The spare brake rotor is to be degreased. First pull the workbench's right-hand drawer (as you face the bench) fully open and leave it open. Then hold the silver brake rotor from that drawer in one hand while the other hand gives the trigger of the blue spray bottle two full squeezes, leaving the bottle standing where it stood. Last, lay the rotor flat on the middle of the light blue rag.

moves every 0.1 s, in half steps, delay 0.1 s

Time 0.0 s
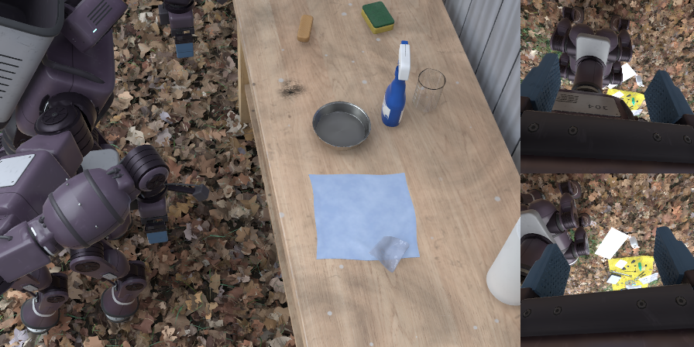C555 R451825449501600500517500401094e377803408 L458810562500600499516499401094e468779648

hold
R505508503503504497500
R513520510511508494497
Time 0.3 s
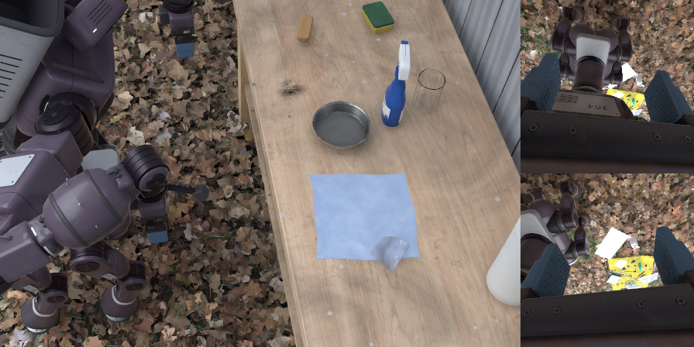C555 R451825449501600500517500401094e377803408 L458810562500600499516499401094e467779648

R520534515520514489500
R528544519524518485497
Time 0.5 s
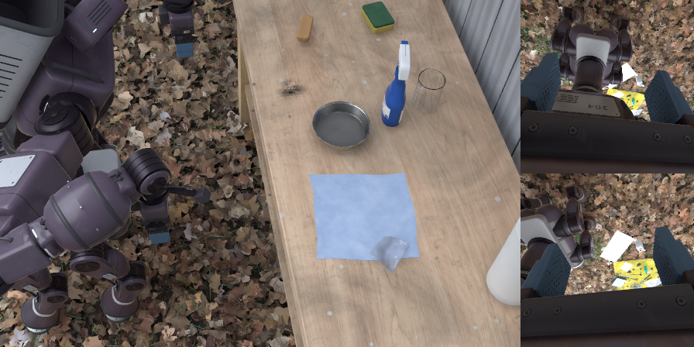C555 R453828450504600505513505401091e377804408 L458810562500600499516499401094e467779648

R530548522526520484500e489540496
R532548523529520484500e490542498
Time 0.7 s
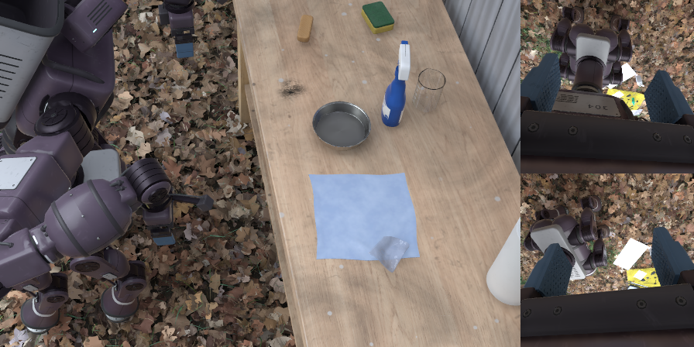C555 R456833452510599514506513401090e376806408 L458810562500600499516499401094e468779648

R533548522529520484500e486538499
R532550520527520483497e483534501
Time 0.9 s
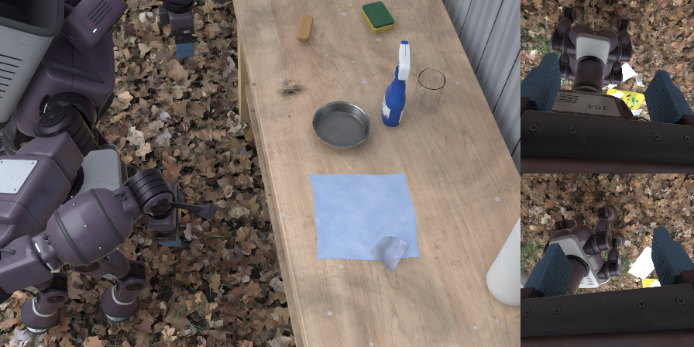C555 R459838455517596523500523403090e375811407 L458810562500600499516499401094e467779648

R533548522527522483500e483534501
R532548520529522482500e483536504
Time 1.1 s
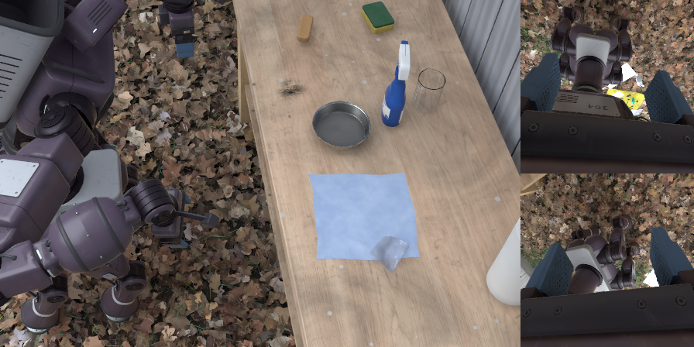C555 R463843457524592531495533406087e373814407 L458810562500600499516499401094e467779648

R532548520527520483500
R532548520527520483496
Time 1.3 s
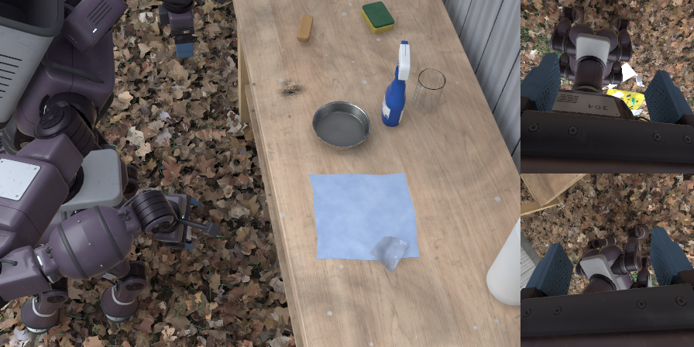C555 R466849459533587538490543410087e372818407 L458810562500600499516499401094e467779648

R532546520529522484500
R532546520529522484500
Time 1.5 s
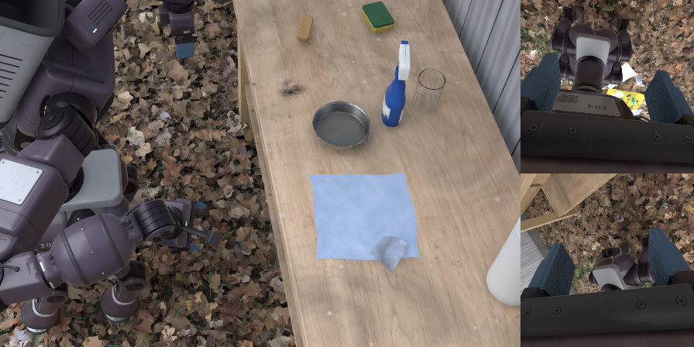C555 R471855462542579545485555418083e370824408 L458810562500600499516499401094e468779648

R534546519527520483500
R534548519527520483497e497546505
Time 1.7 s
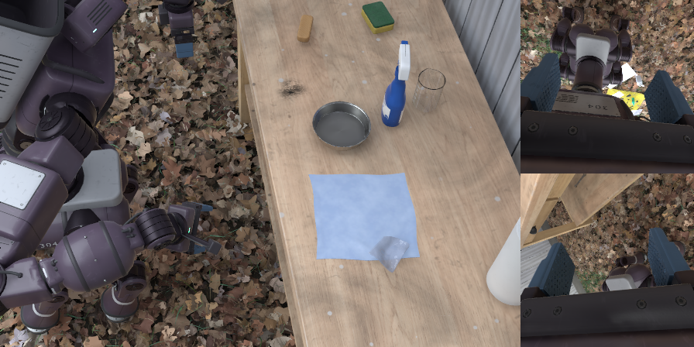C555 R474860464550571549483564425083e370829408 L458810562500600499516499401094e468779648

R532548518527522483500e498546507
R531546519527522483500e499550508
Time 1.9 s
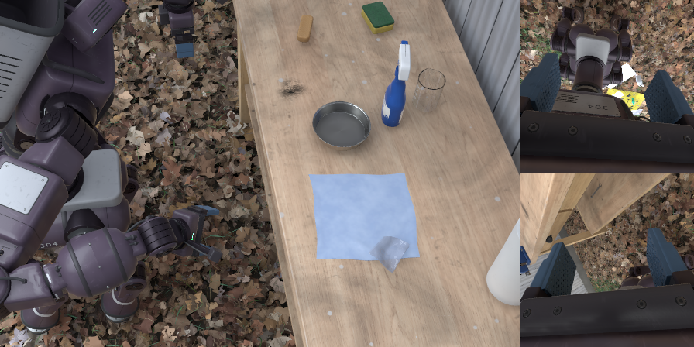C555 R478865466558563552482572433080e370834409 L458810562500600499516499401094e467779648

R532546518529522484500
R532546518529520484497
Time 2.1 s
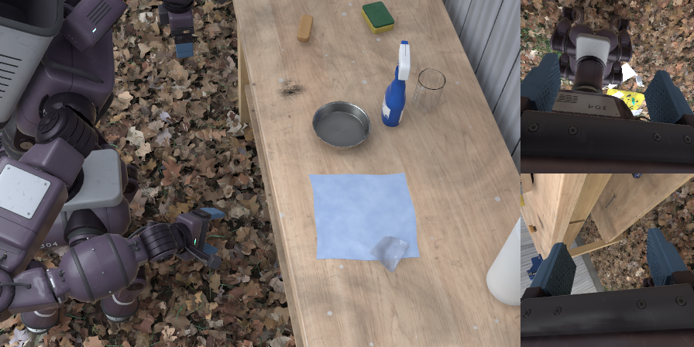C555 R480868467564556553482578440080e370837409 L458810562500600499516499401094e467779648

R531546516527520483500
R531546516527522483500
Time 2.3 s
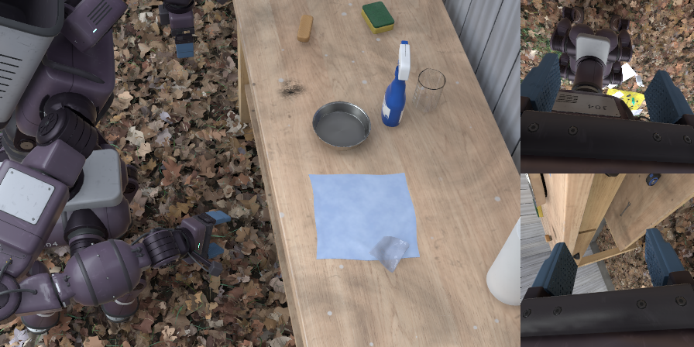C555 R484873469571546553482585450077e370844411 L458810562500600499516499401094e467779648

R531546516529522484500
R531546516527520486496
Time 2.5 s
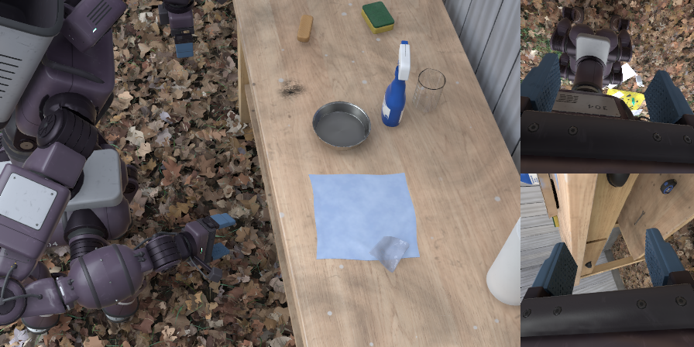C555 R488879471579533551485592463077e370859416 L458810562500600499516499401094e467779648

R531546516527520486500
R530546517527520483500
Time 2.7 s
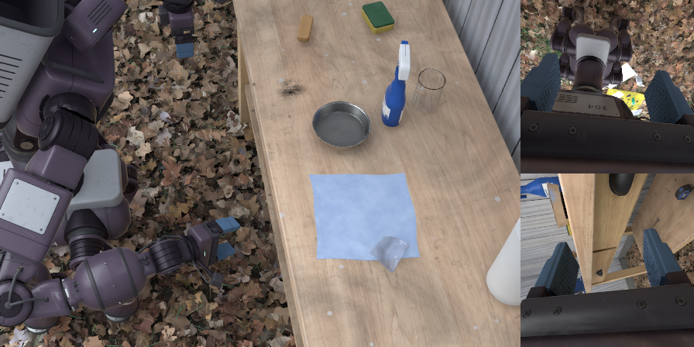C555 R491884473584524548488596474073e370870422 L458810562500600499516499401094e467779648

R532548518527522483500
R538550518527522486494
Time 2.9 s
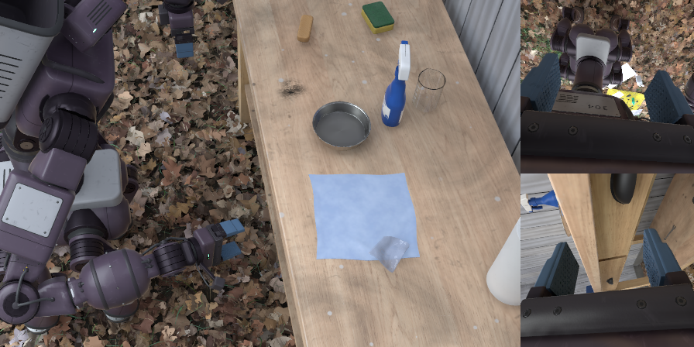C555 R494887474588516545491598482073e370875425 L458810562500600499516499401094e467779648

R550554524526518487500
R567558528520514489500
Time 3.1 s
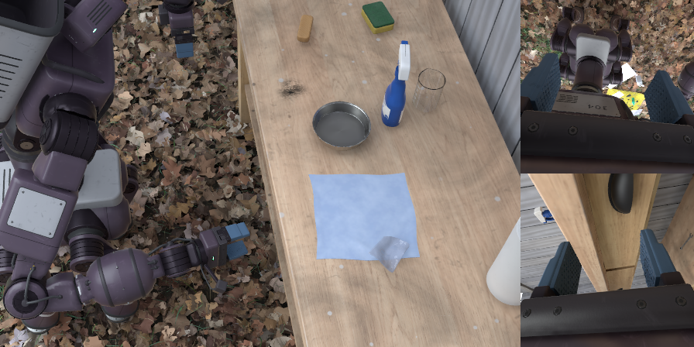C555 R498892476592507539496600492067e371885433 L458810562500600499516499401094e467779648

R572554529512510493500
R564542525
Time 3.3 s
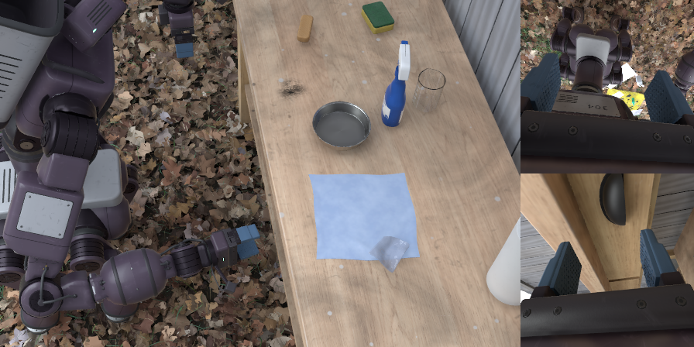C555 R506899479594501535500600499067e377891437 L458810562500600499516499401094e467779648

R544526516
R519510505498500501497
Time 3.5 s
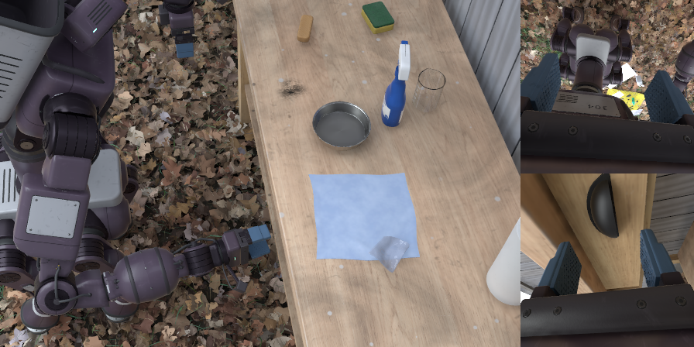C555 R513903481594499534501600500067e386897441 L458810562500600499516499401094e467779648

hold
hold
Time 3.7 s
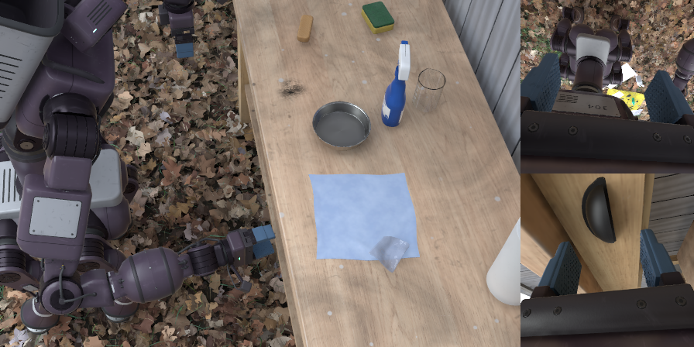C555 R514903482594500534500600500067e387897442 L458810562500600499516499401094e467779648

hold
R500500500
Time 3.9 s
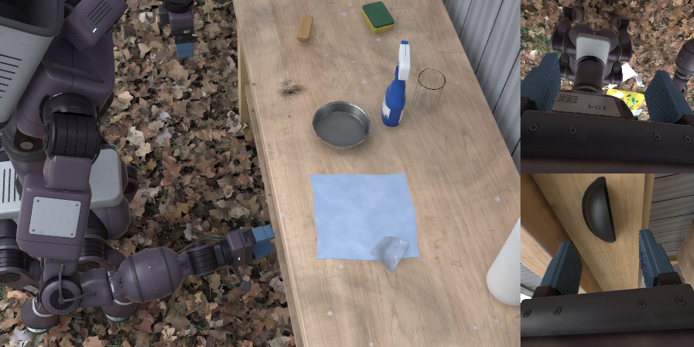C555 R514903482594500534500600500064e387897442 L458810562500600499516499401094e467779648

hold
hold
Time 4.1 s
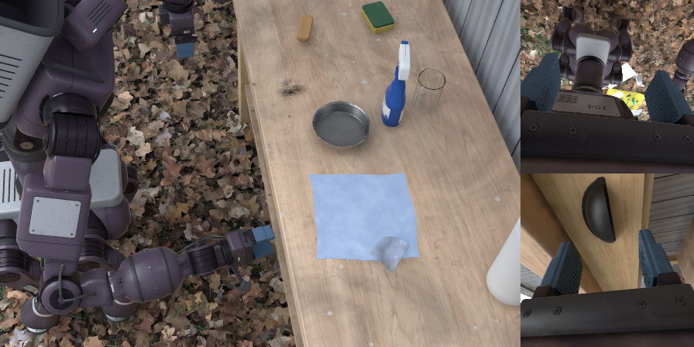C555 R514903482594500534500600500064e386897442 L458810562500600499516499401094e467779648

R504498502500500500496
R522494511
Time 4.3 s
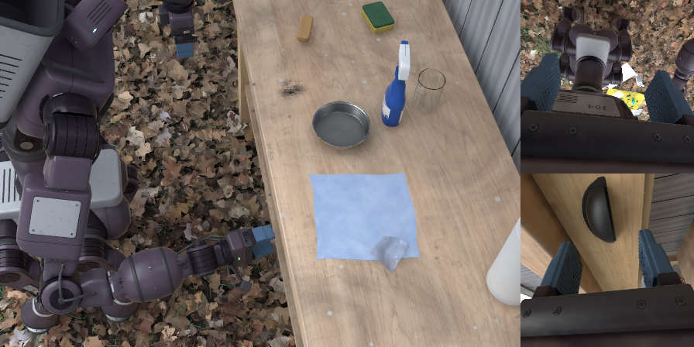C555 R514903482594500534500600500060e386898442 L458810562500600499516499401094e467779648

R542490520502500499497
R556488527
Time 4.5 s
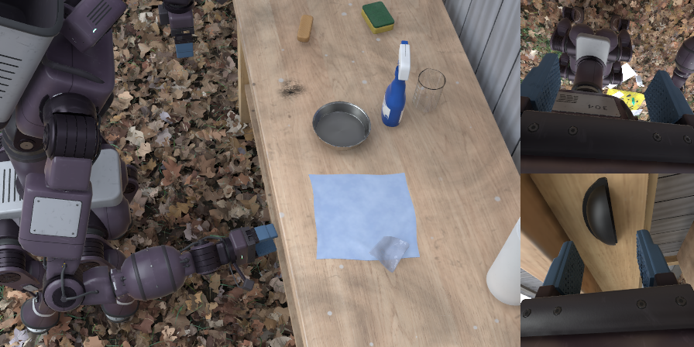C555 R518902484594500534500600500057e390902447 L458810562500600499516499401094e467779648

R557488526501500502500
R546492519
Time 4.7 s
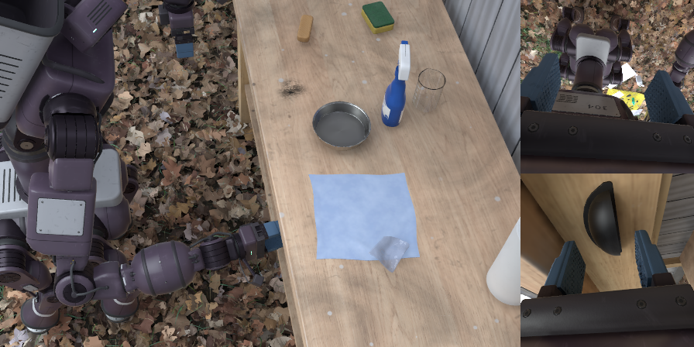C555 R523901486594499534500600500057e393904450 L458810562500600499516499401094e467779648

R534498513
R518500506
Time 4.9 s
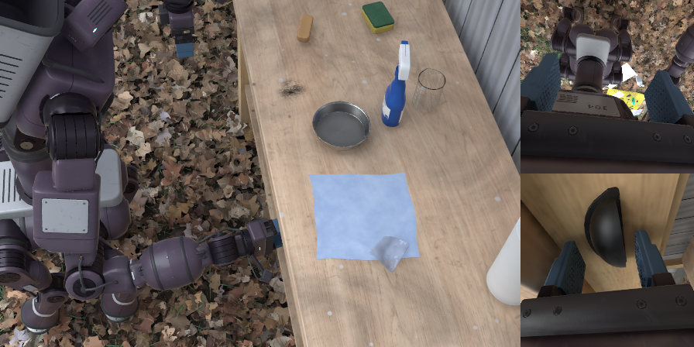C555 R527900487594500534500600500057e397907456 L458810562500600499516499401094e467779648

hold
hold
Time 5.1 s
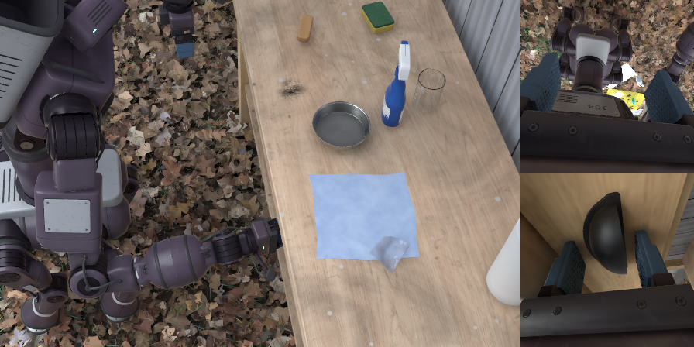C555 R529900488594500534500600501057e400908457 L458810562500600499516499401094e467779648

R500500500500500500460
R500500500500500500460
R500500500500500500460
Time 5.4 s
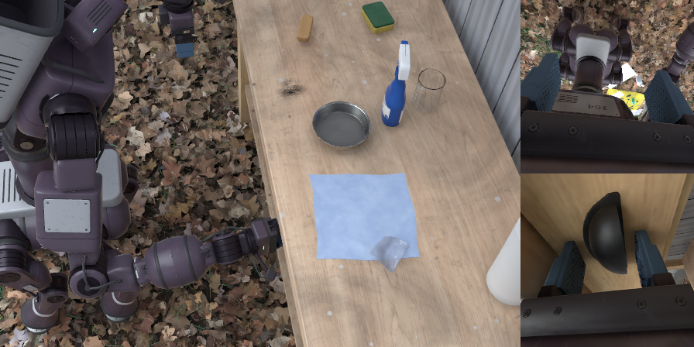C555 R529900488594500534500600501057e400908457 L458810562500600499516499401094e467779648

hold
R500500500500500500460
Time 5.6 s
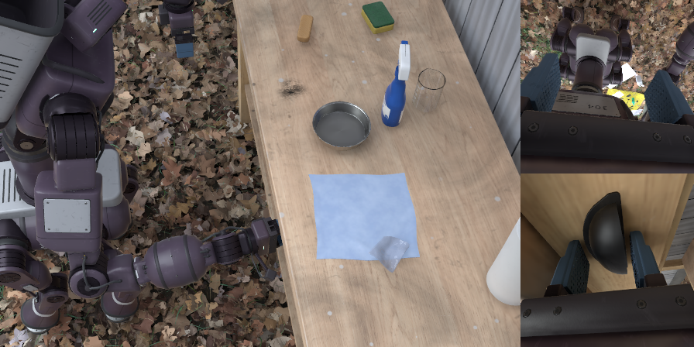C555 R529900488594500534500600501040e400908458 L458810562500600499516499401094e467779648

R500498500500500500466
hold
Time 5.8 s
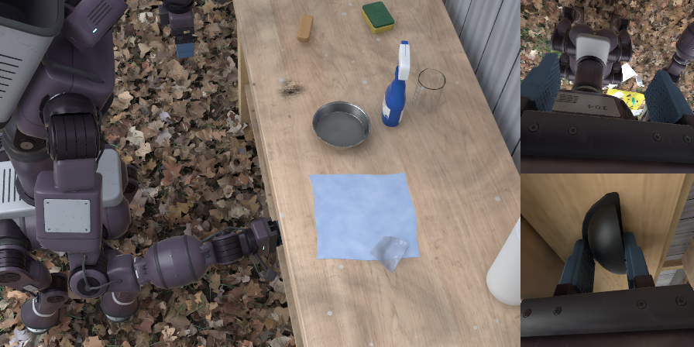C555 R529900488594500533500600500034e400908458 L458810562500600499516499401094e467779648

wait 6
R500496500
hold
hold
R479496496
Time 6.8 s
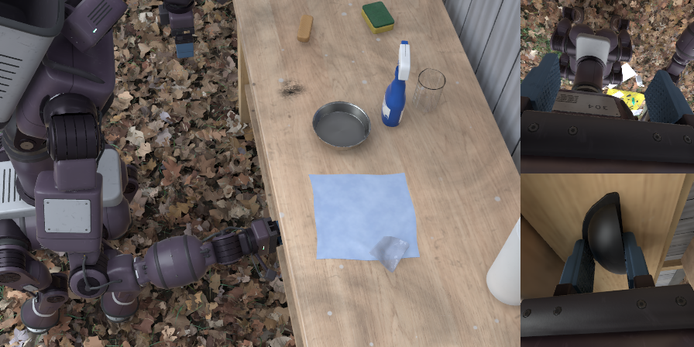C555 R529900488594500534500600500034e400908458 L458810562500600499516499401094e467779648

R457496491
R426496485
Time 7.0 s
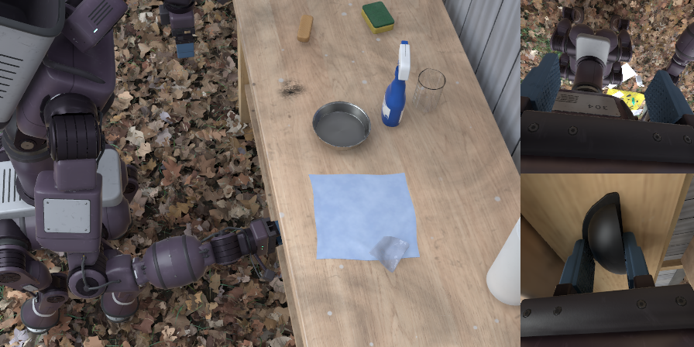C555 R527900488594500533500600500034e399908457 L458810562500600499516499401094e467779648

R402496481
R393496479
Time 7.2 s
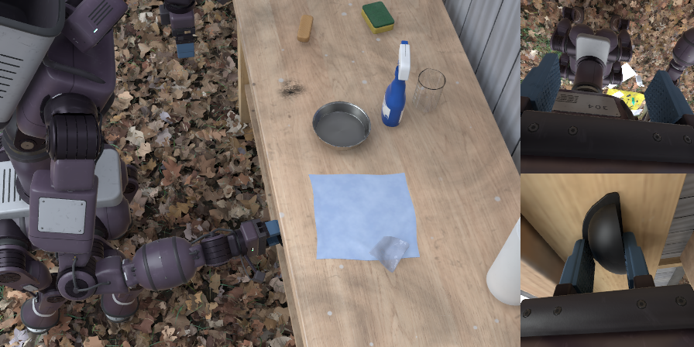C555 R519900486594500534500600500034e393907455 L458810562500600499516499401094e467779648

R395496479
R395496479500500500500
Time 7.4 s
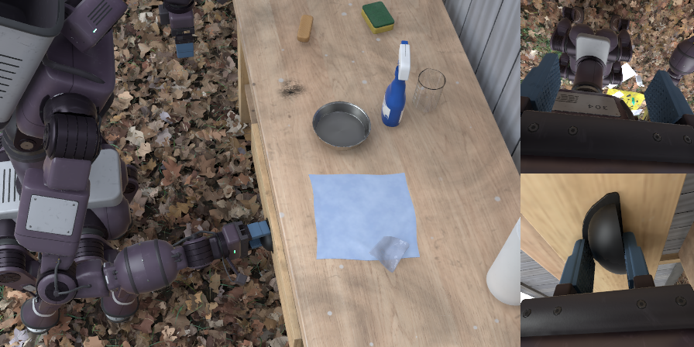C555 R506901484594500533500600500034e377899448 L458810562500600499516499401094e467779648

R395496479
R394496478
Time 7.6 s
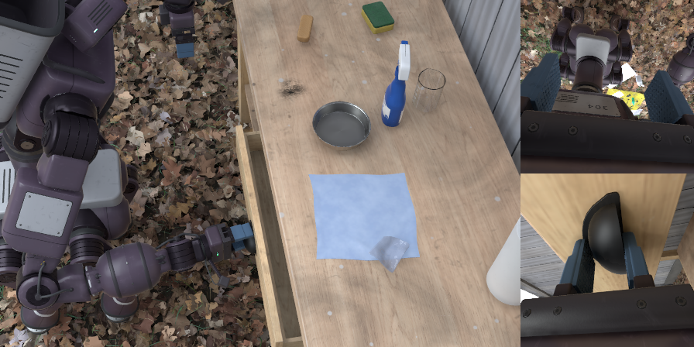C555 R495901483594500534500600500034e369890440 L458810562500600499516499401094e467779648

R395496479
R394494478
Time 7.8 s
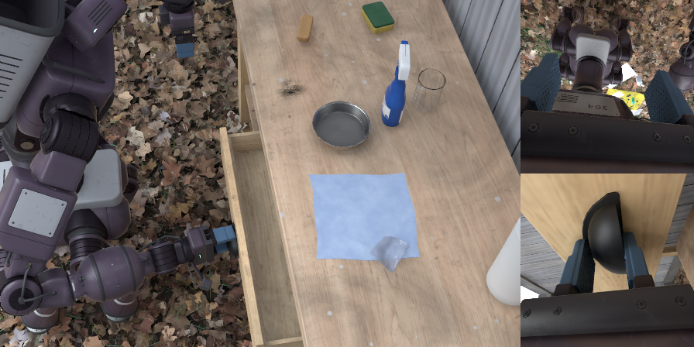C555 R484901481594499534501600500034e363879432 L458810562500600499516499401094e467779648

R394494478
R397494478
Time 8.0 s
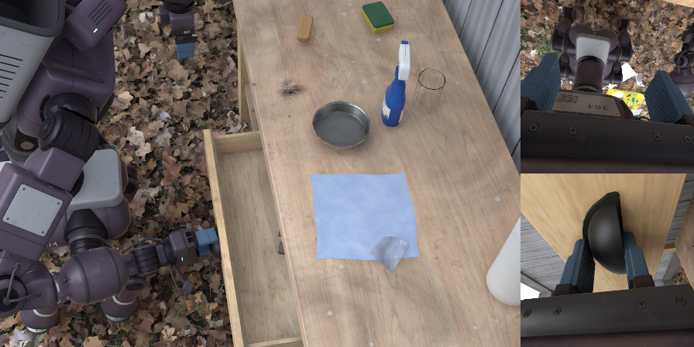C555 R476901480594500534500600500034e360874429 L458810562500600499516499401094e467779648

R397494478
R397494478
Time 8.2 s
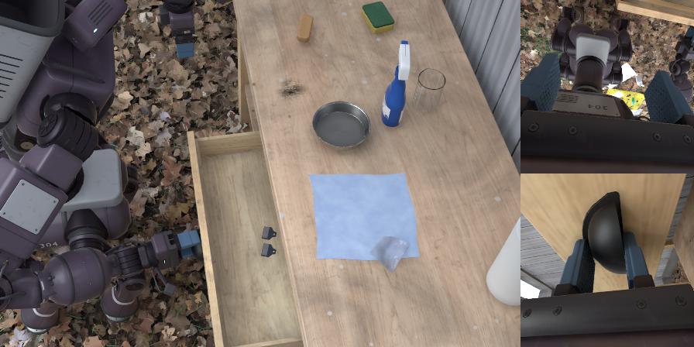C555 R462901477594500534500600500034e352859424 L458810562500600499516499401094e467779648

R397494478
R403494479
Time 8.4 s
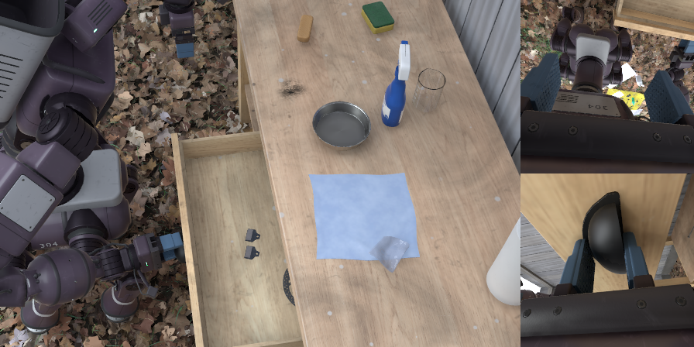C555 R454901476594500534500600500034e350854423 L458810562500600499516499401094e467779648

R411494480500502500500
R429494483
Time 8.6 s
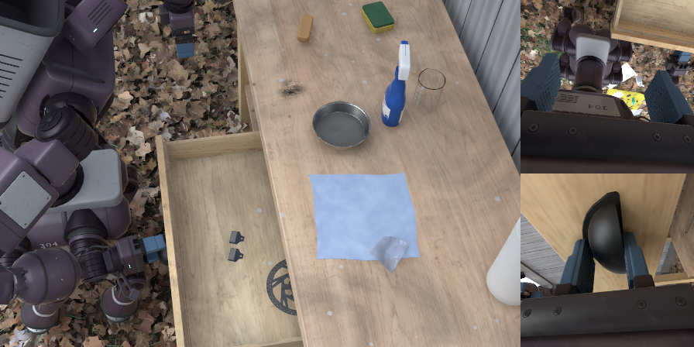C555 R444901474594500534500600501034e347846422 L458810562500600499516499401094e467779648

R447494486
R461492490
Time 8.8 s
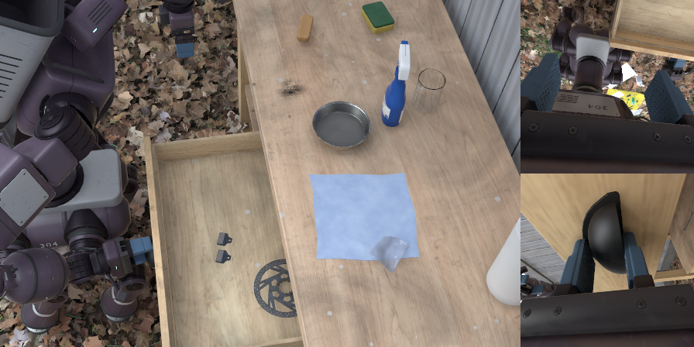C555 R436901473594500534500600501034e344838423 L458810562500600499516499401094e467779648

R470492491
R479492494
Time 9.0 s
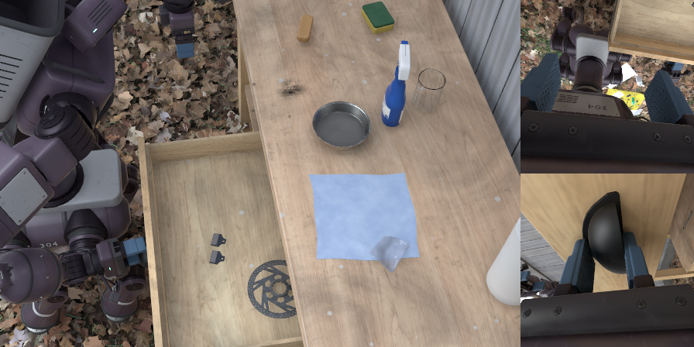C555 R434901473594500534500600501034e343837423 L458810562500600499516499401094e467779648

hold
hold
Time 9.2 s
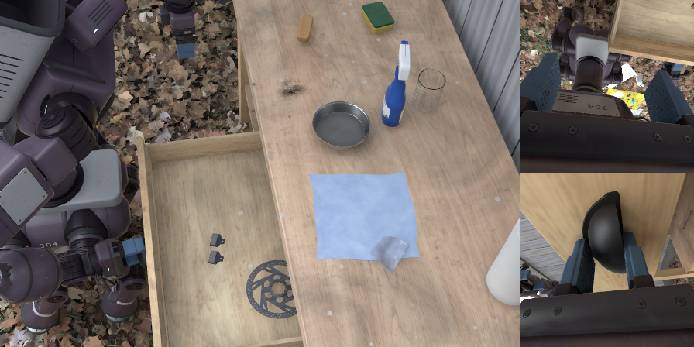C555 R434901473594500534500600501034e343837423 L458810562500600499516499401094e467779648

R486492496500500500524
hold
hold
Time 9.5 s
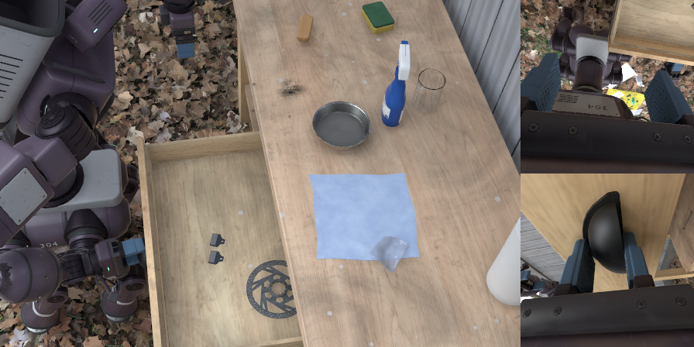C555 R434901473594499534500600501034e343837423 L458810562500600499516499401094e467779648

hold
R496502498
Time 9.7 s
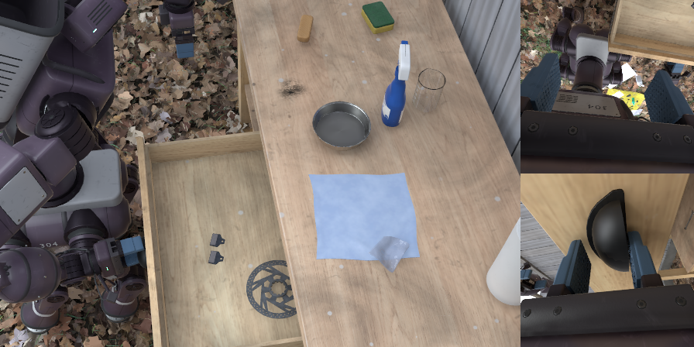C555 R432900472594499534501600501057e342835423 L458810562500600499516499401094e467779648

hold
R496500498
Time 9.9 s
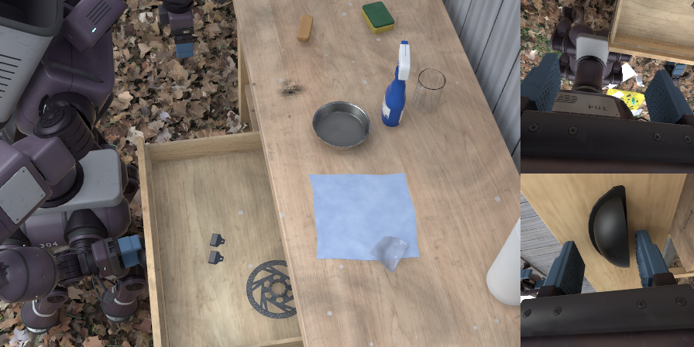C555 R432900472594500534500600501058e342835423 L458810562500600499516499401094e468779648

R473500489
R452494479497502497500
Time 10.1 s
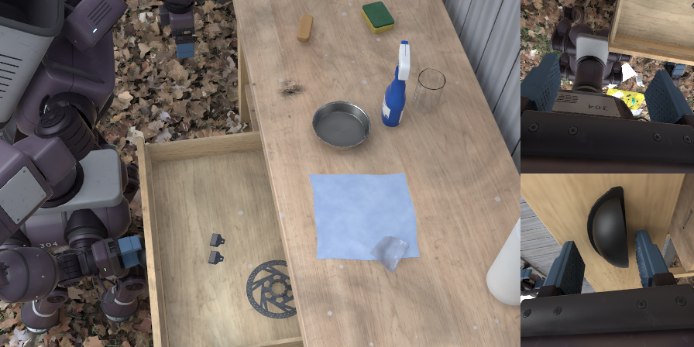C555 R432900472594500534500600501058e342835423 L458810562500600499516499401094e467779648

R461454475493506485500
R485410476487508474500
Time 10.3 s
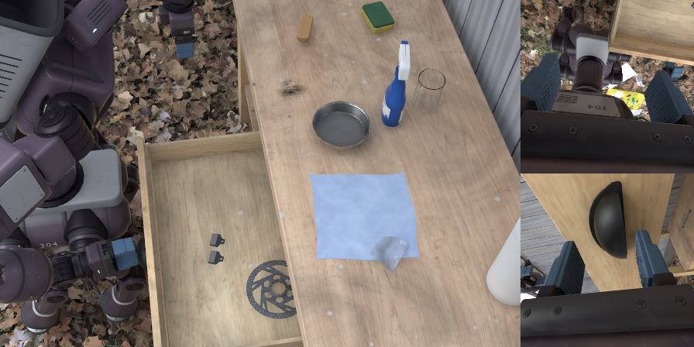C555 R426899469594498533502600499058e340828424 L458810562500600499516499401094e468779648

R508390475485508469500e482434510
R525388477485506469503
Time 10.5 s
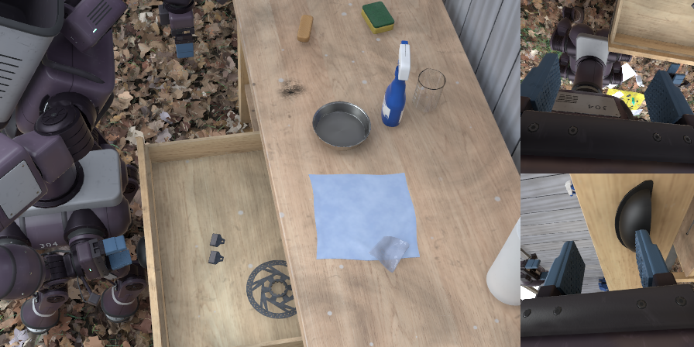C555 R425891467595493531509599495058e338824425 L458810562500600499516499401094e467779648

R545396479482502471500
R560406479478498476500
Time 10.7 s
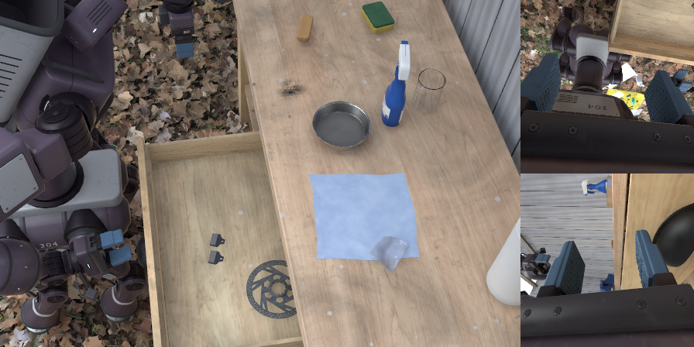C555 R428877464594482530522597488059e337815425 L458810562500600499516499401094e468779648

R579422480476494483500
R590438481472490491500e546478471 L504500499
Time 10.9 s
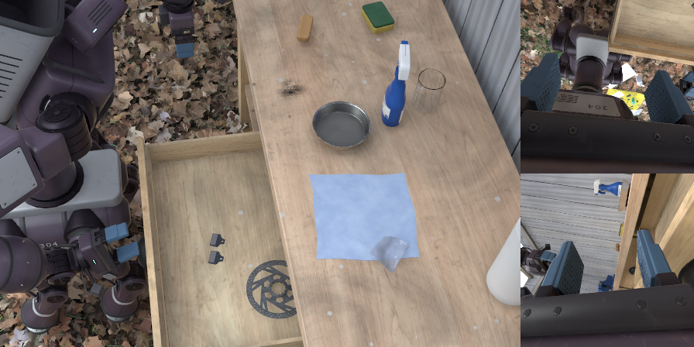C555 R433869463592478532528594482061e338814425 L458810562500600499516499401094e468779648

R599456482469488500500e558480463 L524504501501502492500
R601472482467490507500 L549508504502502480500
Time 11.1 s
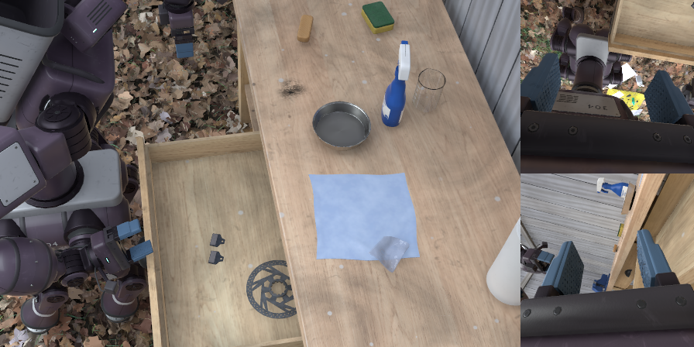C555 R442863461590479537532591474061e342811422 L458810562500600499516499401094e468779648

R597488483467492514500e545502473 L573512505503504472500
R588500485467492517500e544504477 L592514505503504466496
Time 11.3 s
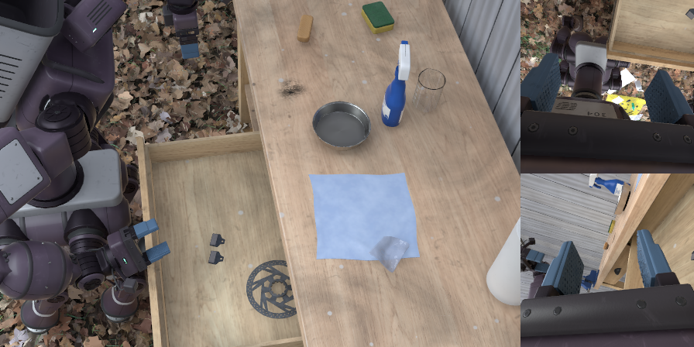C555 R452860459589486543531588464061e349809418 L463811562507600500515499401094e467779648

R580508484467494519500e551494477 L599514504502504462500
R573512485467496519503e558486476 L599512504502504462495
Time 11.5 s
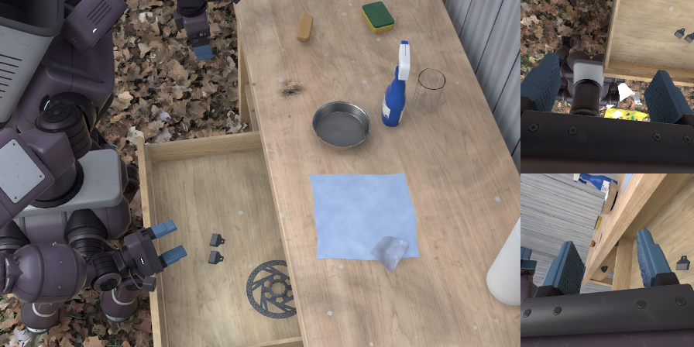C555 R464860457588500548526584452061e357809414 L475813562522598501513498401094e468781649

R564516487468498521500 L599510504502506462500
R560520485466498522500 L599512504502506462497
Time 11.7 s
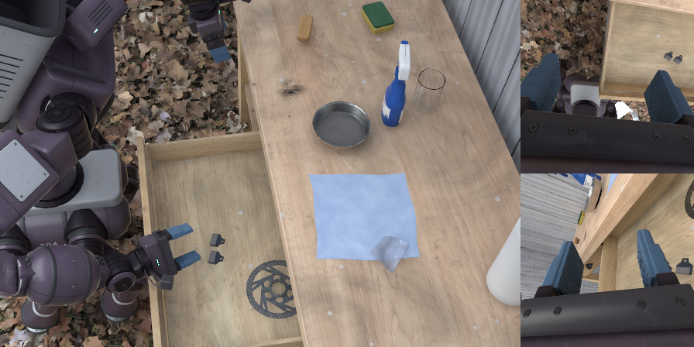C555 R469861456587509549523581445061e360808413 L483814562531595501511497401091e468781649

R555524486466498522500 L599514504502506462500e502512506
R551528487466498522500 L599512504501506460500e503510503
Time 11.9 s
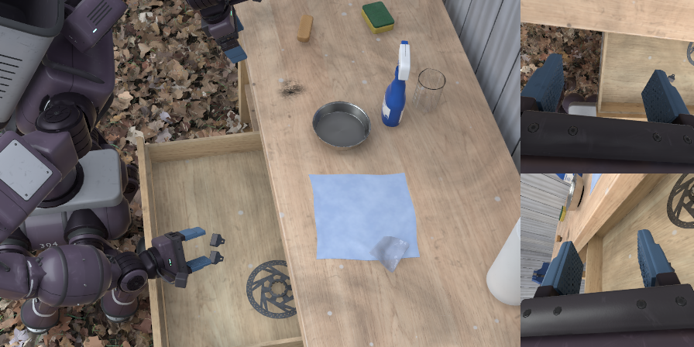C555 R477864454585525547515573434064e369805409 L496816563547588500508496400088e469784649

R547528488468498521500 L598510503503506459500e504514502
R545530489468498521500 L599510504502504462497e507520499
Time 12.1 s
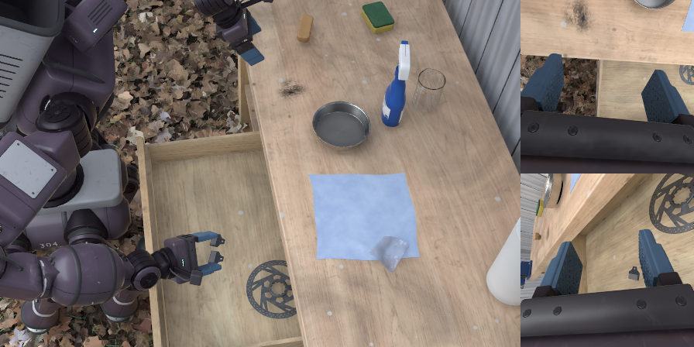C555 R482867452582537544510566426064e376804408 L506817563559581500505496400088e469785650

R544532490468498521500 L599512504502504462500e509522498
R540534488467496519500 L596512504502506462500e510524500
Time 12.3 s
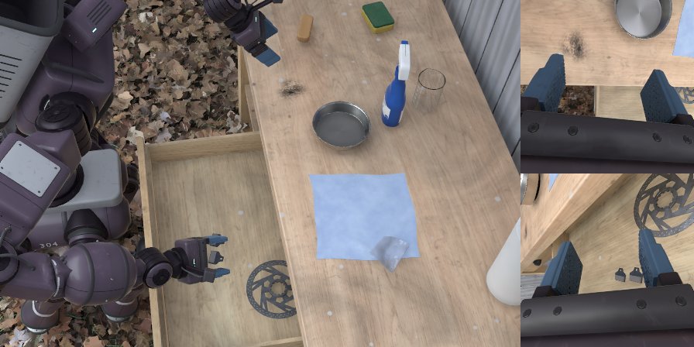C555 R487870451578548540506558418064e382803407 L517818563569572500504496400085e470787649

R538536490467496519500e566498495 L596510504502506462500e512528496
R536540491468496521500e560512495 L598508503502506462497e512530493
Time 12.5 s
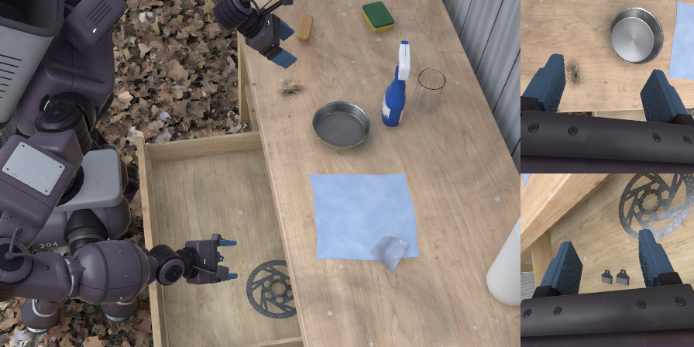C555 R491874450574558535504547412064e390802406 L527819563578562498501496400085e472790649

R533542493468494521500e560522495 L595508500502506462500e512532490
R533546496468492521500e566520498 L595510503502506462500e514534489
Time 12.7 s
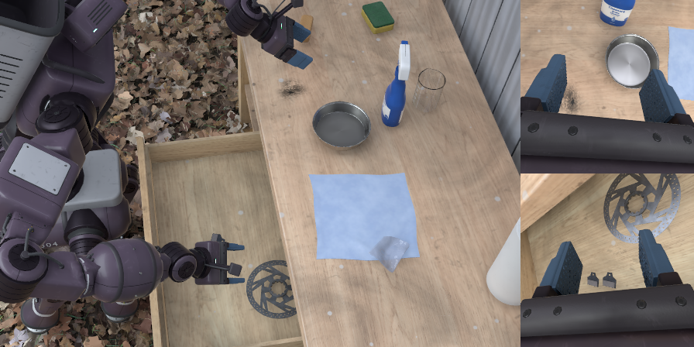C555 R494877449570565530502540408064e393803406 L535820563584554498499497400082e472792648

R536550497467490519500e579506505 L601514503502506462500e516540485
R534554498467488519503 L604520501502506462500e519546476
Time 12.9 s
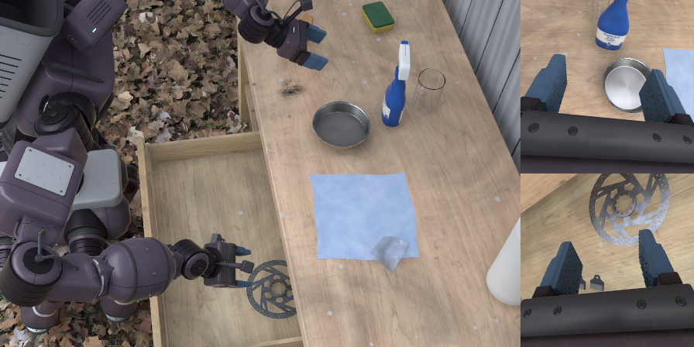C555 R499883449562575522503526404064e404805406 L548821564592539496497498400082e475797646

R534558501470486520500 L602526499502504470500e520548468
R531560503472484520500 L597532499502504480500e520548461
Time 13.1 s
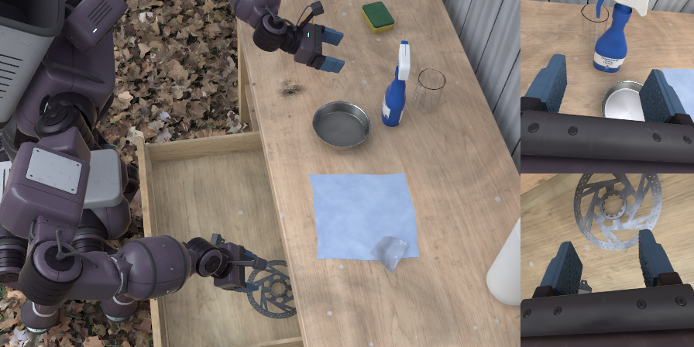C555 R502888449557580517505517402064e410805406 L556823563595530495495499400082e476800645

R528552503477484516500 L584534499500502490500e516540459
R523542502482488512500 L564532497e512532464
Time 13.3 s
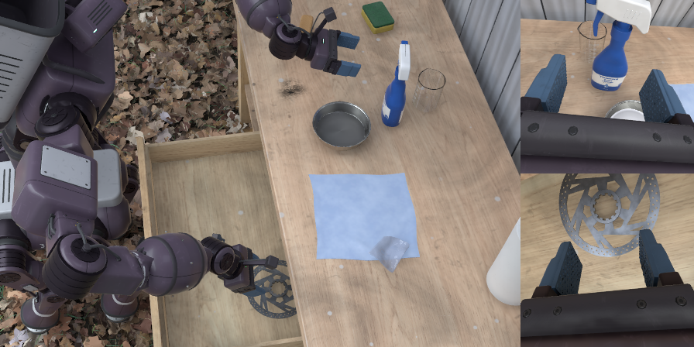C555 R506896449549587511512506401067e426801411 L569827563597522494494501400082e478807638

R511522501491494508500 L533518496
R504506502497498503500
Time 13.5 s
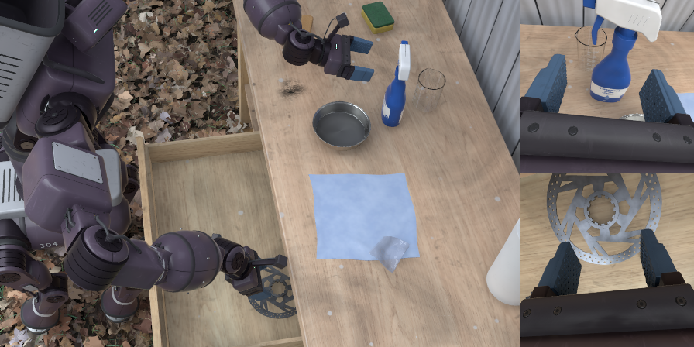C555 R508899449546589508515502401067e430801412 L574829563598521494494500400082e479808637

hold
hold
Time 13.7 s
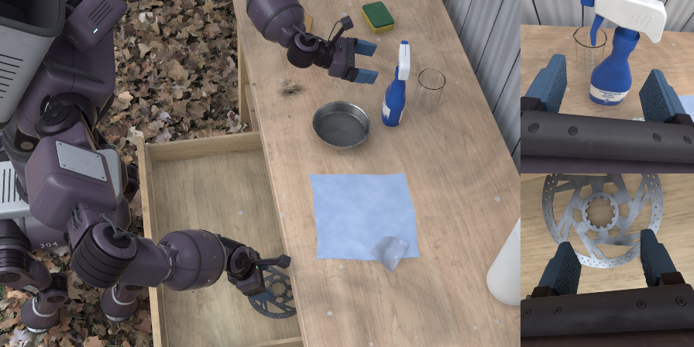C555 R508900449545589508516500401067e431801413 L575830563598521494494500400082e479809636

hold
hold
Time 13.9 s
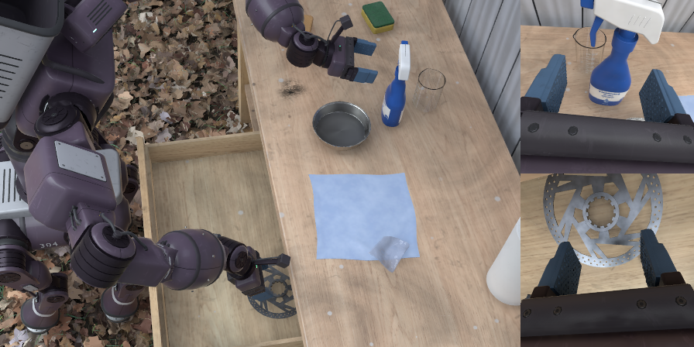C555 R508900449545589508516500401067e431801413 L575830563598521494494500400082e479809636

R500502500 L500500500
R499502498 L500500500
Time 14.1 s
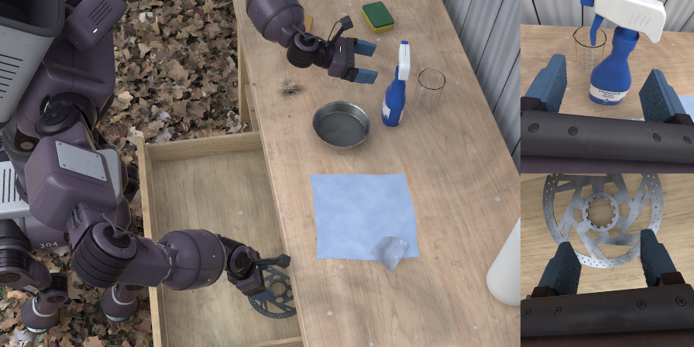C555 R508900449545589507516500401067e431801413 L575831563598521494494500400082e479809636

hold
hold
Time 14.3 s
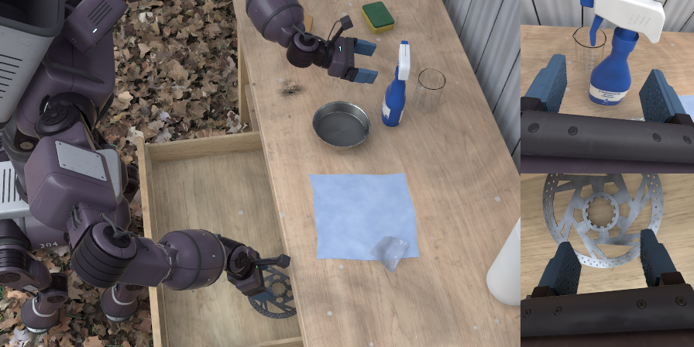C555 R508900449545589508516501401067e432801413 L575831563598521494494500400082e479809636

hold
hold
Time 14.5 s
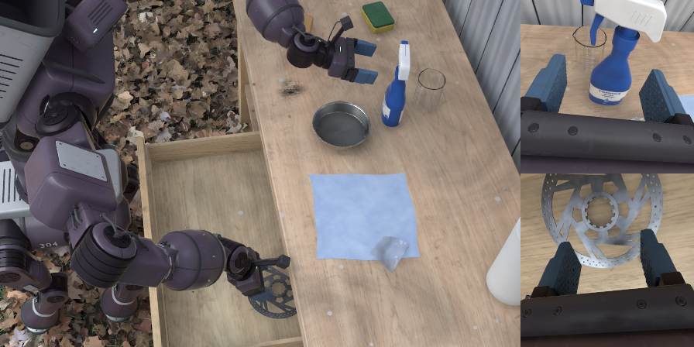C555 R508900449545589508516500401067e432801413 L575831563598521494494500400082e479809636

R517510505499500496500
R533522509501498492497
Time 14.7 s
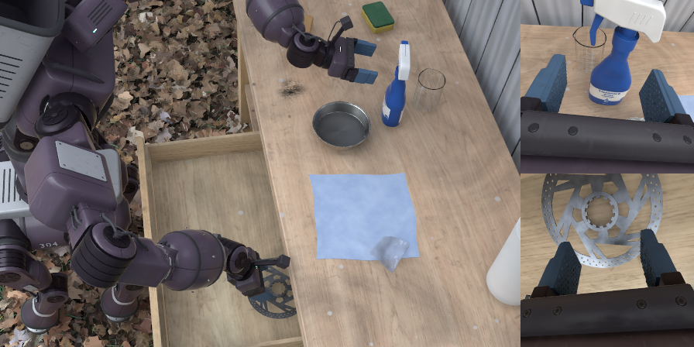C555 R508900449545589508516501401067e431801413 L575831563598521494494500400082e479809636

R545530515501498489500
R545532515501500486500
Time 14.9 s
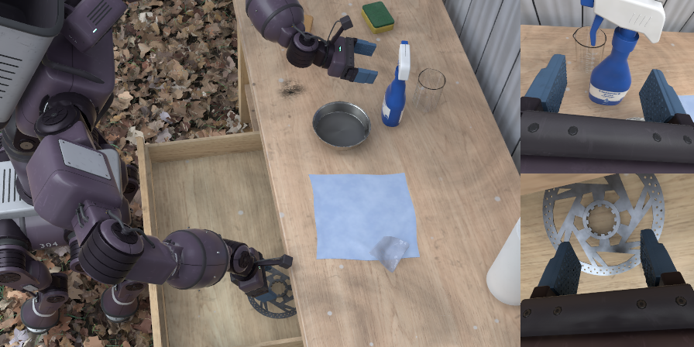C555 R512902450547588508516500401067e436800416 L575831563598521494494500400082e479809636

R536528512501500489500
R523524507
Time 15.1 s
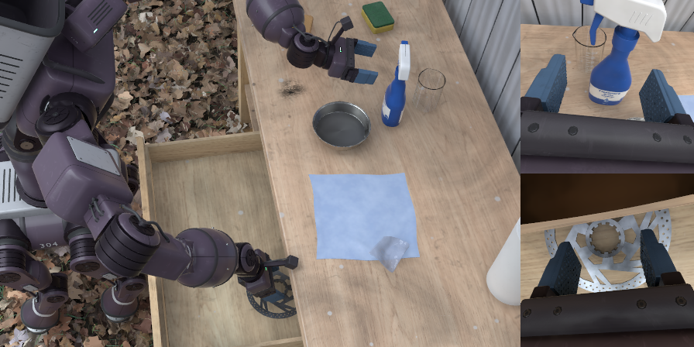C555 R516906452551585508516500401065e444800419 L575831562598521494494500400082e479809635

R515520503500500497500
R511516501 L500500500
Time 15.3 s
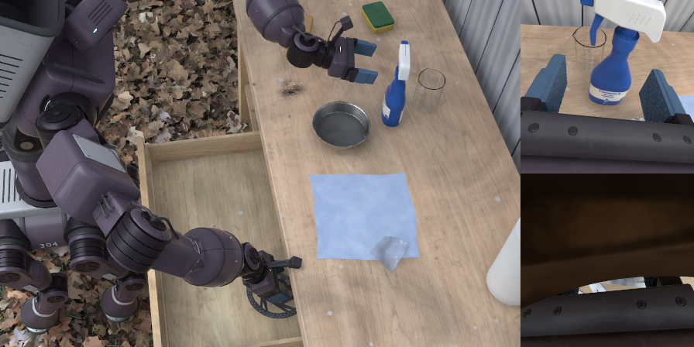C555 R519909452553584509517500401064e448801422 L575831563598521494494500400082e479809636

R504510502
hold
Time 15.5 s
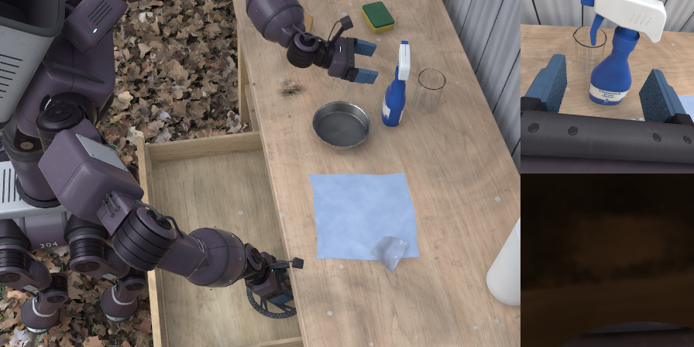C555 R520911453554584509517500401064e450802423 L575831563598521494494500400082e479809636

hold
R502504499500500500460
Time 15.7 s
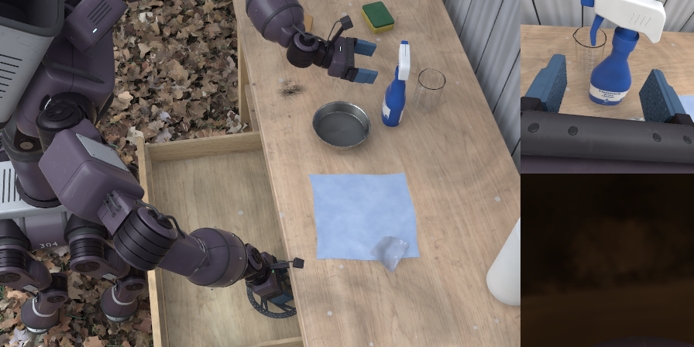C555 R520911453554584509516500401064e450803423 L575831563598521494494500400082e479809636

R502504499500500500460
R502504499500500500460 L502500499
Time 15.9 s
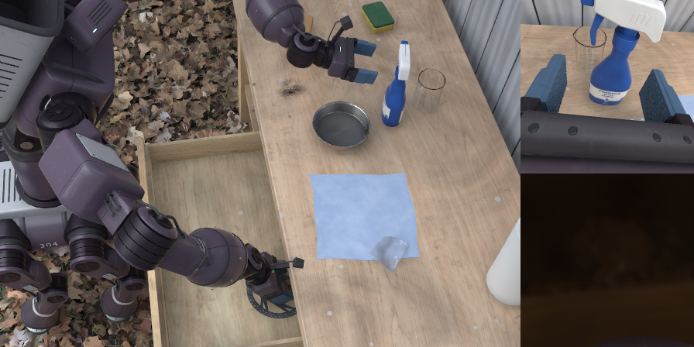C555 R520911453554584509517500401064e450803423 L575831563598521494494500400082e479809635

hold
hold
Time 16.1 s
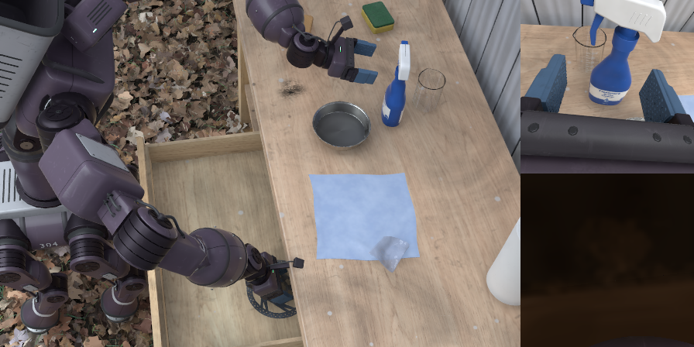C555 R520911453554584509517500401053e450803423 L575831563598521494494500400082e479810635

R500504497498500501460
R502502499497500500490
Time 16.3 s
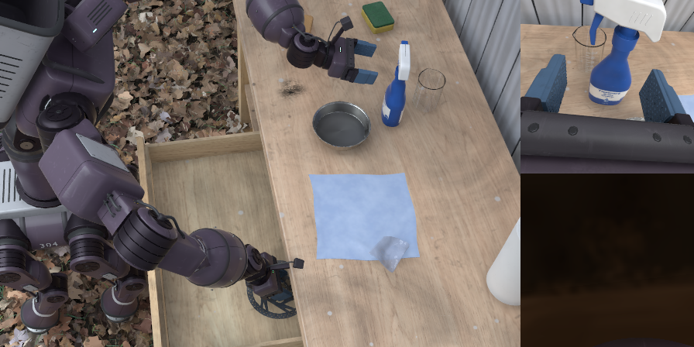C555 R520911453554584510517501401048e450803423 L575831562598521494494500400082e479810635

R502502499499500498490
R502502499499500498490
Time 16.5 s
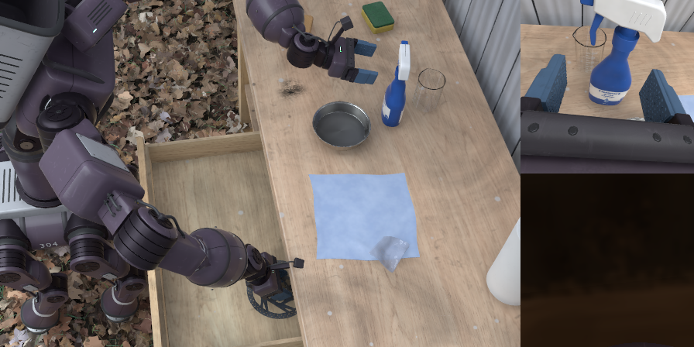C555 R520911453554584509517500401048e450803423 L575831562598521494494500400082e479810635

hold
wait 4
R483486495
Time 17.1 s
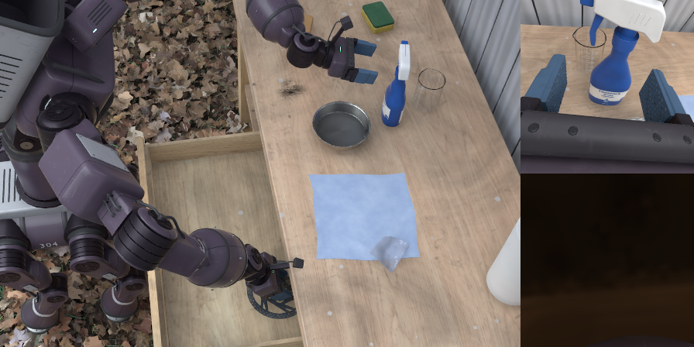C555 R520911453554584509517500401048e450803423 L575831563598521494494500400082e479810635

R467468494
R448448493
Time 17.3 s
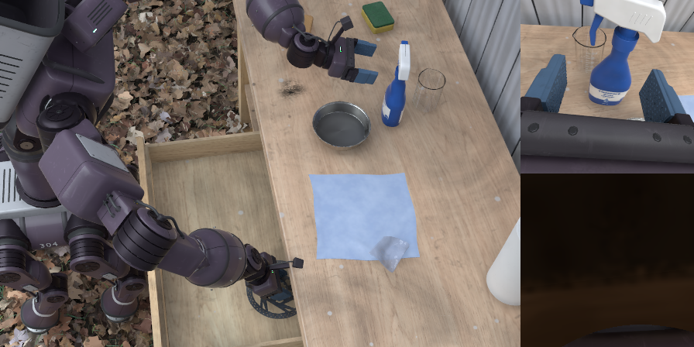C555 R519910452554584509517500401048e448802422 L576831562598521494494500400082e479810635

R437440495501500502500
R425438497e374516440
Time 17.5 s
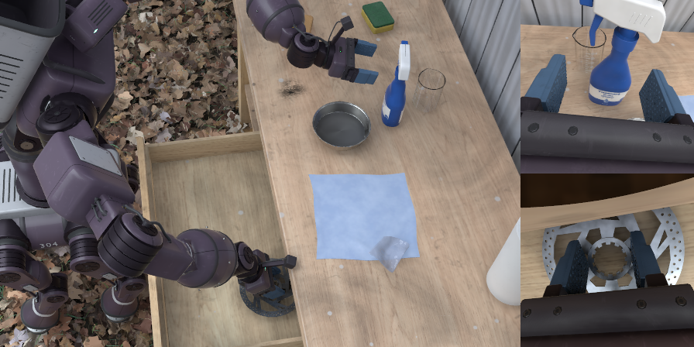C555 R512903452554584509517499401048e434801414 L575830563598521494494500400082e479809635

R425436499e367526448
R435424506
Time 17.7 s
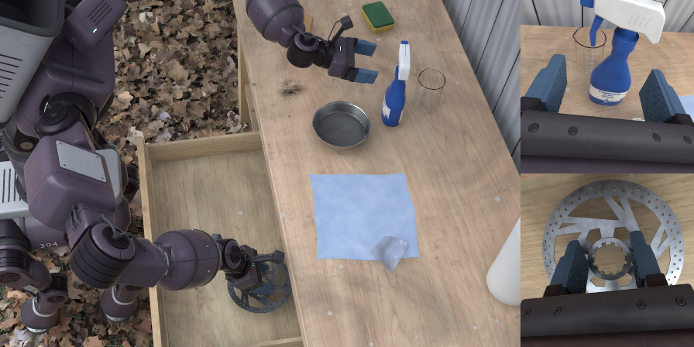C555 R505896451554584509517500401048e420803409 L575831562598521494494500400082e479810635

R455410511
R477402516
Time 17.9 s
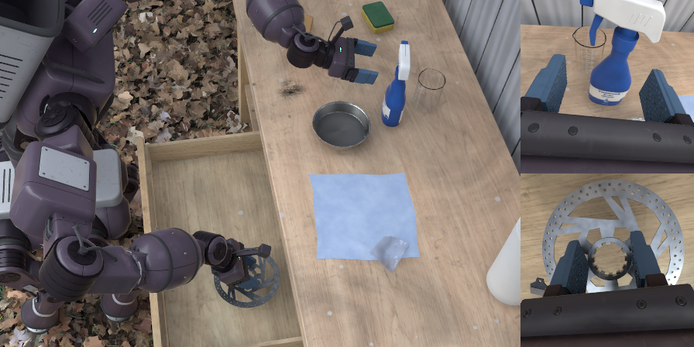C555 R499890452554584509517500401048e414804407 L575831562598521494494500400082e479809635

R496398521
R511398527
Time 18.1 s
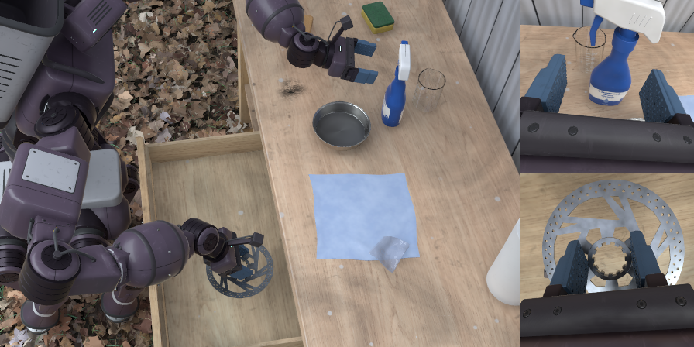C555 R496880453554584509517500401048e405805406 L575831562598521494494500400082e479809635

R522402531
R545416533
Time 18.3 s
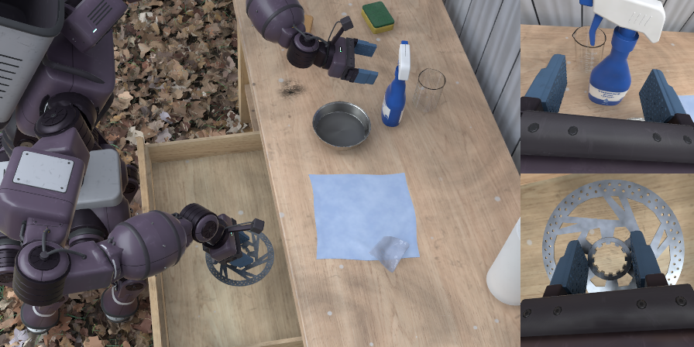C555 R497869456554584509517500401048e403805406 L575831562598521494494500400082e479809635

R567434535e571478514
R586458539
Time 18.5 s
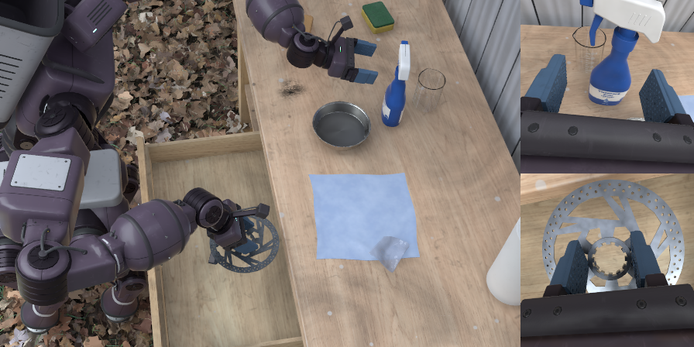C555 R503858460554584509517500401048e410803407 L575830562598521494494500400082e479809635

R594480540
R598490539
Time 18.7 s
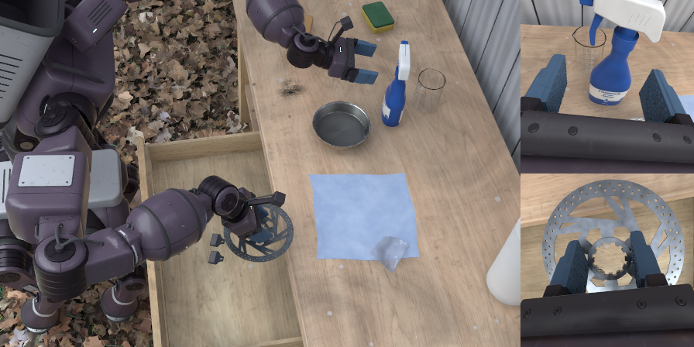C555 R512854464553584509517500401048e421800410 L575831562598521494494500400082e479810635

R600494537 L504500499
R600494537 L519508495
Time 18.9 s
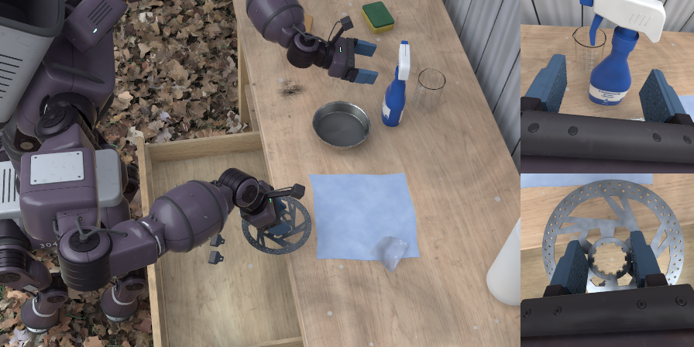C555 R523854468553584509517500401048e432797414 L575831562598521494494500400082e479810635

R599496536 L538516490502500499500
R599496536 L552522488
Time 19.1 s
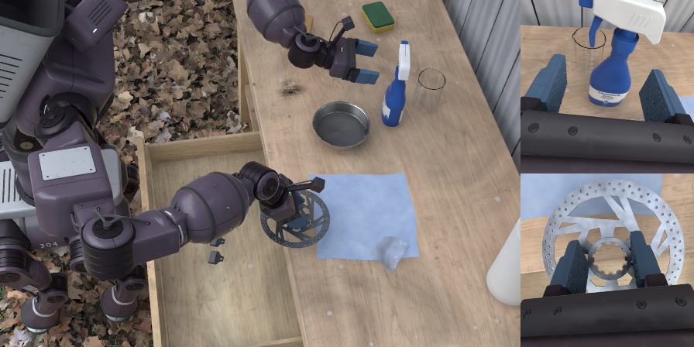C555 R531853471553584509517500401048e437796417 L577831562598521494494500400082e480810634

R599496536 L559520490500502500496e509518444
R599494536e580494566 L562514494
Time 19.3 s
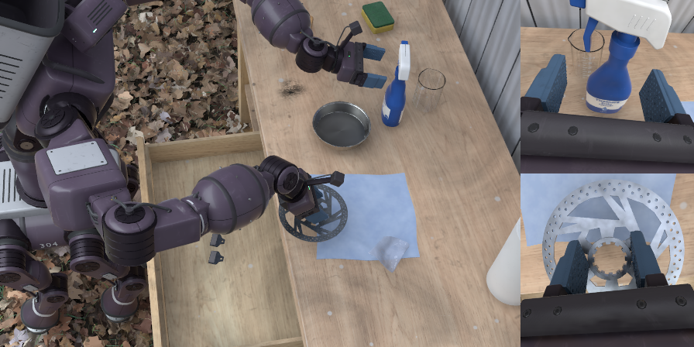C555 R544853476553584509517500401048e451793426 L584834561598521494494500400082e481814626

R597494534e576502567 L557508495497500500490
R582498528 L545510495490500500500
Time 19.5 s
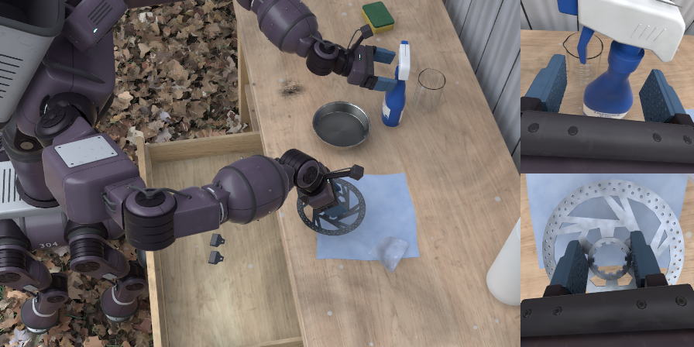C555 R554852480553584509517500401048e459793433 L591835560598521493493500400082e481816619

R565498522 L532508495487500500500
R536496512 L516502497490500500500
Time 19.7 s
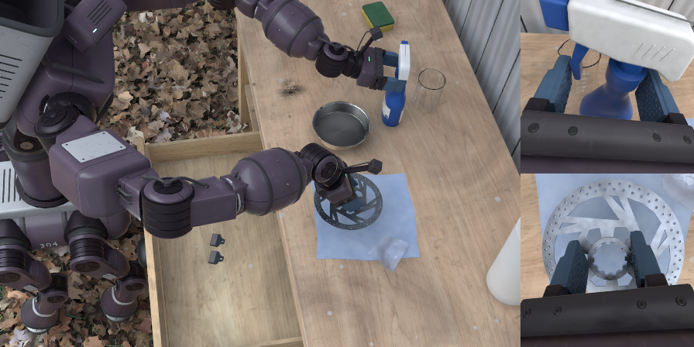C555 R563852483553584509517500401048e464794439 L595837559598521493493495400072e481818615

hold
hold
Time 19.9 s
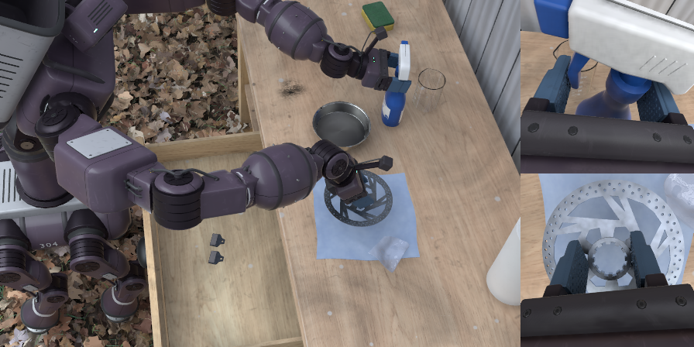C555 R565852484553584509517500401048e465793440 L597837559598521492493493400072e481818614

hold
hold
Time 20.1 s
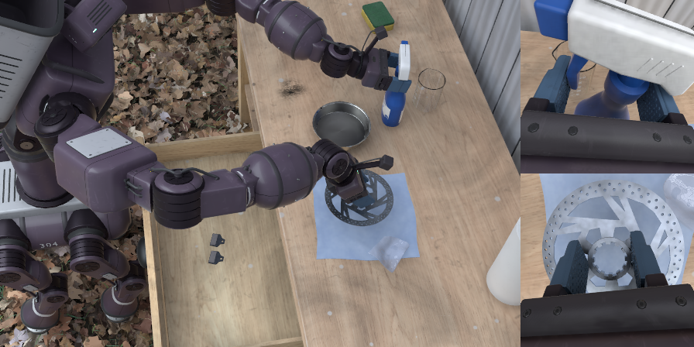C555 R565851484554584509517500401048e465793440 L596837559597521492493492400072e481818614

L500500500
hold
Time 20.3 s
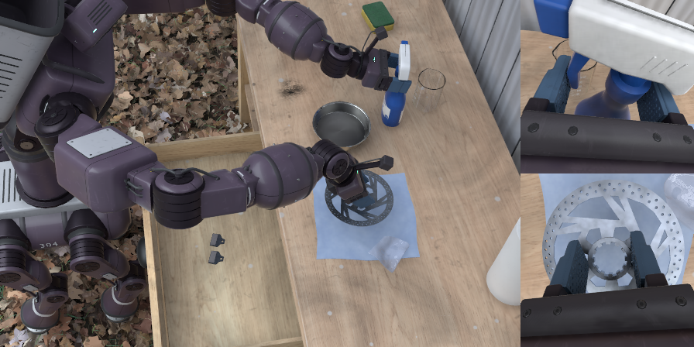C555 R565852484554584509517500401048e465793440 L596837559597521492493493400072e481818614

hold
hold
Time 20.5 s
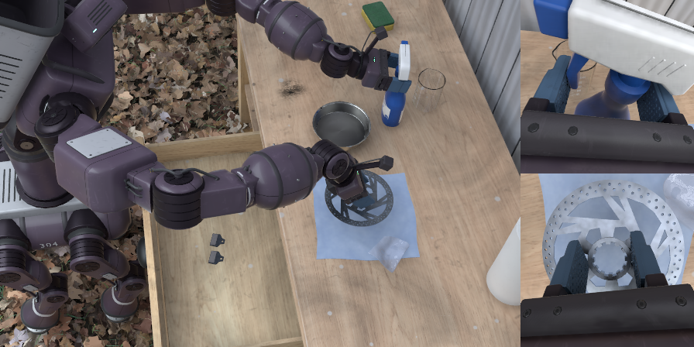C555 R565851484554584509517500401048e465793440 L596837559597521492493493400072e481818614

L500502500497500500486
L500502497497498500478
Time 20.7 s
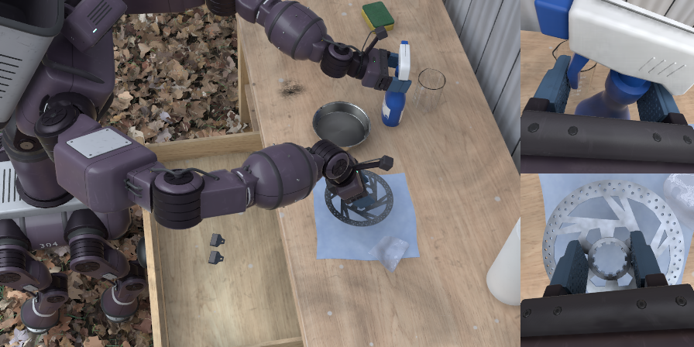C555 R565852484554584509517500401048e465793440 L596837559597521492493492401072e481818614

L500500497497498500500
L501500494496500501474
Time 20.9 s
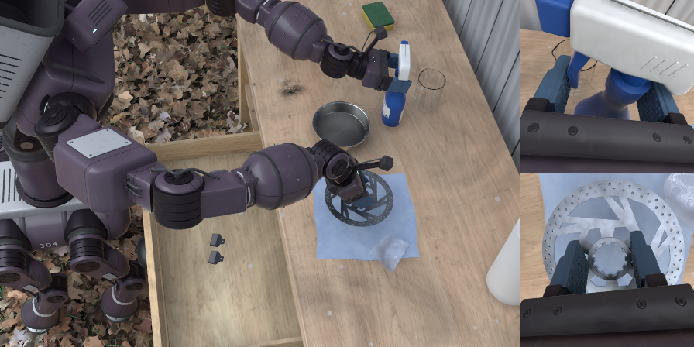C555 R565852484554584509517500401048e465793440 L596837559598521492494491401071e481819613

L500500497
hold
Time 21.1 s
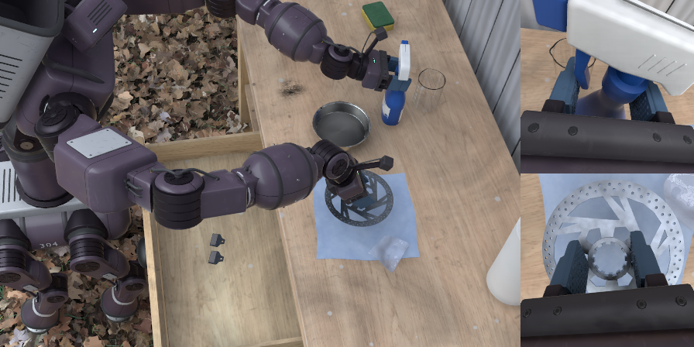C555 R565852484554584509517500401048e465793440 L597837558597521492494489401050e481819613

L499500496499500498500
L499500496499500498490
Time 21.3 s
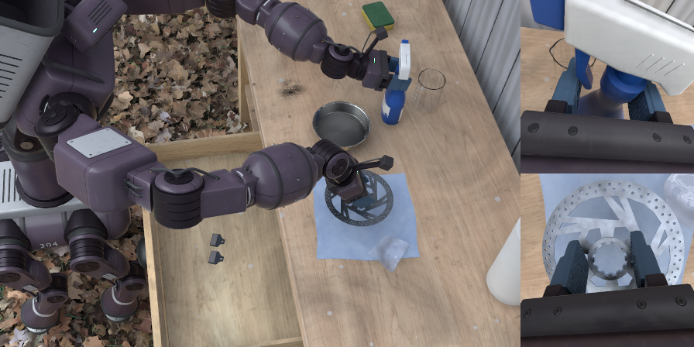C555 R565852484554584509517500401048e465793440 L596837558597521492494489401050e481819613

hold
hold
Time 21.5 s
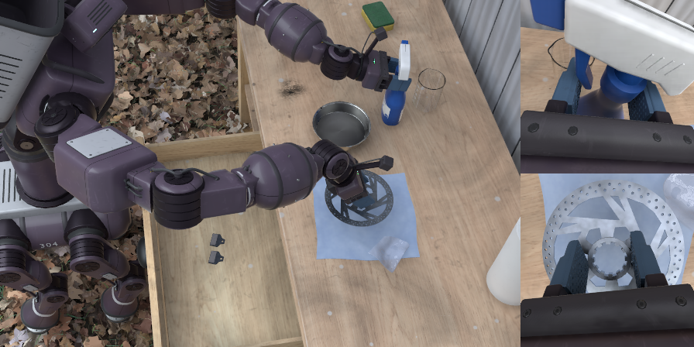C555 R565852484554584509517500401048e465793440 L596837558598520492494489401050e481819613

R500500500
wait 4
L498498501
L498496501
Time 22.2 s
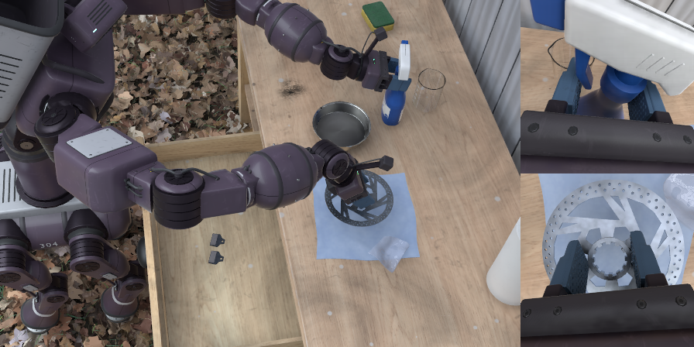C555 R565852484554584509517500401048e465793440 L596837558598520492494489401050e481819613

hold
hold
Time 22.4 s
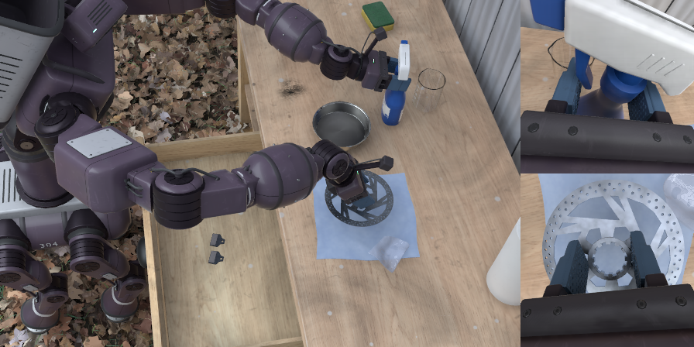C555 R565852484554584509517500401048e465794440 L596837558598520492494489401050e481819613

L500496503503500500510
L499496506504500499516
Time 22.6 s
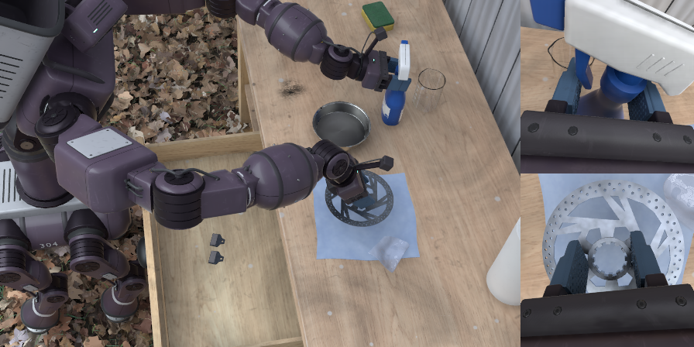C555 R566852484554584509517500401048e465794440 L596837558598521492494489401050e481819613

L499496508504500499500
L499498506503500500515
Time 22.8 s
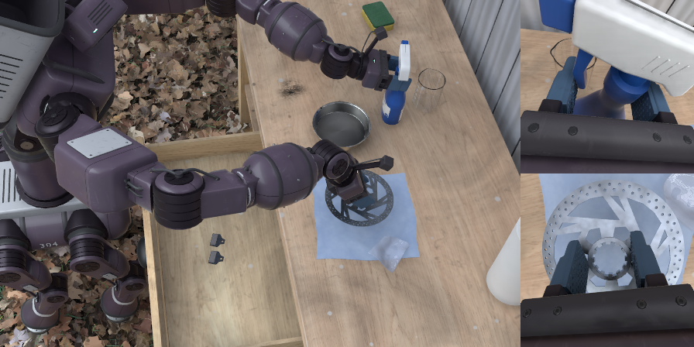C555 R565852484554584509517500401048e465793440 L596837559598520492494491401065e481819613

L500504503503500500500
L500504500501500502496
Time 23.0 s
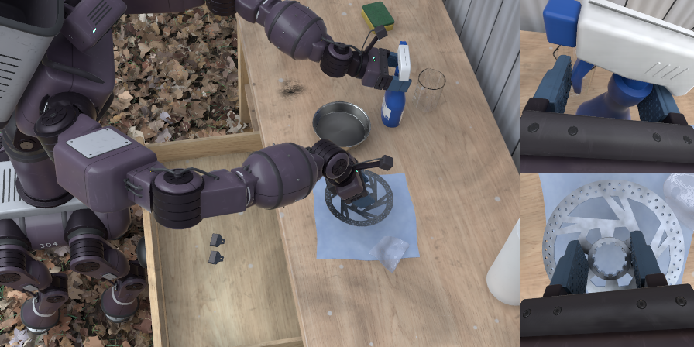C555 R565851484554584509517500401048e465793440 L596836559598520492494492401072e481818614

hold
L500500500500500500486
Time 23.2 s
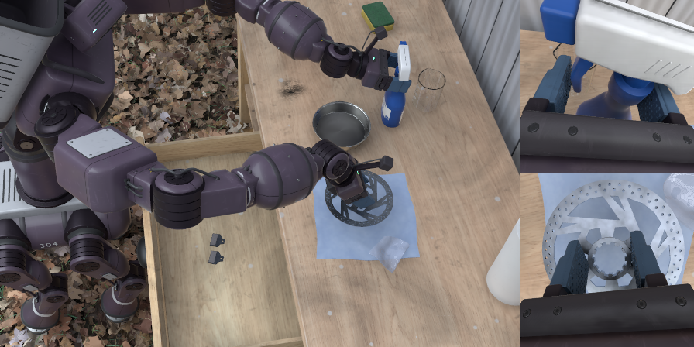C555 R565852484554584509517500401048e465793440 L596837559597521492494492400072e481818614

L499500498499500498500
L499500496497500500485
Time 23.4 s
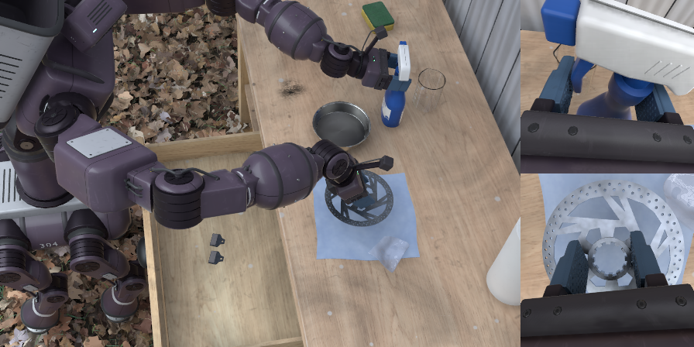C555 R565852484554584509517500401048e465793440 L596837559598521492494492401062e481818614

hold
L499500496497500500490
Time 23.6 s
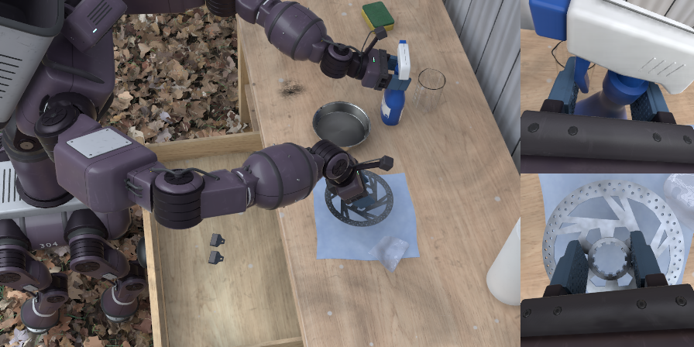C555 R565852484554584509517500401048e465793440 L596837559598521492494491401055e481819614

L499500493497500500500
hold
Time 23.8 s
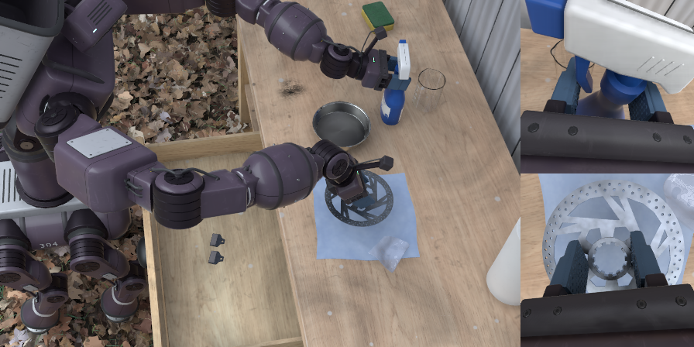C555 R565852484554584509517500401048e465794440 L596837558598520492494489401051e481819614

L500500497498500501500
L500500500498500501493
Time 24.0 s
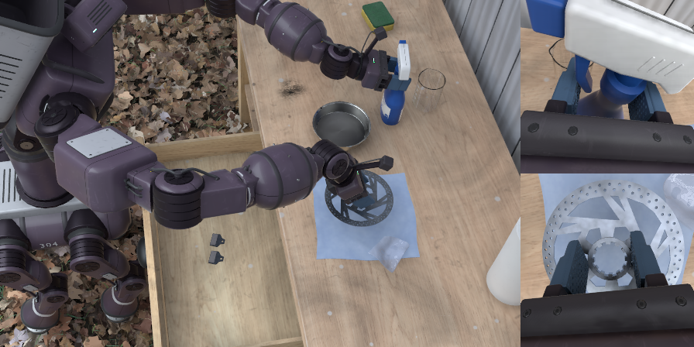C555 R565852484554584509517500401048e465793440 L596837558597521492494489401051e481819613

L500498500500500500490
hold
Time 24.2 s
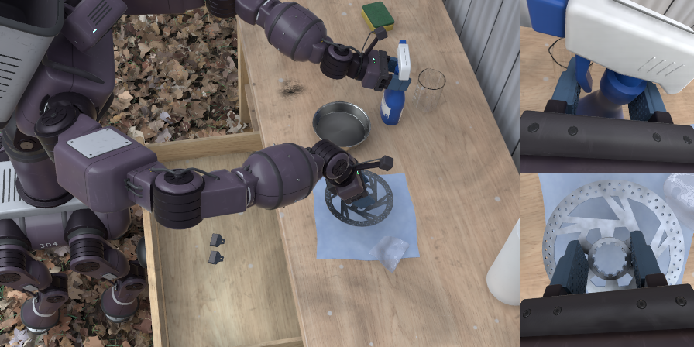C555 R565852484554584509517500401048e465794440 L596837558597521492494489401050e481819613

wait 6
L500498503502500499510
L499498506504500499518
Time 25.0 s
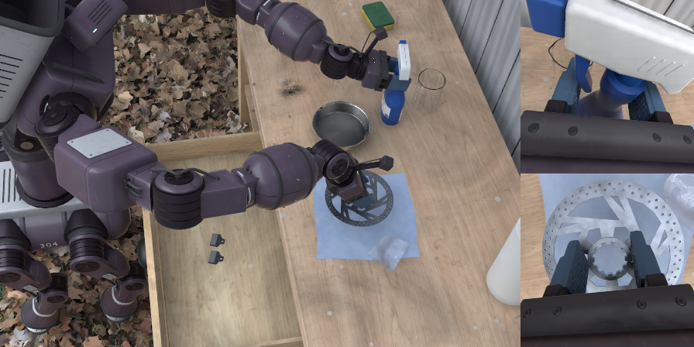C555 R565852484554584509517500401048e465793440 L596837558597521492494489401050e481819613

L499498508506500501500
L499498506506500501517
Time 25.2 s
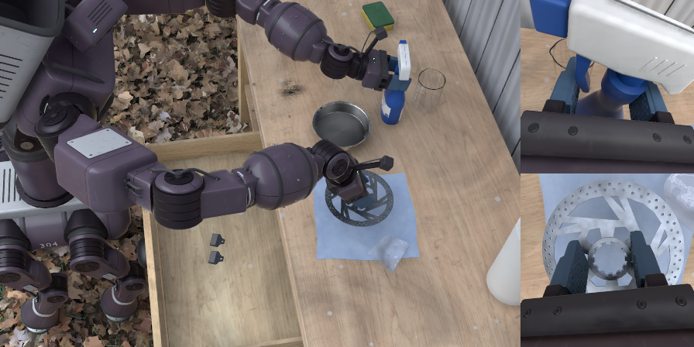C555 R565852484554584509517500401048e465793440 L596837559598520492494490401063e481819614

L499502506510500500500
L501502507516500500512
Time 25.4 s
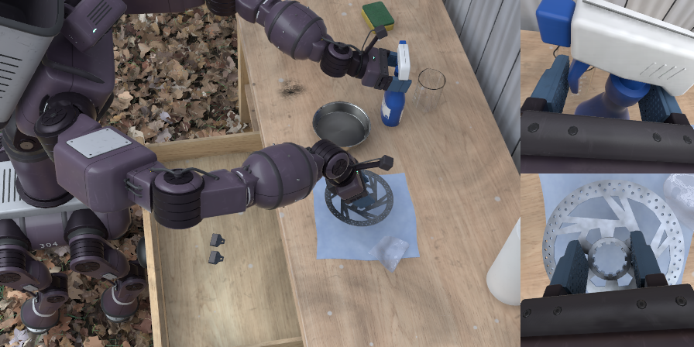C555 R565852484554584509517500401048e465793440 L596836559598521493494492400080e481818614

L501500504513500500500
hold
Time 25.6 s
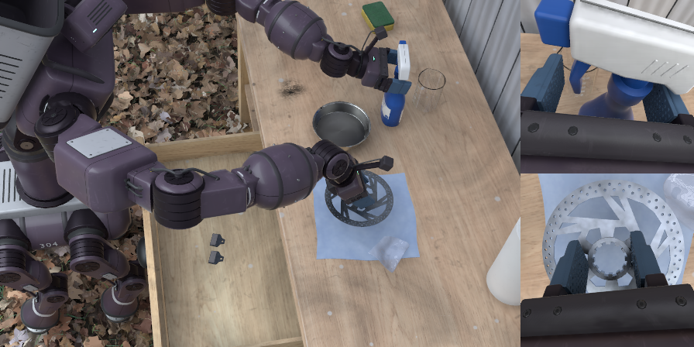C555 R565852484554584509517500401048e465794440 L596837560598521494494498400092e481818614

L499502498
hold
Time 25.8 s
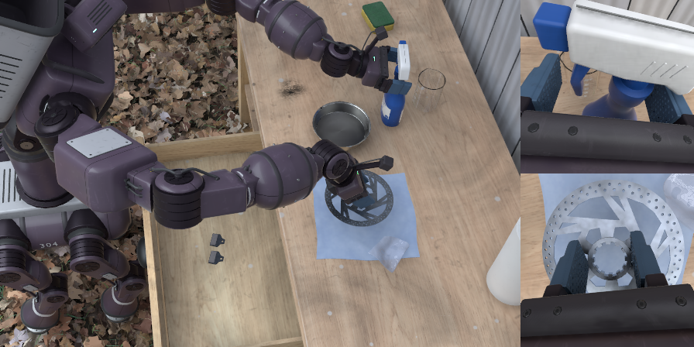C555 R565852484554584509517500401048e465793440 L596836560598521494494500400092e481818614

hold
hold
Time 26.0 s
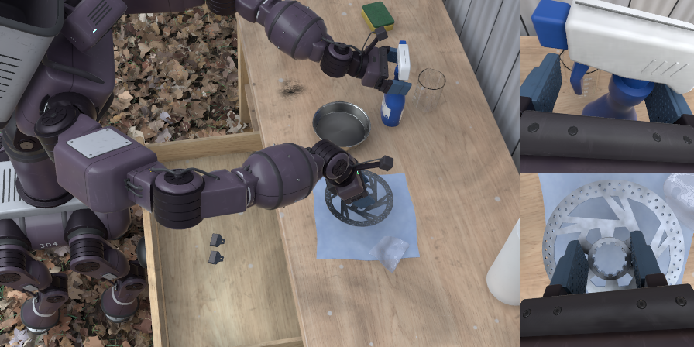C555 R565852484554584509517500401048e465794440 L596837560598521494494500400092e481818614

R512516498 L474494500e499482534
R522536498 L447488502
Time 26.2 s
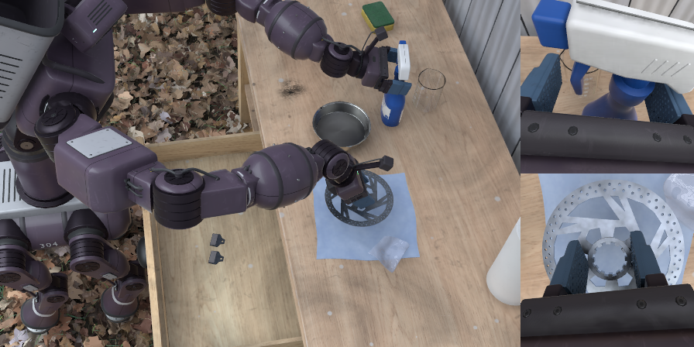C555 R566852484554584509517500401048e466794441 L596837560598521494494500400092e481817616

R526554500 L427484505
R524558498 L417482503
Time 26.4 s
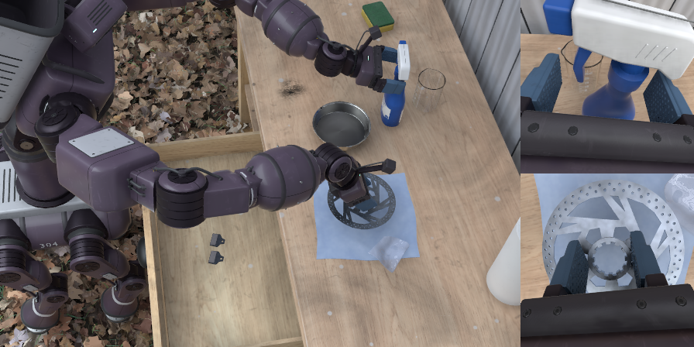C555 R568857483553584509517500401048e469796443 L589835560598521494494500400092e481814625

R516556497 L409480502e488470571
R507548499 L407480503e486468563
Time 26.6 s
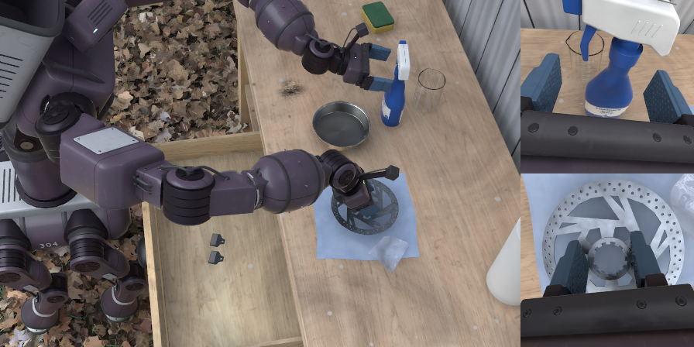C555 R571863483553584509517500401048e471798445 L580833561598521494494500400092e480811633

R500536500 L417480503e486474550
R499524498e505500509 L433486503e489482537
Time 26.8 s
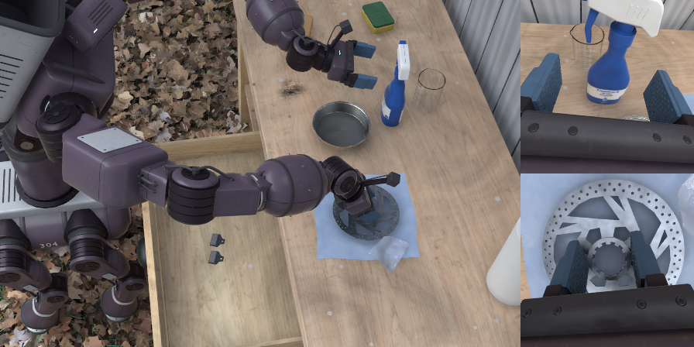C555 R572868483554584509517500401048e472800446 L570831561598521494494500400092e479808638

R499512498 L463492502
L487498500
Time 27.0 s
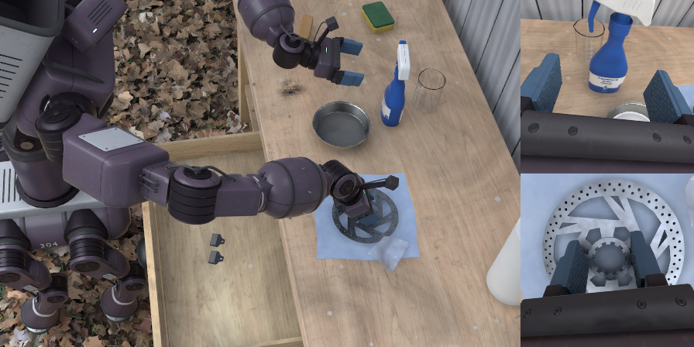C555 R571870483554584509517500401048e472799447 L564830562598521494494500400092e478807641

R500500500
hold
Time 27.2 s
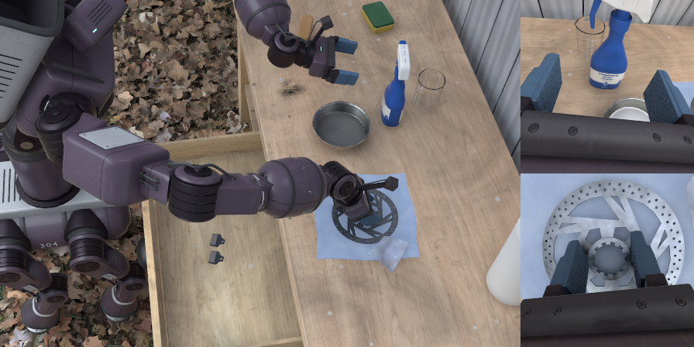C555 R571870483554584509517500401048e472799447 L563830562598521494494500400092e478807641

L500498500
hold
R500500500500500500510
R500498500500500500503
R500498500500500500507
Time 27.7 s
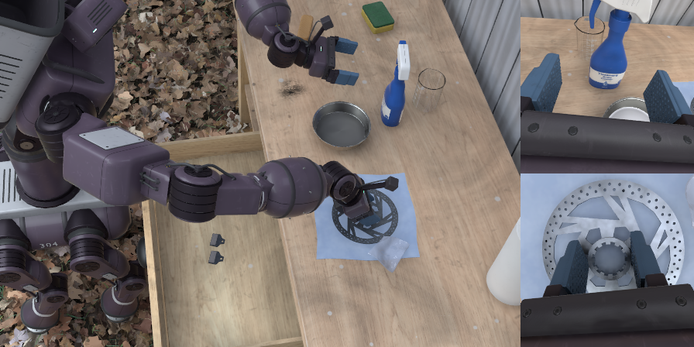C555 R571870483554584509517500401048e472799447 L563830562598521494494500400092e478807641

hold
hold
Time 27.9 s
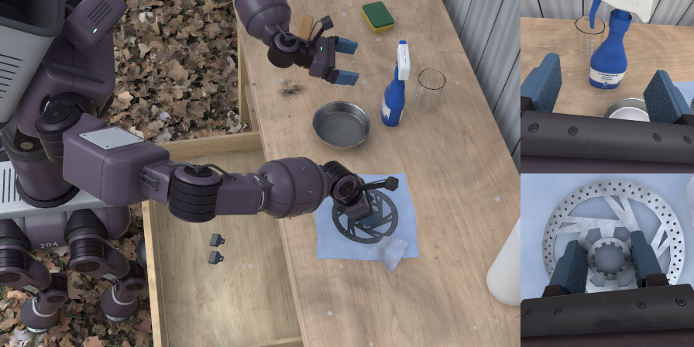C555 R571870483554584509517500401052e472799447 L563830562598521494494500400092e478807641

hold
R500490500
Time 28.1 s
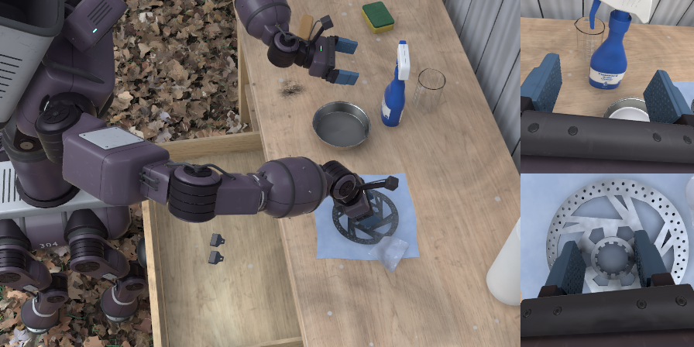C555 R571870483554584509517500401056e472799447 L563829562598521494494500400092e478807641

R497468500
R480450504500500500506
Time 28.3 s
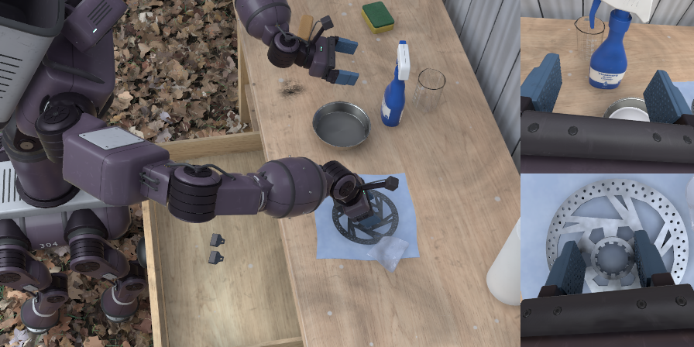C555 R571869483553584509517500401055e471798446 L564830562598521494494500400092e478807641

R451442506
R430446506500500500505
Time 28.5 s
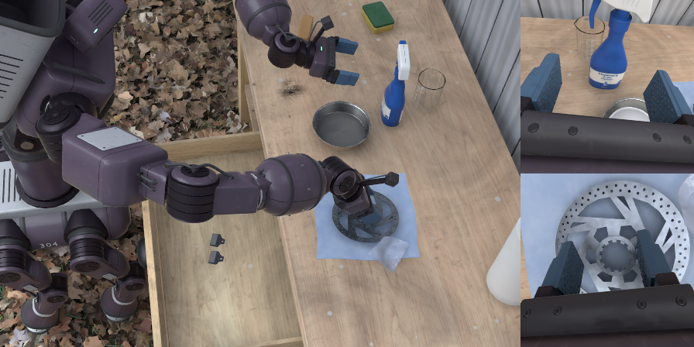C555 R568863484554584509517500401061e468795443 L563829562598521494494500400092e478807641

R421450505
R425456507498500501504
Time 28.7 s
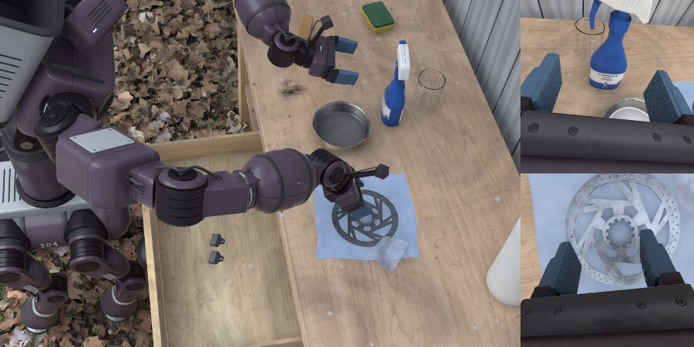C555 R560857484554584509517500401066e462791437 L563829562598521494494500400092e478807641

R438462506
R460476504
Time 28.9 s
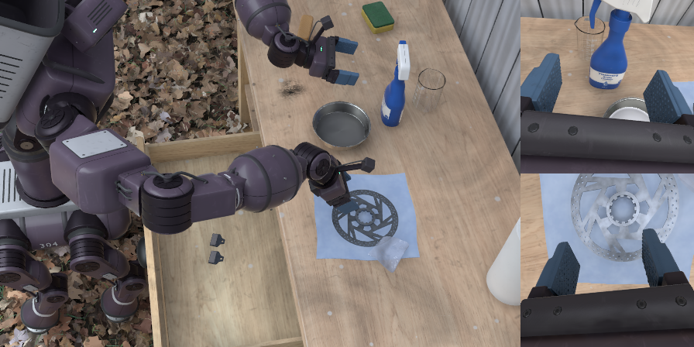C555 R554853485554584509517500401070e459791435 L563830562598521494494500400092e478807641

R482490500
hold
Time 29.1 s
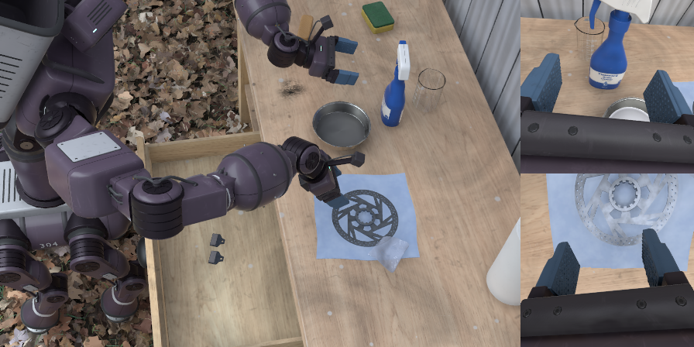C555 R549850485554584509517499401070e456790432 L563829562598521494494500400092e478807641

hold
hold
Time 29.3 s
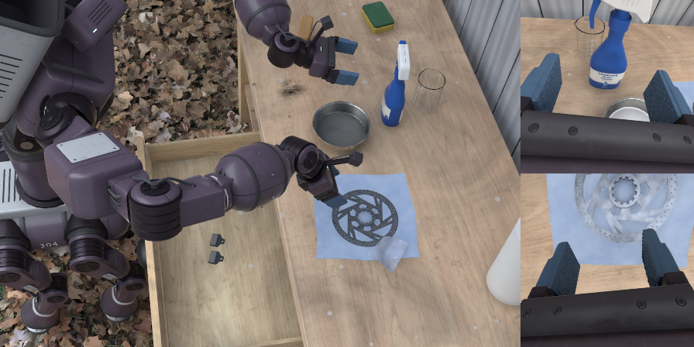C555 R549850485553584509517500401070e456790432 L563830562598521494494500400092e478807641

hold
hold
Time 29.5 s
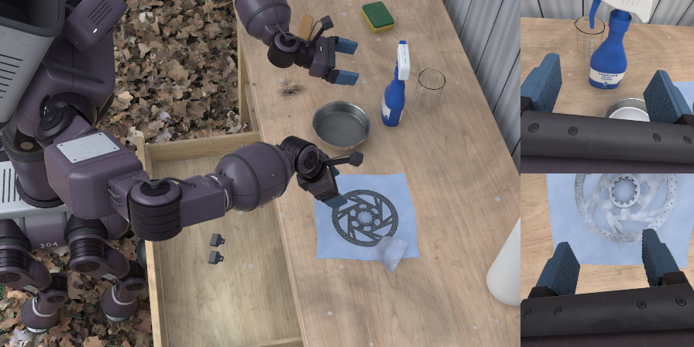C555 R549850485554584509517500401070e456790432 L563830562598521494494500400092e478807641

hold
hold
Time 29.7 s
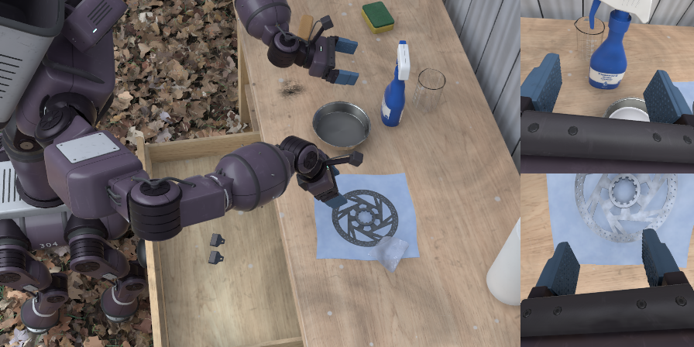C555 R549850485553584509517500401070e456790432 L563830562598521494494500400092e478807641

hold
hold
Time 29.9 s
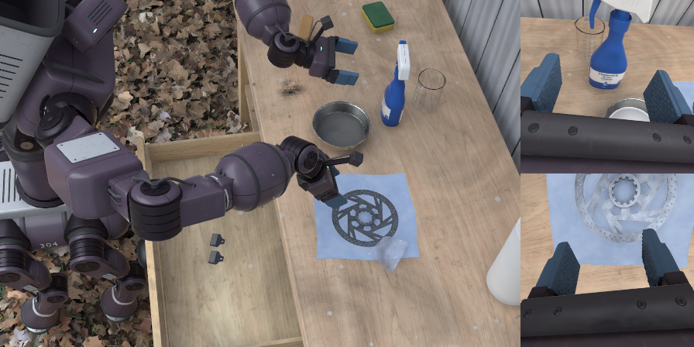C555 R549850485553584509517500401070e456790432 L563830562598521494494500400092e478807641

hold
hold
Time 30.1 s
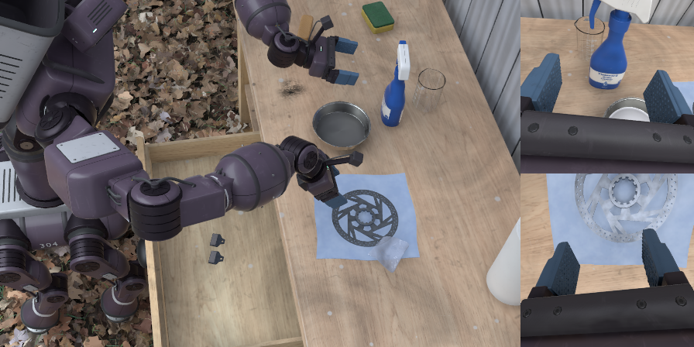C555 R549850485553584509517500401070e456790432 L563829562598521494494500400092e478807641

hold
hold
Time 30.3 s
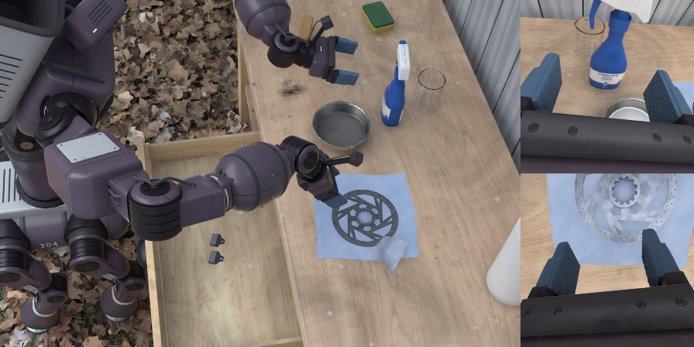C555 R549850485553584509517500401070e456790432 L563830562598521494494500400092e478807641

done
